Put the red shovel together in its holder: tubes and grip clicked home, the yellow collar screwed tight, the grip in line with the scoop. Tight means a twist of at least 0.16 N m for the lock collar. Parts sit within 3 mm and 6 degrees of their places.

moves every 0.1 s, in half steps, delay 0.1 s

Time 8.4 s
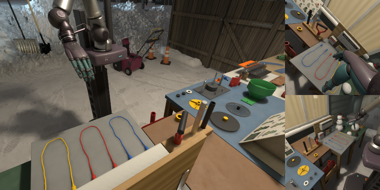C535 R438569391500600500571500429096t515488623i521606624m504606625r487607622l472604602e419463477

hold
R499494502
R499484502e500484500
R499468502e500468500
R500450500e502452501
R500436500e505444507
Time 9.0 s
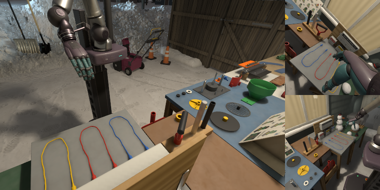C535 R438567392500600500571500429096t515488623i521606624m504606625r487607622l472604602e419461477

R500434500e503444505
R500438503e502444504
R500442503e502444501
R499444502e500444500
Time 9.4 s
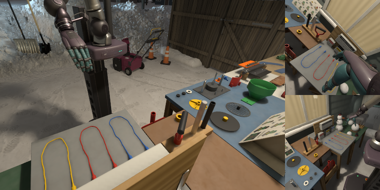C535 R438557391500600500571500429096t515488623i521606624m504606625r487607622l472604602e419452478

R499444502e500444500
R499446502e498444499
R499444502e500444500
R499446502e498444499
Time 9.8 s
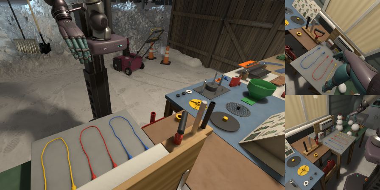C535 R438548391500600500571500429096t515488623i521606624m504606625r487607622l472604602e420443478

R500454500e495446493
R500468500e493458492
hold
R500494503
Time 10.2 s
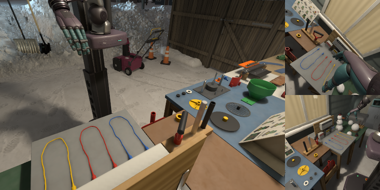C535 R438541391500600500571500429096t515488623i521606624m504606625r487607622l472604602e419434477

hold
hold
hold
B500501498
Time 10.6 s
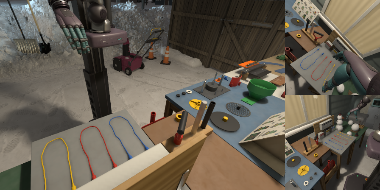C535 R438540392500600500571500429096t515488623i521606624m504606625r487607622l472604602e419433477

B503503489
B508508472
B514514453
B518518441
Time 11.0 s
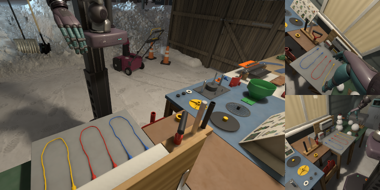C535 R435540391500600500568500427096t515488623i521606624m504606625r487607622l472604602e420433477

B519519436
B518517439
B515515447
B511511463
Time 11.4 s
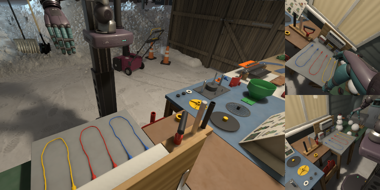C535 R427540390500600500554500416096t515488623i521606624m504606625r487607622l472604602e425433478

B505505481
hold
hold
hold
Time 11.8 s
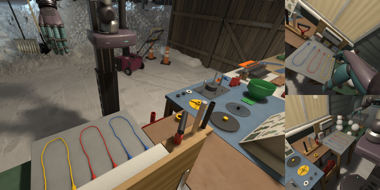C535 R423540390500600500548500412096t515488623i521606624m504606625r487607622l472604602e427433478

hold
hold
hold
Ri501500500r500495501
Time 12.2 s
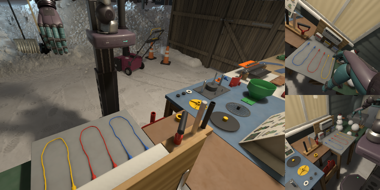C535 R422540390500600500548500412096t515488623i521606624m504606625r487607622l472604602e427433478

Rm501500500r500472499l501485506
Ri502500500m502500500r501440477l505454502
Rr502443452l507438477
Rr505469448l506455454
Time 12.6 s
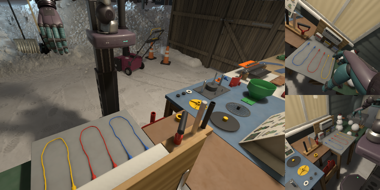C535 R422540390500600500548500412096t515488623i522605624m505606625r485571618l473583609e427433478

Rr502494470l504484459
Rr500499493l500499479
Rr500500498l501500497
R508506501500502500500t500509501i500488501m500491500r500500497l501500498
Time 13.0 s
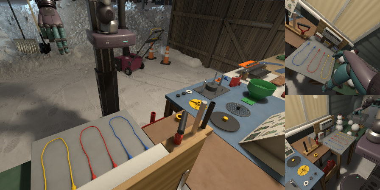C535 R422540390500600500548500412096t515488623i523606624m506606625r490540569l478539562e427433478

R531520504500504500500t500512501i500485501m500488500
R560538506500508500500t500513501m500488500r500500499
R592556508500514500500t500505500m500495500
R613570510500516500500t500504500m500495500
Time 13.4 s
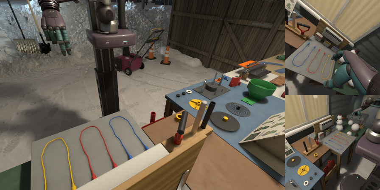C535 R426542390500600500546500411078t515500624i523591625m506595625r490540566l479539560e428433477

R623578512500518500500t500508500i500496500r500500499l500500499
R625582513500518500500t500502500i501500500r499500500
R626582515500520500500r499500500
R626580515500520500500r500500501
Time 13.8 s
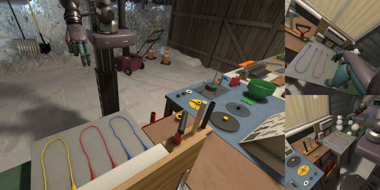C535 R445554391500600500538500407068t515506624i523589625m506590625r490540566l479539560e425435471

R626578515500520500500
R625576513498520499500
R625578511497520501500
R627578511497520501500e524612337
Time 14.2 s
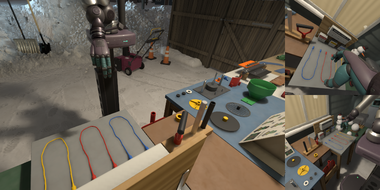C535 R465568393500600501527501404071t515504624i524590625m506590625r490540566l479539559e411447453

R627580511497520501500e559614342
R627580511498520499500e585614358
R625582513500518500500e608612376
R627580513500518500500e620610394
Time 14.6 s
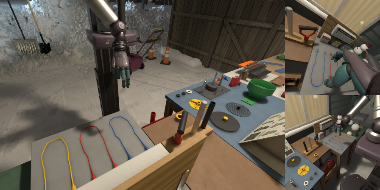C535 R486581395500600500517500401071t515504624i524590625m506590625r490540566l479539559e418465427

R626580515499518502500e632608412
R626582515499520502500e639608430
R626582515498520499500e641606448
R627582513498520499500e640604465
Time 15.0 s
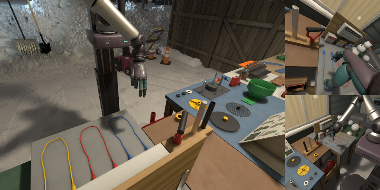C535 R506594396500600500506500400071t515504624i524590625m506590625r490540566l479539559e438482411

R625580513498518499500e638602481
R625580513500518500500e634602495
R625580513500518500500e629600508
R625580513500520500500e626600520
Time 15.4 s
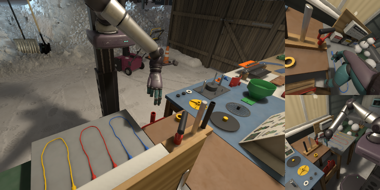C535 R527607398500600500495500400071t515504624i524590625m506590625r490540566l479539559e460499407

R625580513498520499500e623600531
R622578514498520499500
R614574512498518499500
R599566511500516500500
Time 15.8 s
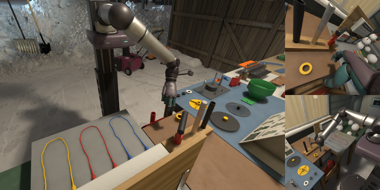C535 R547620400500600500484500401071t515504624i524590625m506590625r490540566l479539559e481515411

R577550508500512500500
R552534504499508497500
R527516503499504497500
hold
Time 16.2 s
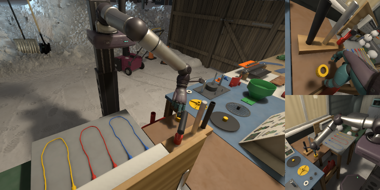C535 R562630401499600500477500403071t515504624i524590625m506590625r490540566l479539559e494527419

hold
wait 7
R496496500
hold
hold
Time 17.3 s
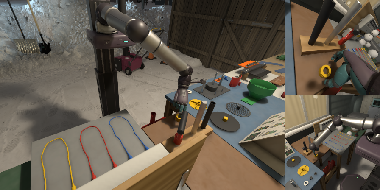C535 R563631401500600500476500403071t515504624i524590625m506590625r490540566l479539559e496528420

hold
R498516499t500504500i500496500m501496500
R501532498t500505500i500495500m501495500
R500546500t500505500i500495500m500495500
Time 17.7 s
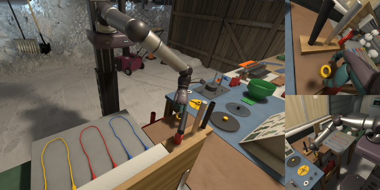C535 R563632401500600500476500403067t515506624i524588625m506588625r490540566l479539559e496528420

R500548500t500505500i500495500m500495500
R499546502t500504500i500495500m500495500
R498538499t500504500i500495500m500495500
R497524501t500504500i500495500m500495500
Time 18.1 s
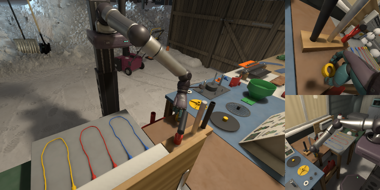C535 R564640401500600500476500403055t515511624i524582625m506581625r490540566l479539559e497533422

Rt500504500i500495500m500495500
Rt500504500i500495500m500495500
Rt500504500i500495500m500495500
R497494501t500499500i500495500m500499500
R497486501500498500500t500504500i499499500m500498500r500500499
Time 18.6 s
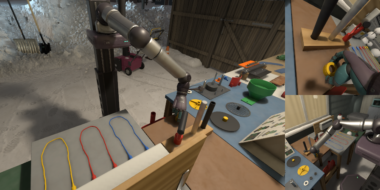C535 R564642401500600500476500403046t515515624i524575625m506576626r490540566l479539559e498535424

R495468502500492500500t501512498i499497499m500496498r500500497l500501498
R491454505500480500500t501519497i499494499m500493498l501500497
R483456510500452500500t501518497i499492499m500492498r500500497l501501497e454446459
R473470519500420500500t501517497i499490498m500490497r500500497l501501498e436442450
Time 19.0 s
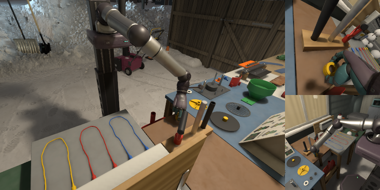C535 R564638401500600500480500402043t515517624i524575625m506575625r490540564l479539558e497532422

R463488526500390500500r500500497l501500498e421438446
R455496531500372500500t501517497r500500497l500500498e414434447
R451502536500362500500t501518497r500500497l500500498e410442452
R449504540502358501500e406448459
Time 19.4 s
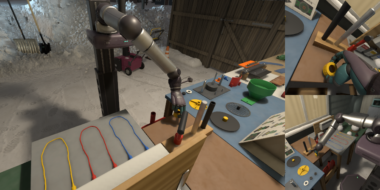C535 R559635404500600499531499405043t515517624i524574625m507574625r490540561l479540555e486522414

R448502541502356501500m499491498r500501497l500501498
R449504540502356501500
R448504537500356500500
R448504537500354500500m500491498r500501499l500501499
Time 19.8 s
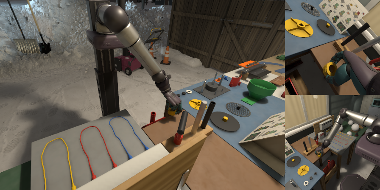C535 R552636410500600499590500456043t515517624i524574625m506574625r490541557l479541552e472515408

R447504534502354501500
R448504532502354501500e485524494
R450504531502356501500r499501499e511526500
R450502531502356501500
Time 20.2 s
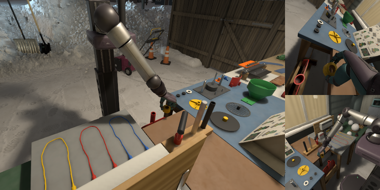C535 R544637416500600499594501534043t515517624i524574625m506574625r490541557l478542551e465515406

R451504534502356501500
R454502533502356501500
R454502533502356501500
R456502534502358501500
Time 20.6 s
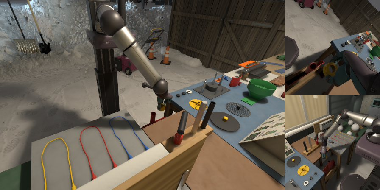C535 R536637421500600499541501591043t515517624i524574625m506574625r490542556l478542551e471520408

R459502531500364500500
R463502528500378500500
R471502523500402500500
R480500518499428502500
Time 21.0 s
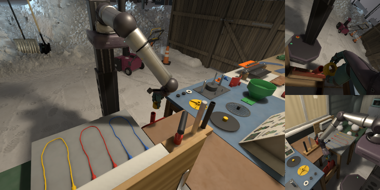C535 R529638426501600500467500594043t515517624i524574625m506574625r490542556l478542551e484521413

R489500511499456502500
Rt500518497r500501500
hold
hold
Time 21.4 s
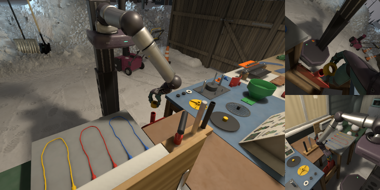C535 R527638428500600500438500579043t515517624i524574625m506574625r490542556l478542551e490520416

hold
R497498501
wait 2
R497524501
R497550501
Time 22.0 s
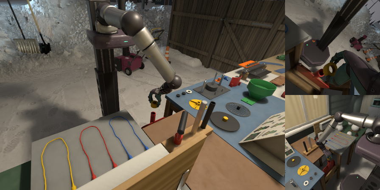C535 R527638428500600500438500578043t514517624i524574625m506574625r490543556l478542551e490520416

R497574501
R498580499
R497570501
R497556501
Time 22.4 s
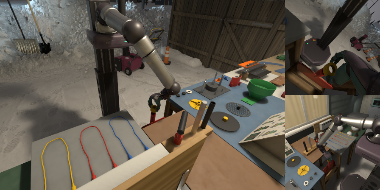C535 R527649428500600500438500578043t514517624i524574625m506574625r490543556l478542551e492529418

R497540501
R497532501501506498500
R497520501501530498500
R497510501501562498500
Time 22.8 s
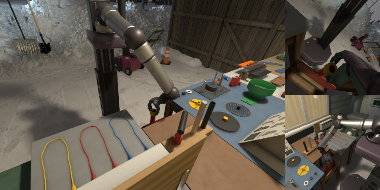C535 R527657429500600500439500579043t514517624i524574625m506574625r490543556l478542551e493536420

R499504502500596500500
R500504500500622500500
R500504500500638500500
R500504500501644498500
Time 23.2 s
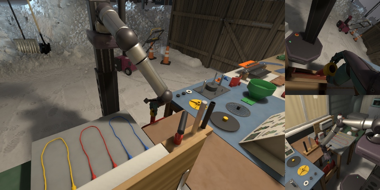C535 R527657429500600500486500599042t514517624i524574625m506574625r490543556l478542551e484536415

R499504502501646498500
R499504502503646499500
R500504500503646499500
R500504500503646499500
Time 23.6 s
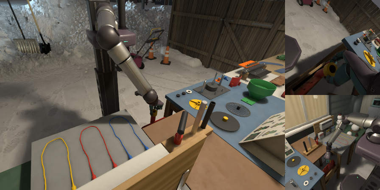C535 R527657429500600500561500579043t514516624i524573625m506574625r490543556l478542551e465534407

R498504499500646500500t503519497i499492499m500492498
R497504501500646500500
R497504501500646500500e405584521
R496504500500646500500e424602531
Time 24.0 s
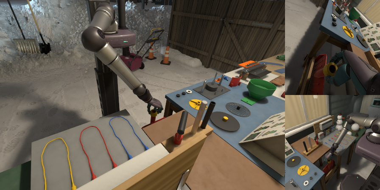C535 R528657428500600500599500511043t514516624i524573625m506574625r490543556l478542551e449536406

R493504501502648501500e477590529
R493504501502648501500e545560521
R496504500500646500500e596540518
R496504500497646501500e628528520
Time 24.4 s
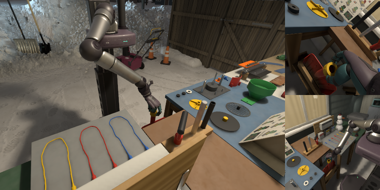C535 R527657428500600501577501436043t515516624i524574625m506574625r490543556l478542551e443549409

R496504500497646501500e636526528
R495504502497646501500e633524535
R494504504499646502500e620520539
R494504504499646502500e609514541
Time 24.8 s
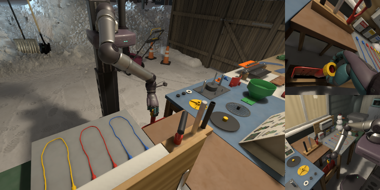C535 R528657427501600501517501401043t515516624i524573625m506574625r490543556l478542551e462553413

R493506506499646502500e598508540
R493504506499646502500e582506538
R493504506501646503500e567502532
R496504505501646503500e549504527
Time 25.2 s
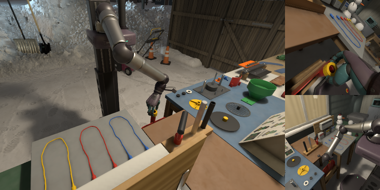C535 R527658428501600500433500425043t515516624i524573625m506574625r490543556l478542551e478554419

R496504505502646501500e533506520
R497504503500646500500e514508512
R497504503500646500500e503502503
R498504504502646501500e487504495
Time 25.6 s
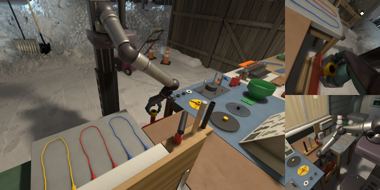C535 R527658428500600500400500496043t514516624i524573625m506574625r490543556l478542551e484554422

R499504502502646501500e469502485
R499504502503646499500e450502475
R500504500501646498500e427502468
R500504500501646498500t504519497m500492499e409498463
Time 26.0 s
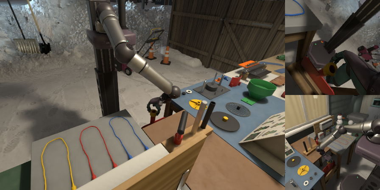C535 R527658429500600500428500569043t514516624i524573625m506574625r490543556l478542551e480554420

R500504500500648500500e392496462
R499504502502648501500e378496465
R500506500503648499500e370494470
R500504500503646499500
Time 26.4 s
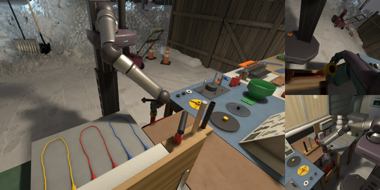C535 R527658429500600499500501600043t515516624i524574625m506574625r490543556l478542551e465553413

R498504499501646498500e380478481
R498506499501646498500
R498506499501642498500
R497506501501636498500
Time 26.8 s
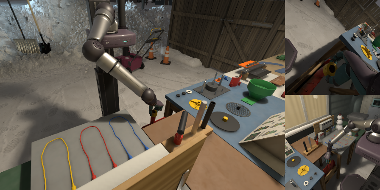C535 R527658428500600499571501570043t515516624i524574625m506574625r490543556l478542551e446549410

R498504504503624499500
R498504504501612498500
R496504498501584498500
R497504497498550499500
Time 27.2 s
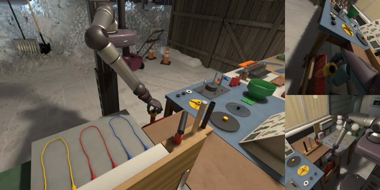C535 R528658429500600501599500510043t515515624i524573625m506573625r490543556l478542551e453534406

hold
hold
hold
hold
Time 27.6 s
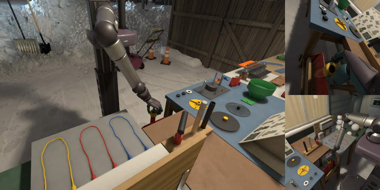C535 R528658428500600500600500495043t516516624i524573625m506573625r490543556l478542551e463529406

Rt501513498i499495499m500496499
R497502503500496500500t500503500i500499500m500499500
R498502504500470500500t500498500i500501500m500501500
R498502506500440500500t500496500i500503500m500503500
R497502501500412500500t500494500i500508500m500509500r500500501l500500501e358598508
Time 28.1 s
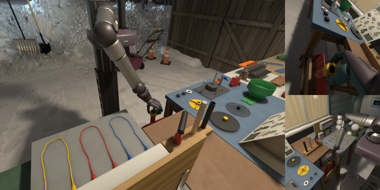C535 R528659429500600500600500503046t516513624i524574625m506574626r490543556l478542551e462530406

R493498495498398499500t499495500i500508500m500509500r500499502l501498503
R494496493498388499500t499499500m500506500r500498506l500499503
R493496495501374498500m500501500r500499504l501498505e493580527
R496498500502364501500t500502500l500499503e563548520
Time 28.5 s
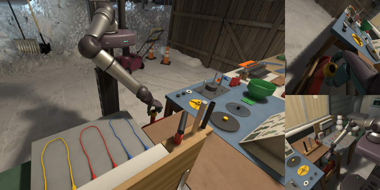C535 R527659428500600499583501556059t515509624i524582625m506583626r490541560l478540554e443545408

R497498503503356499500r500500502l500500503
R498496504503354499500r500500502l500500502
R498496504502354501500r500500502
R498496504502354501500r500500502l501500501e656486532
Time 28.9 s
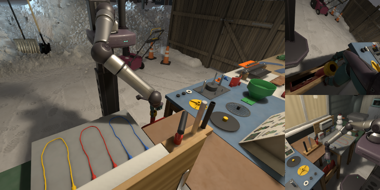C535 R527659428501600499519500598057t515510624i524583625m506583626r490541563l478540558e454552411

R498496504499354502500r500500502l501500501
R499496502499354502500
R499496502499352502500r500499501
R500496500499352502500r500499501
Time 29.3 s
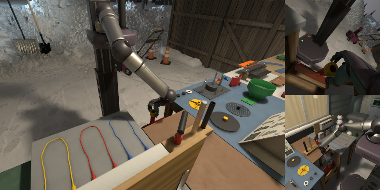C535 R527659429501600500442500581057t515510624i524583625m506583626r490541565l479539559e477550416

R499498497497352501500
R500498500497354501500
R501498498498354499500
R500498500499354502500
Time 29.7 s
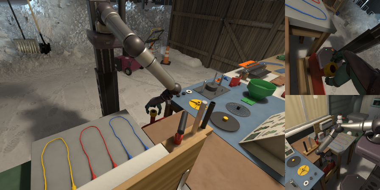C535 R527659428501600500401501513057t515510624i524583625m506583626r490540566l479539559e492545422

R498496499499354502500
R498496499497354501500
R497498501498354499500
R499498502500356500500
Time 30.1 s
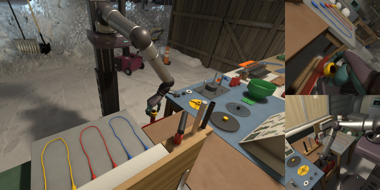C535 R527659428500600500423500437057t515510624i524583625m506583626r490540566l479539559e500537425

R499498502500356500500
R498498504500356500500
R498498504500356500500e511458505
R498498506500356500500
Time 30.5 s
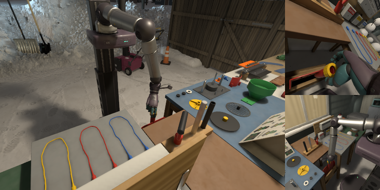C535 R527659427500600500493500400057t515510624i524583625m506583626r490540566l479539559e505527428

R498498504500354500500
R498500504500356500500
R498498504501360498500
R496498505501368498500
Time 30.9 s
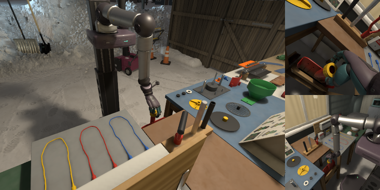C535 R528659428500600500560500420057t515510624i524583625m506583626r490540566l479539559e504522426

R497498503501378498500
R496498500501388498500
R496498498501396498500
R497498497499402497500
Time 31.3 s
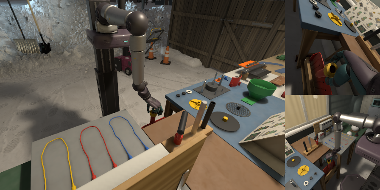C535 R528659429500600500598501478057t515510624i524583625m506583626r490540566l479539559e496520419

R498500495499404497500e539498527
R500500496499398497500
R502498501500382500500e619516590
R499496502501368503500
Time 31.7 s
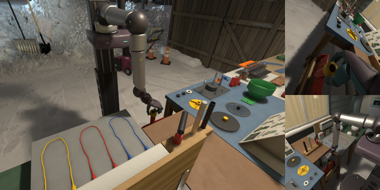C535 R528659428501600499592499540057t515510624i524583625m506583626r490540566l479539559e496520420

R494498504501360503500
R492498503501356503500
R493500501501354503500
R494498500499354502500
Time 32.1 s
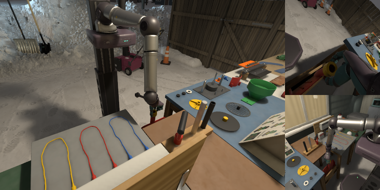C535 R527659429501600500538500592057t515510624i524583625m506583626r490540566l479539559e510525433

R496498500499354502500
R496498500499356502500
R496500500499356502500
R496500500500360500500e550534616
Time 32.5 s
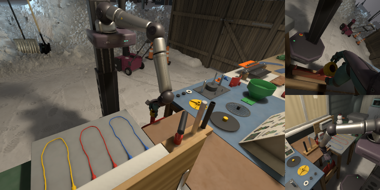C535 R527659428500600500459500591057t515510624i524583625m506583626r490540566l479539559e519533446

R498498499500374500500e547530623
R498498499500398500500
R500498500500436500500e521516576
hold
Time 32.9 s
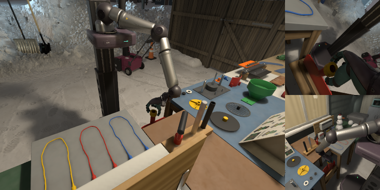C535 R527659428500600500411500545057t515510624i524583625m506583626r490540566l479539559e526538465

hold
hold
R497498501
Rt500504500i500496500m500496500
Rt500503500m500495500
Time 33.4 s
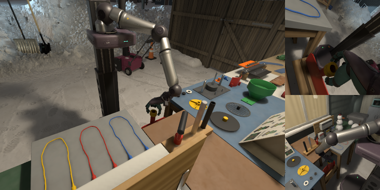C535 R527659428500600500407500537057t515511624i524583625m506583626r490540566l479539559e527539469

R497500501500502500500t500506500m500497499r500500499
R497500501500526500500i500495500m500494500r500500501
R497500501500558500500t500504500i500495500r500500501
R497500501500594500500t500499500i500495500m500495500
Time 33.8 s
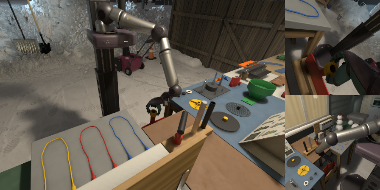C535 R527659428500600500410500543046t515516624i524577625m506577626r490540566l479539559e527539469

R497500501500622500500t501502500i499500500m500499499
R499500502500638500500t501510499i499498500m500497499r500500498l500500499
R499500502500646500500t502517497i499495499m500494498r500500497l500500497
R500500500500650500500t502518497i499492499m500492498r500500497e461458410
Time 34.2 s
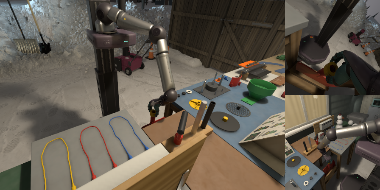C535 R527659429500600500455500589044t514516624i524576625m506576625r490540566l479540559e523538456

R500498500501650498500m500491498r500500497l501501498
R500498500501650498500t502517497i499490499m500490498r500500497l501501498
R500498500501650498500r500500497l501501498
R500498500501650498500t501518497r500500497l500500498
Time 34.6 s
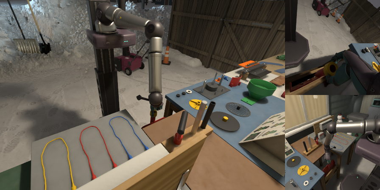C535 R527659428500600500536500593043t515517624i524575626m506575625r490540562l479540555e517531443

R500500500500648500500
R498500499500644500500i499492499m500492498r500501497l500500498
R497500501500638500500e440472436
R497500501500632500500e438482440
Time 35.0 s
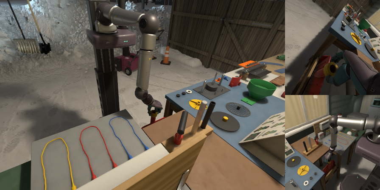C535 R528659428501600500593500537043t514516624i524574626m506574625r490540558l479541553e509522432

R495500502502624501500i499493498r500501498l500501498
R495500502502622501500
R497500501500624500500
R498500499497628501500t503519497r499502499
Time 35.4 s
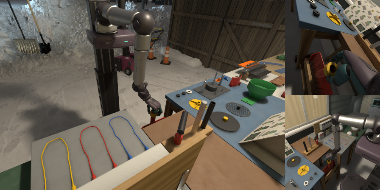C535 R528659428501600502594500467043t514516624i524574625m506574625r490541556l478542551e503520425

R496500498497634503500
R494500498497638503500
R496500500497640501500e538510544
R496500500497642501500
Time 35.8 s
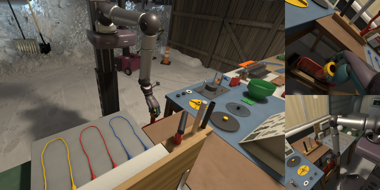C535 R528660428501600501547500412043t514517624i524574625m506575625r490543556l478542551e510522433

R495500502499644502500
R495500502499646502500
R495500502501648503500
R497500503501650503500
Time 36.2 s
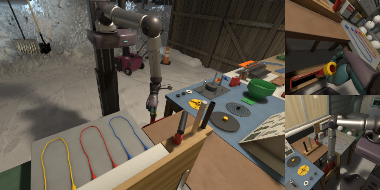C535 R527660428501600500469500405043t515517624i524575625m506574625r490543556l478542551e513524435

R497500503502650501500
R497500503502650501500
R497500503502650501500
R497500501502650501500
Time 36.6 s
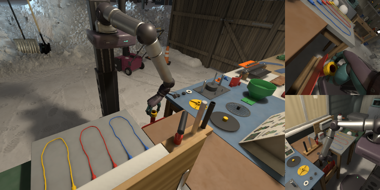C535 R527660428501600499409500459043t515517624i524575625m506575625r490543556l478542551e507532431

R497500501502648501500
R497500501502648501500
R497500501503648499500
R497500501501648498500
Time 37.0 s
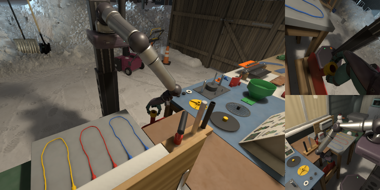C535 R527660428500600500408500540043t515517624i524575625m506575625r490543556l478542551e498542425

R497500501500648500500
R497500501500650500500
R499500502502650501500
R497500501501650498500e352506450
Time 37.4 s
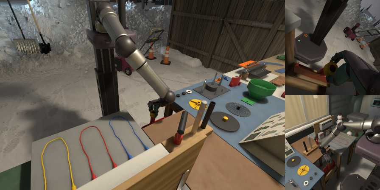C535 R527660429500600499468501595043t515517624i524575625m506575625r490543556l478542551e482545417

R498500499501648498500
R497500501501648498500e350504470
R500500500501650498500e362500482
R499500502501650498500
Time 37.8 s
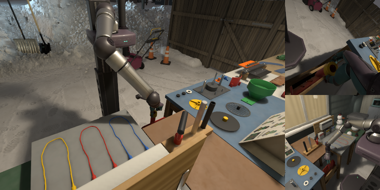C535 R527660428500600500539501592043t515517624i524575625m506575625r490543556l478542551e459545409

R499500502501640498500
R498500504501624498500
R497500503498592499500e533450488
R497498503498554499500e538464492
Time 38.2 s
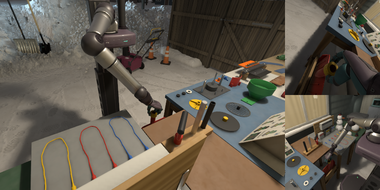C535 R527660428500600501596500529043t515517625i524575625m506575625r490543556l478542551e447541407

hold
hold
hold
hold
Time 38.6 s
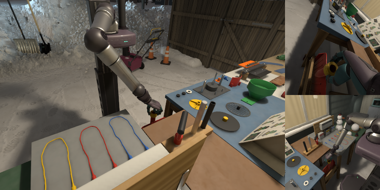C535 R527660428500600500599500513043t515517625i524575625m506575625r490543556l478542551e451537406

hold
Rt501513498i499494499m500494498
R497494501500498500500t500504500i500498500m500498500
R497478501500492500500t500499500i500501500m500501500
R499462502500480500500t500497500i500503500m500503500
R501454503500444500500t500495500i500505500m500506500
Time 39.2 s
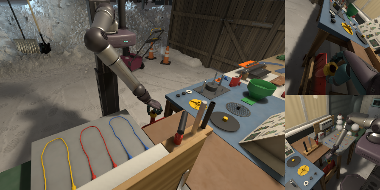C535 R527660428500600500599500515045t515515625i524576625m506576626r490543556l478542551e451536406

R499454502500406500500i500505500r500499502l500499501
R496458498500376500500t500498500m500503500r500498506l500498505
R495460496500362500500r500499504l500499504e508546512
R495460496500356500500r500498506l501499506
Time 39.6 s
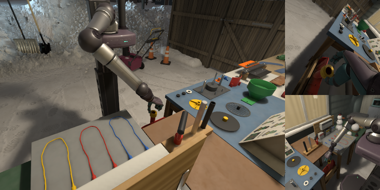C535 R528653429500600500585500553055t515511625i524581625m506581626r490542558l478540552e444538406

R498458499500352500500t500501500r500499505
R499458502502352501500r500499505l501499504
R501456503502352501500r500500502
R507454499502352501500r500500501
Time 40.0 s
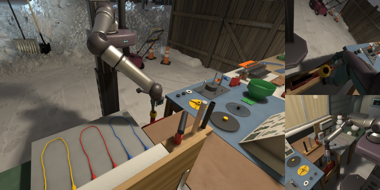C535 R527647428500600499520501598054t515512625i524581625m506581626r490540565l479539559e456541407

R516450493502352501500
R533440483499352502500
R549430475499352502500
R564420466499352502500
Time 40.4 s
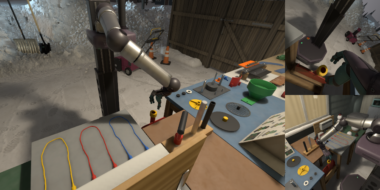C535 R528640427501600500451501587054t515512625i524581625m506581626r490540566l479539560e476536411

R572414461499352502500
R578412457499352502500
R581412456497352501500
R581412456497352501500
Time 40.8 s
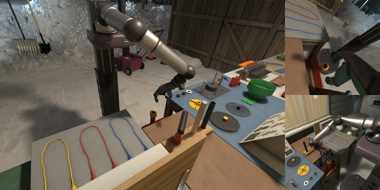C535 R540626421501600501401501514054t515512625i524581625m506581626r490540566l479539560e494525419

R579410455497352501500
R579410455497352501500
R577410454498352499500
R577412456498354499500
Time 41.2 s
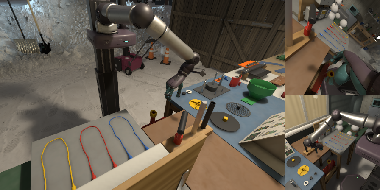C535 R553612413500600500423501437054t515512625i524581625m506581626r490540566l479539560e500511423

R577412454498354499500
R581414451498356499500
R583418441498362499500
R585430425498384499500
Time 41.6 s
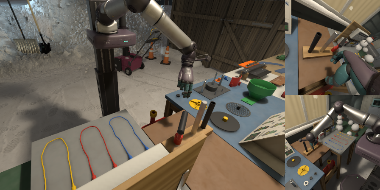C535 R566599405500600500493500400054t515512625i524581625m506581626r490540566l479539560e494496422

R587444406499410497500
R582464395499442497500
R574480394499468497500
R557490409
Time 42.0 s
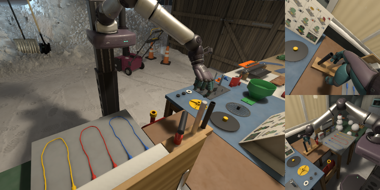C535 R580589392499600500547500412054t515512625i524581625m506581626r490540566l479539560e487494418

R542496431
R522498457
hold
R500498494501500498500
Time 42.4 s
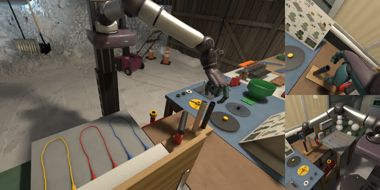C535 R589588379499600500553500415054t515512625i524581625m506581626r490540566l479539560e491502418

hold
hold
hold
hold
R502522501t500505500i500495500m500495500
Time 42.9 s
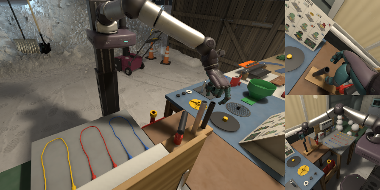C535 R589588378500600500553500415054t515512625i524581625m506581626r490540566l479539560e491502418

R504546502
R506574502i500495500m500494500
R504586502t500504500i500495500m500494500
R499592502t500504500i500495500m500494500
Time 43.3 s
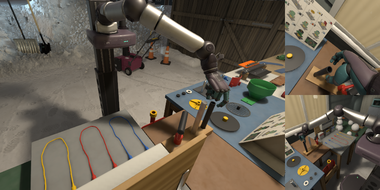C535 R590594378500600500553500415045t515516625i524577625m506576626r490540566l479539560e493506419

R497590501t500504500i500495500m500494500
R496576500t500505500i500495500m500494500
R496560500t500505500i500495500m500494500
R497536501t500506499i500495500m500494499
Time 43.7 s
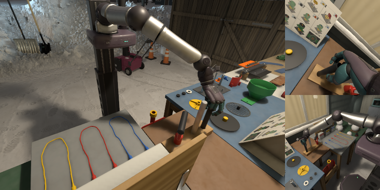C535 R590609378500600500553500415033t515521625i524570625m506568626r490540566l479539560e496516420

R497518503t500506499i500495500m500494499
Rt500505500i500495500m500495500
Rt500499500i500495500m500501500
Ri500495500m500501500
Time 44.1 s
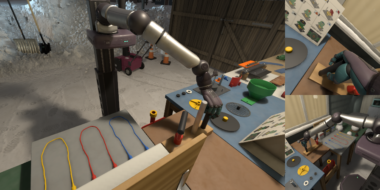C535 R590613378500600500553500415022t515527624i524564625m506563625r490540566l479539560e497519421

R497498501i500495500
R497492501t500502500i499499500m500499500
R497482501t500508499i499498499m500497499r500500499l500500499
R497462501t501512497i499497498m500495498r500500497l501500497
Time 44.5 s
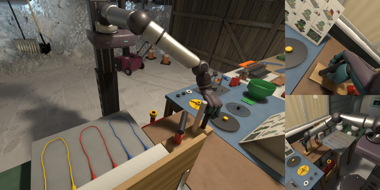C535 R590613378500600500553500415022t515525624i524559626m506563625r490540566l479539560e497519421

R497440501i499496498
R494424504t501511497i499495498m500494497r500500497l501501497
R488424514t501512497i499493498m500493497r500500497l501500497e477452486
R472442542t501514496m500492497l500500498
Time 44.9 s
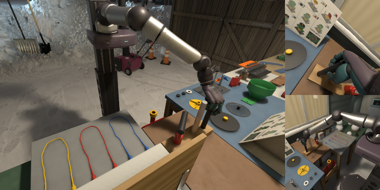C535 R590606378500600500553500415018t515528624i524560625m506563625r490540563l479539556e496514420

R453466572t501516496i499492498r500500497l500500498
R431488599t501518495i498492497m499491496l500500498
R412500609r500501497l500501498
R395512608t501519495i498491497m499489496l500501498
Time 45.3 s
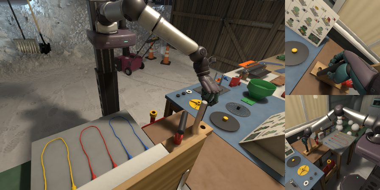C535 R585599387500600500553499415017t515528624i524559625m507562625r490540559l479539554e490503417

R383518599e448452485
R374526591m500490496r500501499l500501499e445466482
R371528583e445476482
R369530580e447484482
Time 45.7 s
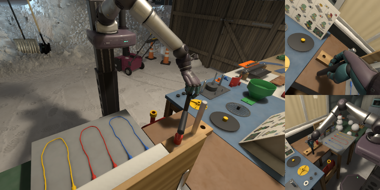C535 R570601402500600499553499415017t515528624i524559625m506562625r490541557l478540552e482494415

R368530579t501519494r499501499l500501499e446496480
R368532579e446506478
R371536577e453516478
R385550569e465536479
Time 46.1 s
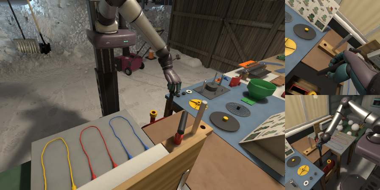C535 R547607416500600500553499415017t515528624i524559625m506562625r490542556l478542551e473492412

R401562561e476556479
R430566545
R455558531
R476538516
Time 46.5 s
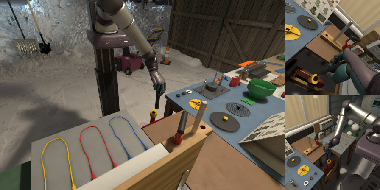C535 R530616427500600500553500415017t515528624i524559625m506562625r489542556l478542551e468500409

R488520508
hold
hold
hold
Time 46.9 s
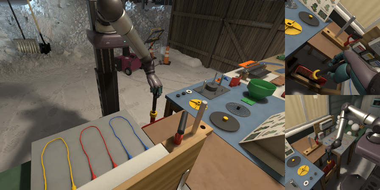C535 R527621428500600500553500415017t515528624i524559625m506562625r489542556l478542551e469504408

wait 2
R500504500499502502500
R500512500
R500518500
R500520500499500502500
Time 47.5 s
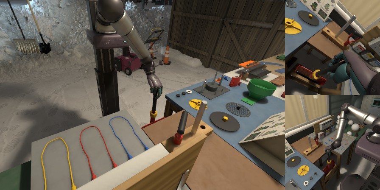C535 R527622428499600500552500415017t515528624i524559625m506562625r489542556l478542551e469505408

R497524501
R497528501
R497534501
R497534501
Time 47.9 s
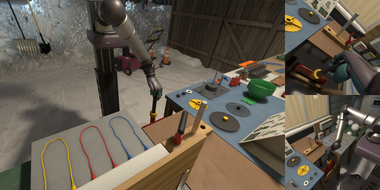C535 R527627428498600499552500415017t515528624i524559625m506562625r489542556l478542551e471508408

R497526501e499530497
Re498520499
hold
hold
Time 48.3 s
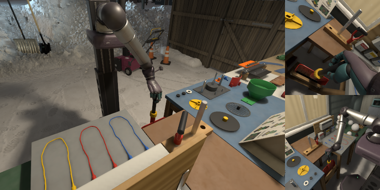C535 R527631428498600499552500415017t515528624i524559625m506562625r489542556l478542551e472513408

hold
hold
R497520501
R500544500
R499560502
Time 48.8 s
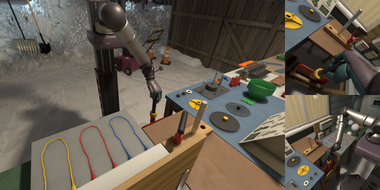C535 R527631428499600499552500415017t515528624i524559625m506562625r489542556l478542551e472513408

R499562502
R497554501
R496546500e503542503
R495544502t501520494i499493498r500501500e500544504
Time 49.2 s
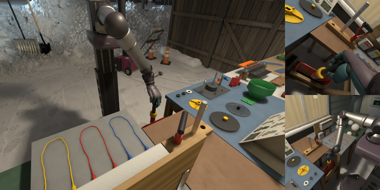C535 R528640428498600500552500415017t515528624i524559625m506562625r489542556l478542551e474521408

R495548502
R496538498t502521494i499494498
R494534500
hold
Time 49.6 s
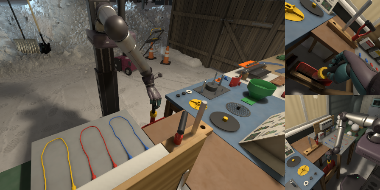C535 R528643428499600500553500415016t515526624i523555624m506560623r490543556l478542551e474524409

hold
R493516501
R493500501
R493490501
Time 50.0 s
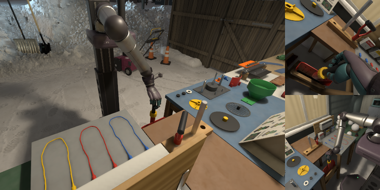C535 R528643428498600500553501415016t516526625i523554624m506559623r490543556l478542551e474524409

R494482500
hold
R496484500
hold
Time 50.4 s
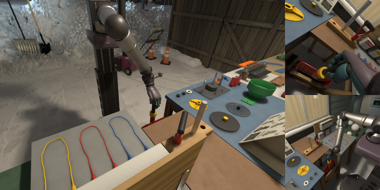C535 R528642428498600500552501415016t516527625i524556624m506561624r490543556l478542551e474523408

hold
hold
R500504500
R500512500
R497512501
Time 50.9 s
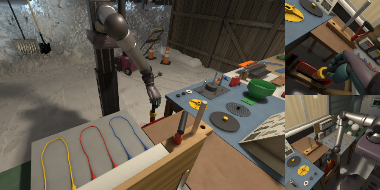C535 R528642428498600500552501415016t516527625i524556624m506561624r490543556l478542551e474522408

R497506501
hold
hold
Re511498505
Re540478514
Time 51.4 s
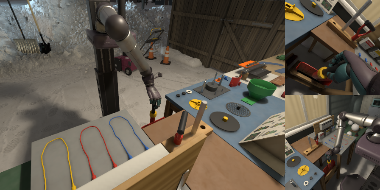C535 R528643428498600500552501415016t516527625i524556624m506561624r490543556l478542551e474523409

Re567460526
Re584450537
Re589452546
Rt501519494e591454553
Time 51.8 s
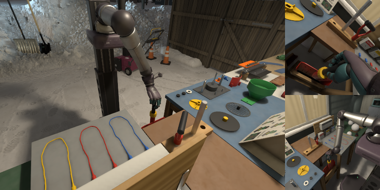C535 R528643428498600500553501415016t516527625i524556624m506561624r490543556l478542551e482518412

R497496501t500509498i499497499m500496499e572458545
R496490500t500499500i500501500m500501500e542468528
R494486500504504491500t500498500i500503500m500502500e501486503
R492488499512506477500t500496500i500504500m500504500e453506472
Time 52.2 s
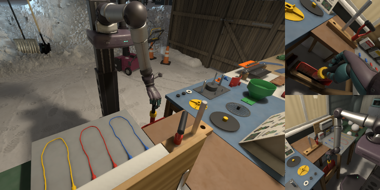C535 R528643428498600500552501415018t516526625i524556625m507561625r490543556l478542551e494511419

R488492497519510465500t500490499i501516500m500512500r500499502l501499502e417520450
R489498495524512458500t499480499i500527500m500523500r500497504l500499503e390540442
R489500495525512454500t499485499i500523500r500498506l501498506
R490502498524512453500t499492500i499513500r500500504l500499504
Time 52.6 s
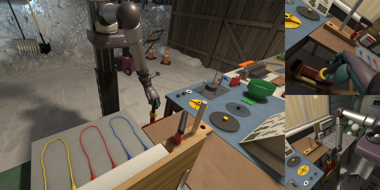C535 R527641428514599508548500413044t516515624i524573625m507575625r490541558l478541552e484512413

R488502497522512453500r500500503l500500503
R489504500522512453500r500500502l500500502
R490522498518516457500r500500502
R491546501514522467500r500500502
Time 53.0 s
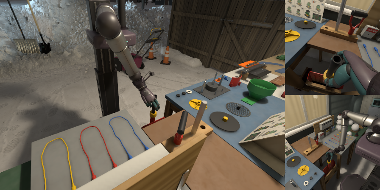C535 R527642428539590518542500409064t515507624i523586625m507586625r490541563l478540557e464522406

R495570502507528477500r500500502l501500501
R497586503505530489500
R498584504502530494500
R498574504501524498500l500499501
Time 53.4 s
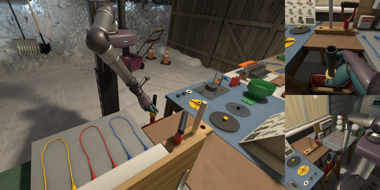C535 R526651428554582517530500405064t515507624i523586625m507586625r490541565l479540558e453539407

R498552504500518500500
R497528503
hold
hold
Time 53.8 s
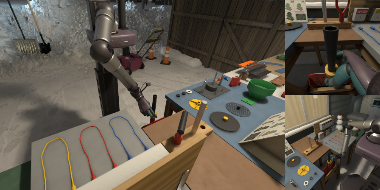C535 R527660428557582512519500402064t515507624i523586625m507586625r490541566l478539559e454550410

hold
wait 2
Rt500507500i500492500m500493500
R498496499t500512500i500487500m500488500
R496498498t500512500i500488500m500488500
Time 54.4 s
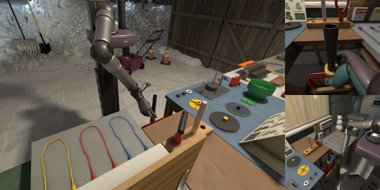C535 R526661428556582511518500402056t515510624i523582625m507582625r490541566l478539559e454551410

R496498500498502499500t500511500i500495500m500490500
R495500502498516499500t500501500i500499500m499500500
R496500505500532500500t501510499i500497500m499497499r500500498l501501499e528516511
R496500505500544500500t501518497i499493499m500493498r500500497l501500497e556516517
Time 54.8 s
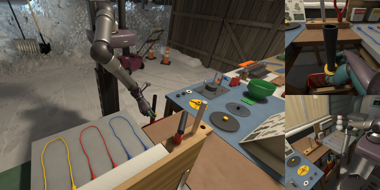C535 R526661428557582508514500401046t515515625i524575625m506576625r490541566l478539559e454551411

R498500506500550500500t501520496i499491499m500491498l501500497e579510519
R498500506500552500500t501522495i499488498m500488497r500500497l501500497e584508522
R498500506500552500500r500500497e584508526
R497500507500552500500l500500498e582506527
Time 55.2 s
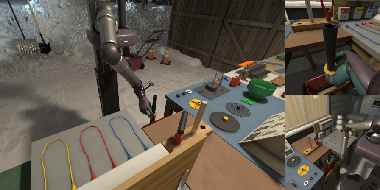C535 R526661428557582493487500401043t515517624i524574626m506575625r490540562l479539556e464553413

R497500507499552502500r500500497l500500498e568512530
R497500507499552502500e563510530
R500500506500552500500r500501497l500501498e562508532
R500500506500552500500e569500533
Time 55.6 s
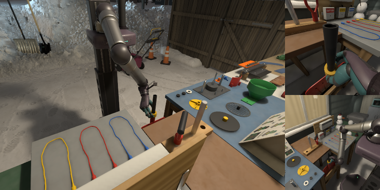C535 R526661428553582479463500407043t515516624i524573626m506575625r490540559l479539554e476555418

R500498506500552500500e568496535
R500498506500552500500r500501499l500501499e558498533
R500498506500552500500e552500532
R500500506500552500500e544502529
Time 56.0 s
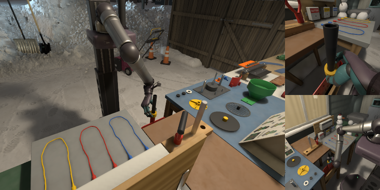C535 R526661428544582463435500424043t515516624i524573626m506575625r490542557l478541552e486554423

R500500504500552500500r500501499l500501499e542498528
R502498505500552500500e540500529
R502498505500552500500e540496529
R502500505500552500500e534496527
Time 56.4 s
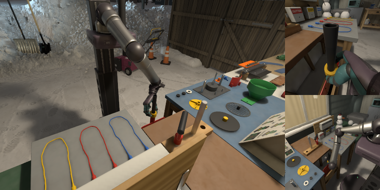C535 R526661429531582451416500446043t514516624i525573626m506575625r490543556l478542551e493554428

R502500505502552501500e536496528
R502500505502552501500e533498529
R502500505500552500500t504522496e533496529
R500500504500554500500e530500527
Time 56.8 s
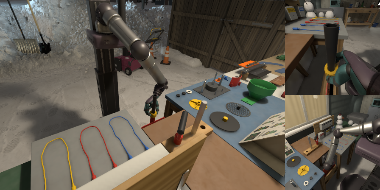C535 R526661429517582445404500472043t513517624i525574626m507575625r490543556l478542551e499554432

R500500504500554500500e533500531
R502500505502554501500e533496531
R503500503502554501500t507522496i497488497e525500528
R502500501500554500500e526502530
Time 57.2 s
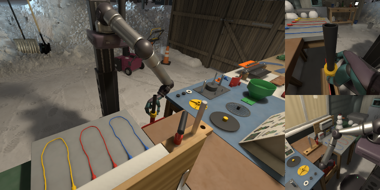C535 R526661429500582443400501500043t512517624i525574626m507575625r490543556l478542551e504553436

R503500499500552500500e523504529
R501500503500538500500t510521496
hold
hold
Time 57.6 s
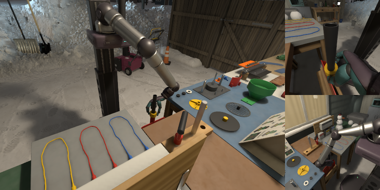C535 R526661429487582444403501524042t511517624i525574626m507575625r490543556l478542551e508552441

Rt511521496i497487497
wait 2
R496498498t506511499i498493499m500495499
R496492498t499500500i501500500m500500501
R496474498500492500500t500498500i500502500m500502500
R496454500500476500500t501497500i500504500m500504500
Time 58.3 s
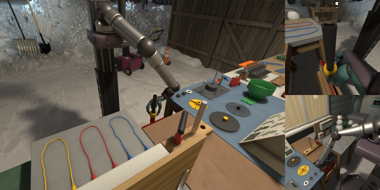C535 R526661430486582445403501526044t511516624i524575626m507575626r490543556l478542551e508552441

R493436501500446500500t502494500i500509500m500509499r500499502l500499501
R488428502500418500500t503495500r500497503l501497503
R487426501499398502500t502498500i499504499m499504499r500498506l500499504
R486422498499390502500t502500500m499500500r500499504l500499503
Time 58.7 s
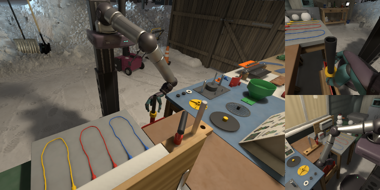C535 R527654429495582443400501509055t512511624i525581626m507581625r490542557l478541551e509542436

R488414497507390505500t501501500i499499500r500500503l501499505
R489404495513390510500r500500502
R492392494521392517500r500500502l501500504
R492384494522394524500r500500502l500500502
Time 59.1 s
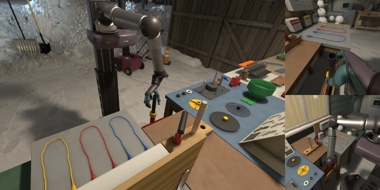C535 R527639429531583454417500444057t514510624i523583625m506583625r490540563l479539558e511522434

R493382495520396530500r500500502
R498386490517400533500r500500502
R515396474511406531500
R535404452506412528500
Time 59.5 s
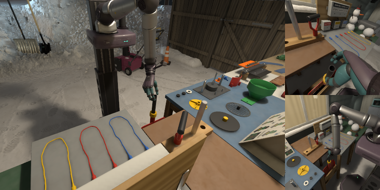C535 R526622429536592485462500407057t515511624i523583625m506583625r490540565l479539560e505494432

R558410429501416524500
R571412412497416523500
R578410405495414522500
R580410401493414521500
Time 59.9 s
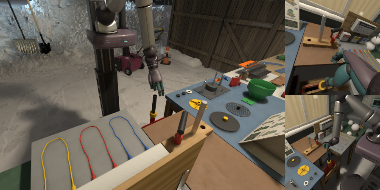C535 R534607420524597502510500400057t515511624i523583625m506583625r490540566l479539560e496473435

R582408402492412520500
R581410404489414517500
R581412404487416516500
R580418401486422514500
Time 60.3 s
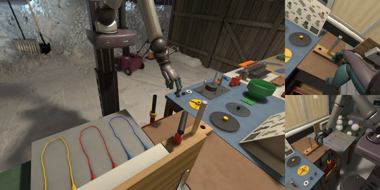C535 R547593404510599507555500417057t515511624i523583625m506583625r490540566l479539560e489463439

R580432395486436512500
R581446388490450509500
R579466383494468504500
R573478385
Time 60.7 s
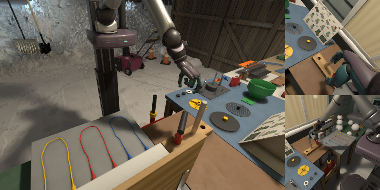C535 R561582387501600501583500444057t515511624i523583625m506583625r490540566l479539560e488465436

R559488403498494499500
R545494428
R526496459
R512496481
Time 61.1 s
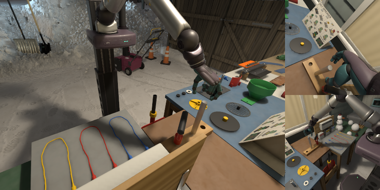C535 R571579370499600500587501451057t515511624i523583625m506583625r490540566l479539560e492476430

hold
hold
hold
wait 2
R496522498t500506500i500495500m500495500
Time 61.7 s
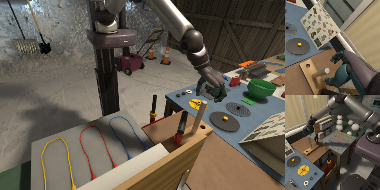C535 R573579368500600500587500450057t515511624i523583625m506583625r490540566l479539560e494479429

R496548498
R496574498i500495500m500495500
R497588501t500504500i500495500m500495500
R497592501t500504500i500495500m500495500
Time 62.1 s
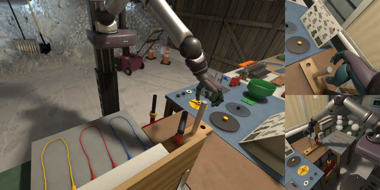C535 R573587367500600500587500450046t515516624i523577626m506577625r490540566l479539560e494482428

R497590503i500495500m500495500
R497576501t500504500i500495500m500495500
R497562501i500495500m500495500
R497536501t500504500i500495500m500495500
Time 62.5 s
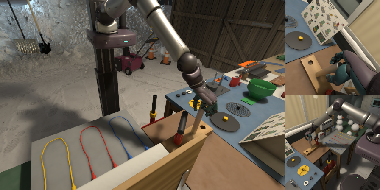C535 R574601367500600500587500450035t515521624i523570626m506571625r490540566l479539560e496492424

R496518500t500504500i500494500m500495500
Rt500504500i500494500m500495500
Rt500504500i500494500m500495500
R497498501t500504500i500494500m500495500
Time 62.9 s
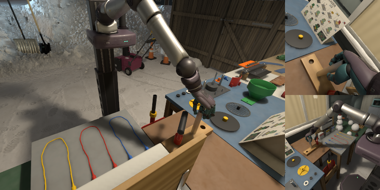C535 R573605367500600500587500450024t515525624i523563626m506564625r490540566l479539560e496496423

Rt500501500i500494500m500495500
R497492501t500499500i500499499m500495500
R497484501t500503500i500497499m500499500
R497460501t501512497i499495498m500498498r500500499l500500499
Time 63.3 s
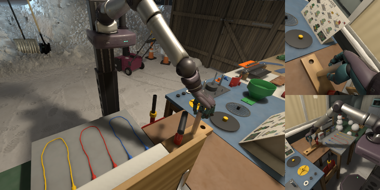C535 R573604367500600500587500450021t514524625i524560626m506560626r490540566l479539560e496496423

R497436503t502519495i499491498m500495497r500500497l501500497
R492414508t502520495i498490497m500493496
R484406517t502519495i498489496m500492496r500500497l501501497
R463416543500498500500t502520494i497488496m500491496r500500497l501500497
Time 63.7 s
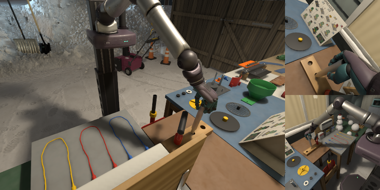C535 R573595368500600500587500450018t514527624i524560626m506560625r490540563l479539557e495490425

R441432571l500500498
R420450595t503520494r500500497l500500498
R409460610l500500498
R404466616r500501497l500501498
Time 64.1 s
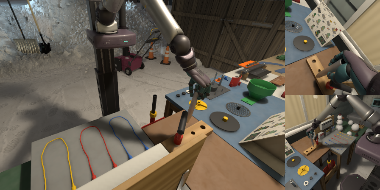C535 R564584379500600500587499451017t514527624i524560626m507560625r491540560l479539554e488474429

R405468619
R403468620
R404468618r499501499l500501499
R403470620
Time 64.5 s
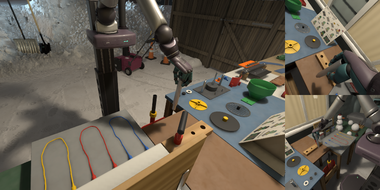C535 R551579395501600499587499451017t515527624i524560626m507560625r491541557l479540552e477459434

R405476621
R409488620r500501499l500501499e439456533
R416498615e450468522
R432506595e464482513
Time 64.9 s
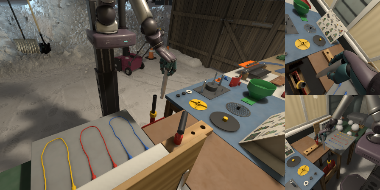C535 R535576417501600499587499451017t515527624i524560626m507560625r490542556l478542551e467449441

R449508572e480490507
R469508543e492496503
hold
hold
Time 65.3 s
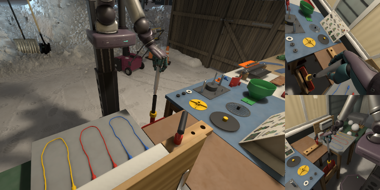C535 R527577428500600500587500451017t515527624i524560626m507560625r490542556l478542551e462447443

hold
R497498503
hold
hold
hold
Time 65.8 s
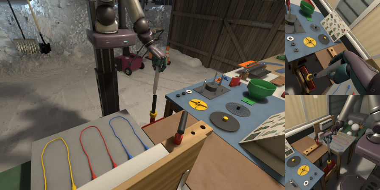C535 R527577428500600500587500451017t515527624i524560626m507560625r490542556l478542551e462446443

R497500501502500496500
R496502500502500494500
R493504501505500493500
R493506501506498492500
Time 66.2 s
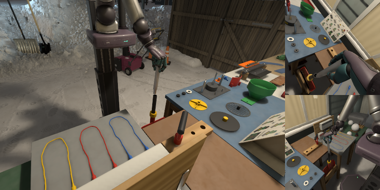C535 R527577428502600501587499451017t515527624i524560626m507560625r490542556l478542551e461447442

R495510502
R497514501
R497522501
R499528502
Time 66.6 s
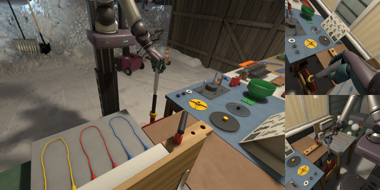C535 R526579429505600503588497452017t515527624i524560626m507560625r490542556l478542551e457450437

R497534501
R497534501
R497526501
hold
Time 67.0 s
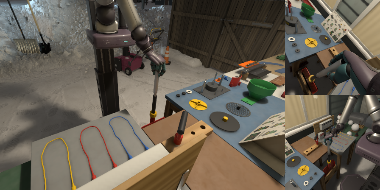C535 R526585428505600503588497452017t515527624i524560626m507560625r490542556l478542551e459455432

R497504501498502499500
hold
Rt504520494m499492497r500501500
R497500501500500500500
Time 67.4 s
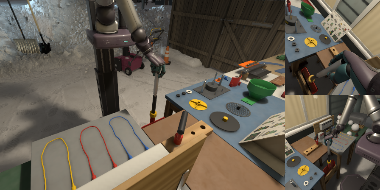C535 R526586428505600502587497451017t515527624i524560626m507560625r490542556l478542551e460456430

R497508501
R497522501
R497534501
R497538501
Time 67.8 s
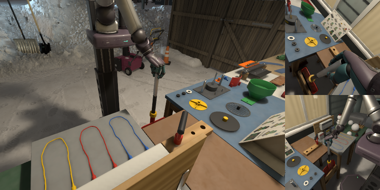C535 R526588428505600503587497451017t516527624i524560626m506559625r490543556l478542551e460458429

R499536502
R497538503
R497544503t501520494m500492497
R497544503
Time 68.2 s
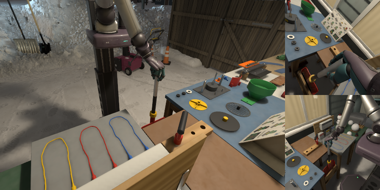C535 R527592428506600502587496451017t516527624i524559626m506558624r490543556l478542551e462462425

R497544503
hold
hold
hold
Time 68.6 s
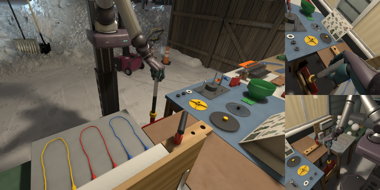C535 R527593428505600502587496451017t515525624i523558625m506557624r490543556l478542551e463463425

R494518504
R494500504
R494490504
R494482504
R494482504
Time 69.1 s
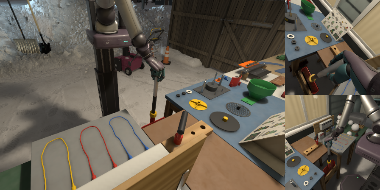C535 R527593428504600503587498451017t515525624i523558626m506557624r490543556l478542551e463462426

hold
hold
Rt502520494i498487495m500492495
hold
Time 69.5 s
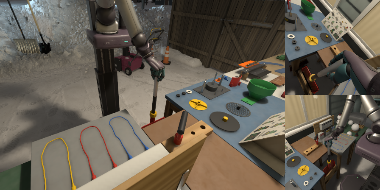C535 R526592428504600503587498451017t515527624i524560626m506559625r490543556l478542551e462461427

hold
R498498504
R498504504
R497506503
hold
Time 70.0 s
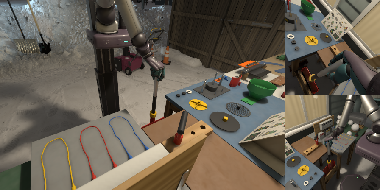C535 R526592428505600502587497451017t515527624i524559626m507558624r490543556l478542551e462461426

R497504503
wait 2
Rt501510498i499494498m500496498
R497496503t500501500i500500501m500500501
R497472503t500498500i500502500m500502500
R498438504499500502500t500496500i500504500m500504500
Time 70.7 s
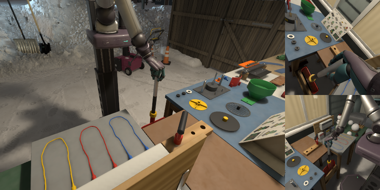C535 R526592428505600503587497451019t515526625i525560626m507559625r490543556l478542551e463462426

R498398504497500503500t500491499i499514498m500512499r500499502l500499501
R498370504496500505500t500482500i499524499m500524500r500499504l501497503
R498364499496500505500t500488500i499519499m500519501l500499504
R502372490498498506500t500494500i500509500r500499506l500499503
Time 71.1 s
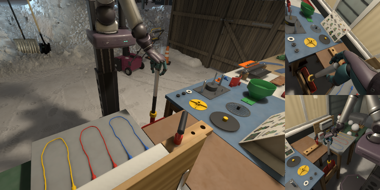C535 R526579428503600501587498451043t515516624i524575626m507573625r490542558l478540552e460449438

R510406465i500501500l500501504
R520442435498496504500r500499505l501499504
R530478400499496502500r500500502l501499504
R537504375500494500500r500500502
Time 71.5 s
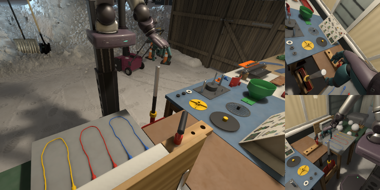C535 R527563426501600500588499452059t515510624i524584626m507583625r490541564l478540557e456439455

R539522363500494500500
R539532358500494500500
R538542362498494499500
R536550366498494499500
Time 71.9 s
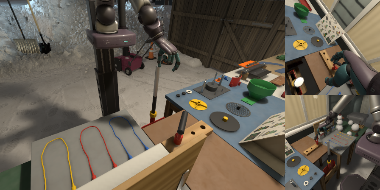C535 R534564403500600501589500455059t515510624i524584626m507583625r490541566l479539560e458446442

R535560369498494499500
R534568371e530602413
R533572373498494499500e532610418
R532574375e533618425
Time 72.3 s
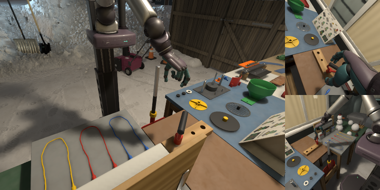C535 R541573381500600500591501458059t515510624i524584626m507583625r490541566l479539560e462460427

R531572379499494497500e532620433
R528568386e530620443
R523554408498496499500e528604458
R517540433498496499500e523582471
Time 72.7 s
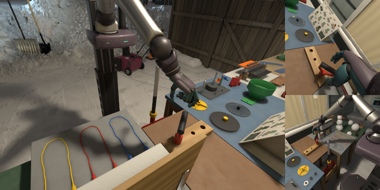C535 R546585361500600501592500461059t515510624i524584626m507583625r490541566l479539560e467479416

R510522461e513552484
hold
hold
hold
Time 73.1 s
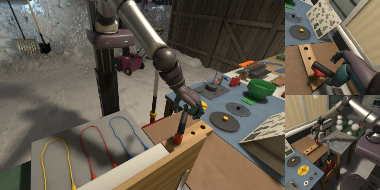C535 R549591352500600500593500463059t515510624i524584626m507583625r490541566l479539560e470489412

hold
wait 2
R497520501500502500500t500505500i500495500m500495500
R497544501
R499568502t500505500i500495500m500495500
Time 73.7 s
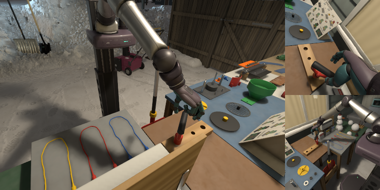C535 R549591352500600500593500462058t515510624i524583626m507583625r490541566l479539560e470490412

R500578500500502500500t500504500i500495500m500495500
R499572502t500504500i500495500m500494500
R497558501t500504500i500495500m500494500
R497534503t500504500i500494500m500494500
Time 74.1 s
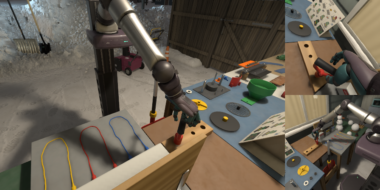C535 R549603352500600500592500461043t515517624i524575626m507575626r490541566l479539560e471498410

R497516501t500504500i500494500m500494500
Rt500504500i500494500m500494500
Rt500504500i500494500m500494500
Rt499505500i500494500m500494500
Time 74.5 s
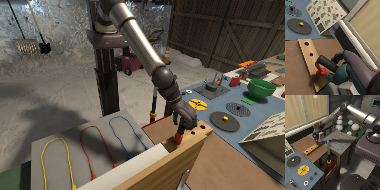C535 R549607352500600500592500461031t516521624i524568626m507567626r490541566l479539560e472502409

Rt499505500i500494500m500494500
Rt500505500i500494500m500494500
Rt500505500i500494500m500494500
Rt500505500i500494500m500494500
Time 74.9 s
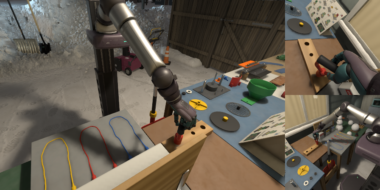C535 R549607352500600500592500461020t515526625i524562626m507560626r490541566l479539560e472502409

Rt500505500i500494500m500494500
R498494504t500505500i500493500m500495500
R498484504t500501500i500497499m500499499
R497460501t501511497i498493497m499496497r500500499l500500499
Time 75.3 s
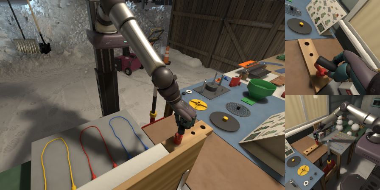C535 R549607352500600500592500461007t515531625i524555627m507552626r490541566l479539560e472502409

R497434501t503523492i496488495m499491495r500500497l500500497
R497410503t504530487i496486493m499488493l501500497
R495394511500502500500t504526489i497485493m499491495r500500497
R491384527500508500500i497484493r500500497l501501497
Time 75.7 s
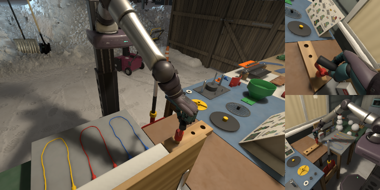C535 R549601352500600500592500461000t515535624i523554626m506548623r490541564l479539558e471495410

R488378549500514500500
R482380575501522498500t503523491i496486494r499500497l500500498
R476384594499528497500t503522491i497484493l500500498
R472388605499532497500r500501497l500500498
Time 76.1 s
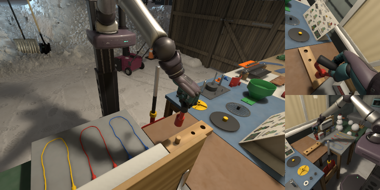C535 R547581358500600500589499455000t515538623i523553625m505547623r490541560l479540554e469477418

R471390607499532497500
R471392607501532498500i492487495m500492496r500501498l500501499
R471392607501532498500
R472392610501532498500i493486494r499501498l500501499
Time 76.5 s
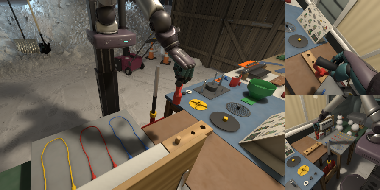C535 R544565373502600499582498442000t515537623i528551624m505547623r490542558l479540552e470454436

R471390611501534498500
R468396614501532498500
R464404617501532498500
R458418621499528497500e457452656
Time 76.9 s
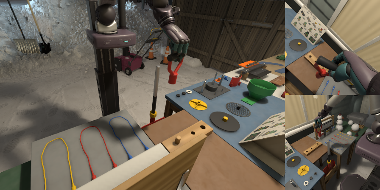C535 R539546393503600498568497427000t515537623i523553625m507546623r489543556l478541551e471439463

R454432626500526496500e431462631
R452448627500524496500e403470598
R451462623499522497500
R458472602499518497500
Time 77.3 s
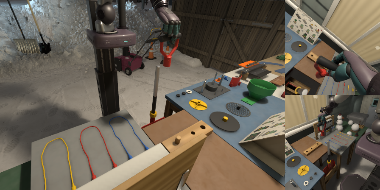C535 R533534413505600497556495417000t515537623i523553625m507546623r489543556l478541551e462432486

R466480577498512499500
R479488545
hold
hold
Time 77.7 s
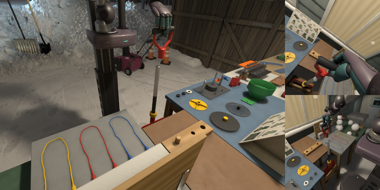C535 R527531427506600496549494413000t515537623i523553625m507546623r489543556l478541551e447430491

hold
hold
hold
hold
R496518500499504502500
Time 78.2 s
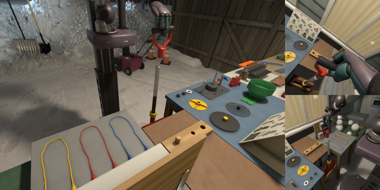C535 R527531428506600496549494413000t515537623i523553625m507546623r489543556l478541551e446430491

R493536501499506502500
R492552503498506504500
R492556503498506504500
R493548501
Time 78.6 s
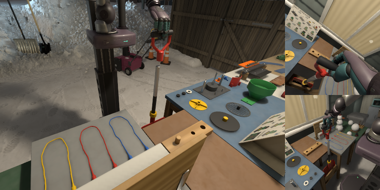C535 R526536428504600496547494412000t515537623i523553625m507546623r489543556l478541551e450430491

R494536500
R496528500
R496528500
R497534501t504522491m498492495l500501500
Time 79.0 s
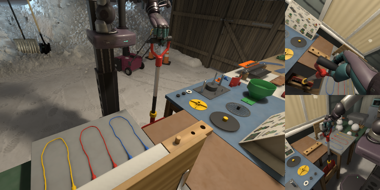C535 R526543428503600495545494411000t515537623i523553625m507546623r489543556l478541551e457431492

R497536501
R497528501
Rm501494496
hold
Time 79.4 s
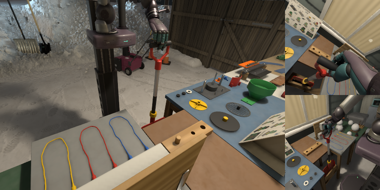C535 R526548428503600495545494411000t515537623i523553625m504546622r489543556l478542551e464432493

hold
Ri496484493m498493496
hold
hold
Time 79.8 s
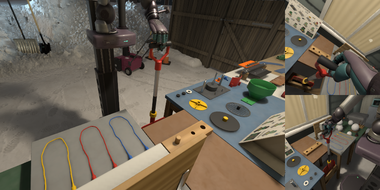C535 R526548428503600495545494411000t515537623i519553625m507545622r489543556l478542551e465432493

R497510501
R496524500
R496532498t502522492
R497536501
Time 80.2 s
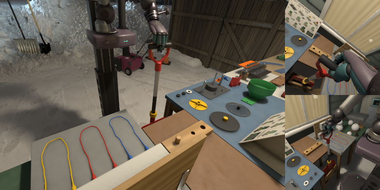C535 R526551428503600495545494411000t516537623i518553625m506544622r489543556l478542551e467433494

R496540500e597542570
R493534501t501522492i502484493e613566609
R495528502t502525490i502488495m499497498e599566606
R502500496500500500500
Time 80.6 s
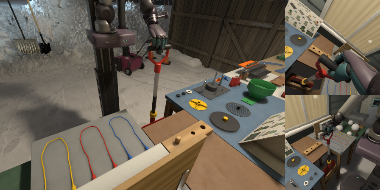C535 R526554428503600493547493412000t517535623i518547623m505539619r490543553l478542551e479437501

R499502493500500500500
hold
hold
hold
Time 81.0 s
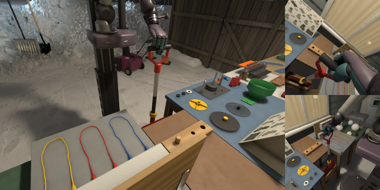C535 R525554427500600492548493413000t518536623i521548623m505540619r490543553l478542551e477436499

hold
R503498499
R503496499
R503494497t500524490
R503494497
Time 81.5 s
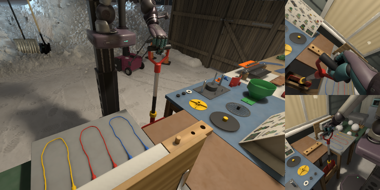C535 R525554428500600492547493412000t518537623i521549624m505540619r490543553l478542551e475436498

R503492497
R504490500
hold
hold
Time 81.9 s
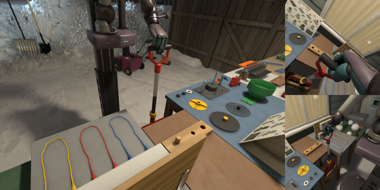C535 R525553427500600492547493412000t518537623i521550624m505540619r490543554l478542551e474435497

hold
hold
R497492501
R497490501
R497484501
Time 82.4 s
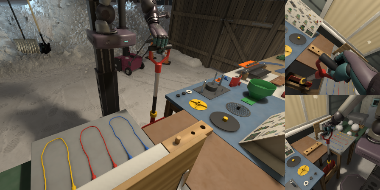C535 R526553427501600492547493412000t518537623i521550624m505540619r490543554l478542551e474435497

R497478501
R497480501
hold
hold
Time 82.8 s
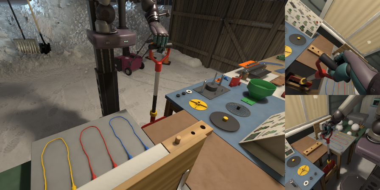C535 R526551427501600492547493412000t518537623i521550624m505540619r490543554l478542551e470434495

R497490501504500495500
hold
hold
R497494503502500494500
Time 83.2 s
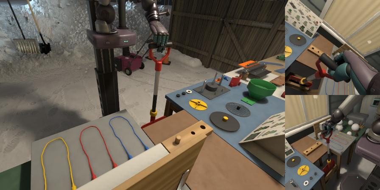C535 R526550427501600493546493412000t518537623i521550624m505540619r490543554l478542551e469433494

hold
R497496503
hold
hold
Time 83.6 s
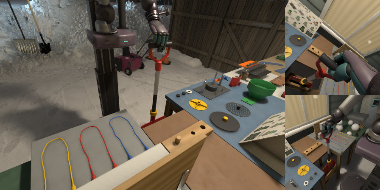C535 R526550427502600493546493412000t518537623i521550624m505540619r490543554l478542551e469433495

hold
hold
hold
R499496502
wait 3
R497496503t501523491i499488495
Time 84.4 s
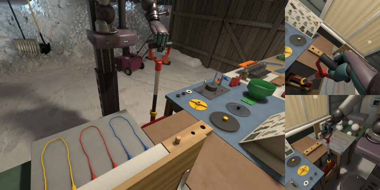C535 R526550427502600493547493412000t518537623i521550624m505540619r490543554l478542551e469434495

hold
hold
hold
R497504501
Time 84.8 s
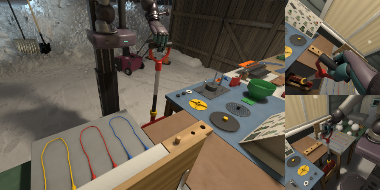C535 R526550427502600493546493412000t518537623i524550624m505540619r490543554l478542551e469434495

R497510501t501524490i496487494
R497510501
hold
hold
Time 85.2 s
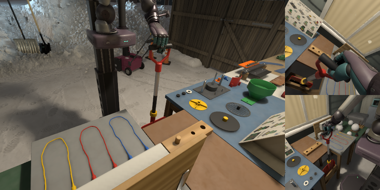C535 R526552427502600493547493412000t518537623i521550624m505540619r489543554l478542551e472435496

R496496500
hold
hold
hold
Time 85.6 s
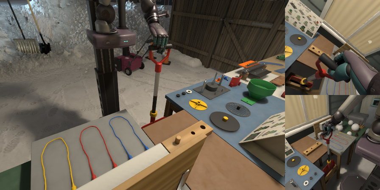C535 R526552427502600493547493412000t519537623i521551624m505540619r489543554l478542551e473435497

R497496501502490496500
R495500502503482497500e539516542
R495498502503472499500e562530571
R499492502501472498500t500522491i499485493e563536574
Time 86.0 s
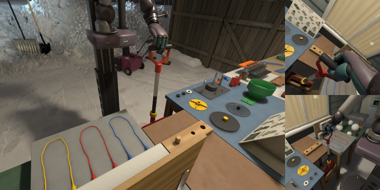C535 R526553427502600494551494414000t519538623i521551625m505540619r489543554l478542551e475436499

R500488500499478497500e540526551
Re515512521
R494494500
Rt499520492
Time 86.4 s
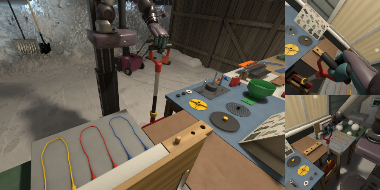C535 R526552427503600494560493421000t519539623i517551624m505540619r489543554l478542551e483440509

hold
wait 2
Rt498520492
hold
R496496500502500501500
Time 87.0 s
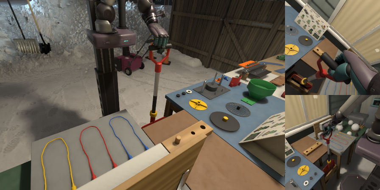C535 R526552427503600494561493421000t518538623i517551624m505540619r489543554l478542551e484441509

hold
hold
Rt497521491
hold
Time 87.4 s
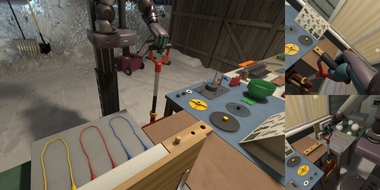C535 R526552427502600494561494421000t518538623i517551624m505540619r489543554l478542551e483440508

hold
hold
Ri502484493
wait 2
Rt495522491i496489495
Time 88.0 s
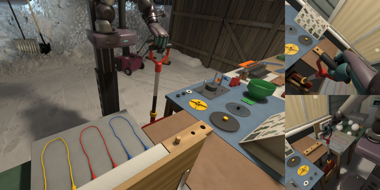C535 R526552427502600494560494420000t519538623i524550624m505540619r489543555l478542551e483440508

R497496501501496498500
hold
hold
hold
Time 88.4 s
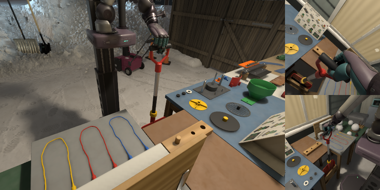C535 R526553427502600494561494421000t519537623i523550624m505540619r489544555l478542551e483440508

Ri497488495e491494490
Re477484473
Re465478459
Ri498486494e462478456
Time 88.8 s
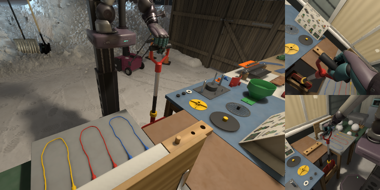C535 R526553427502600494561494421000t519538623i522551624m505540619r489544555l478542551e482439507

Re466482462
Re472486469
R497498503501500498500t498513496i496493497e476488475
R497498503t500502499i498500500e482492482
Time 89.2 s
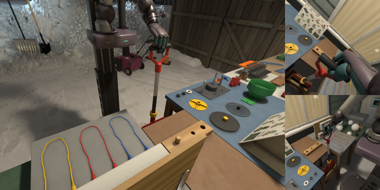C535 R526553427502600493561494421000t518536623i526549624m505540619r489544555l478542551e478437502

Rt500499499i498503500m500502500e486494488
Rt500498499i500505500m499505500
R497494503t499493500i500512500m497517503r500499502l500499501
Rt498477501i500527500m497533504l501498503
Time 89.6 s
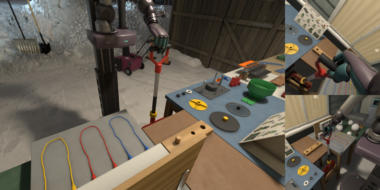C535 R526553427502600493561494421000t519534623i525553625m505543619r489543556l478542551e476436500

Rt497468501i499535500m499541504r500498506l501497504
R496500500t498477501i499526500m502532503r500499504l501499505
R496492500t499490500m504517501
R496474500t499498500r501498503l500501503
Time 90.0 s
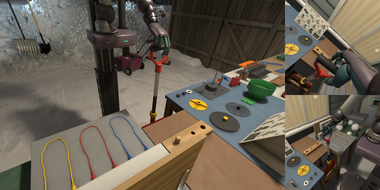C535 R526552427503600494561493421067t516505624i524588625m502585625r490541561l478539556e475435499

R496454498r501498504l500500502
R494434498503500499500m501500500
R495422496504500500500
R494412498506500500500m501500500r500501501l501500501
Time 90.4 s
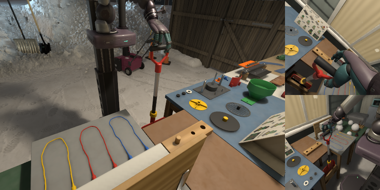C535 R526547427503600494561494421073t515503624i524591625m506590625r491539565l478539559e464432493

R496406500508500501500
R497416503511498500500
R497432503511498500500
R497456501
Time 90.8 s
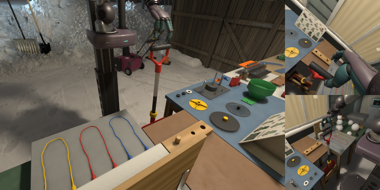C535 R526533427502600498560497420073t515503624i524591625m507590625r491540566l479539560e448430491

R497476501
hold
hold
hold
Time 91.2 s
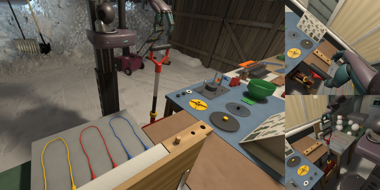C535 R526527427502600501561500421073t515503624i524591625m507590625r491540566l479539560e444430491

hold
hold
hold
hold
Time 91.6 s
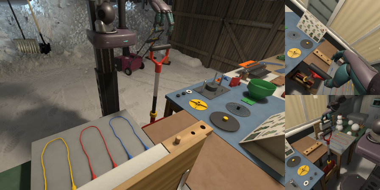C535 R526527427502600501561500421073t515503624i524591625m507590625r491540566l479539560e444430491

R498500499
hold
R498498499
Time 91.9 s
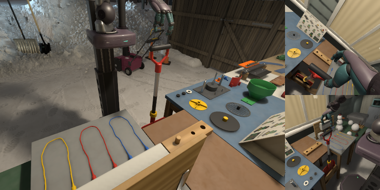C535 R526527427502600501561500421073t515503624i524591625m507590625r491540566l479539560e444430491

hold
hold
hold
hold
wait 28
done
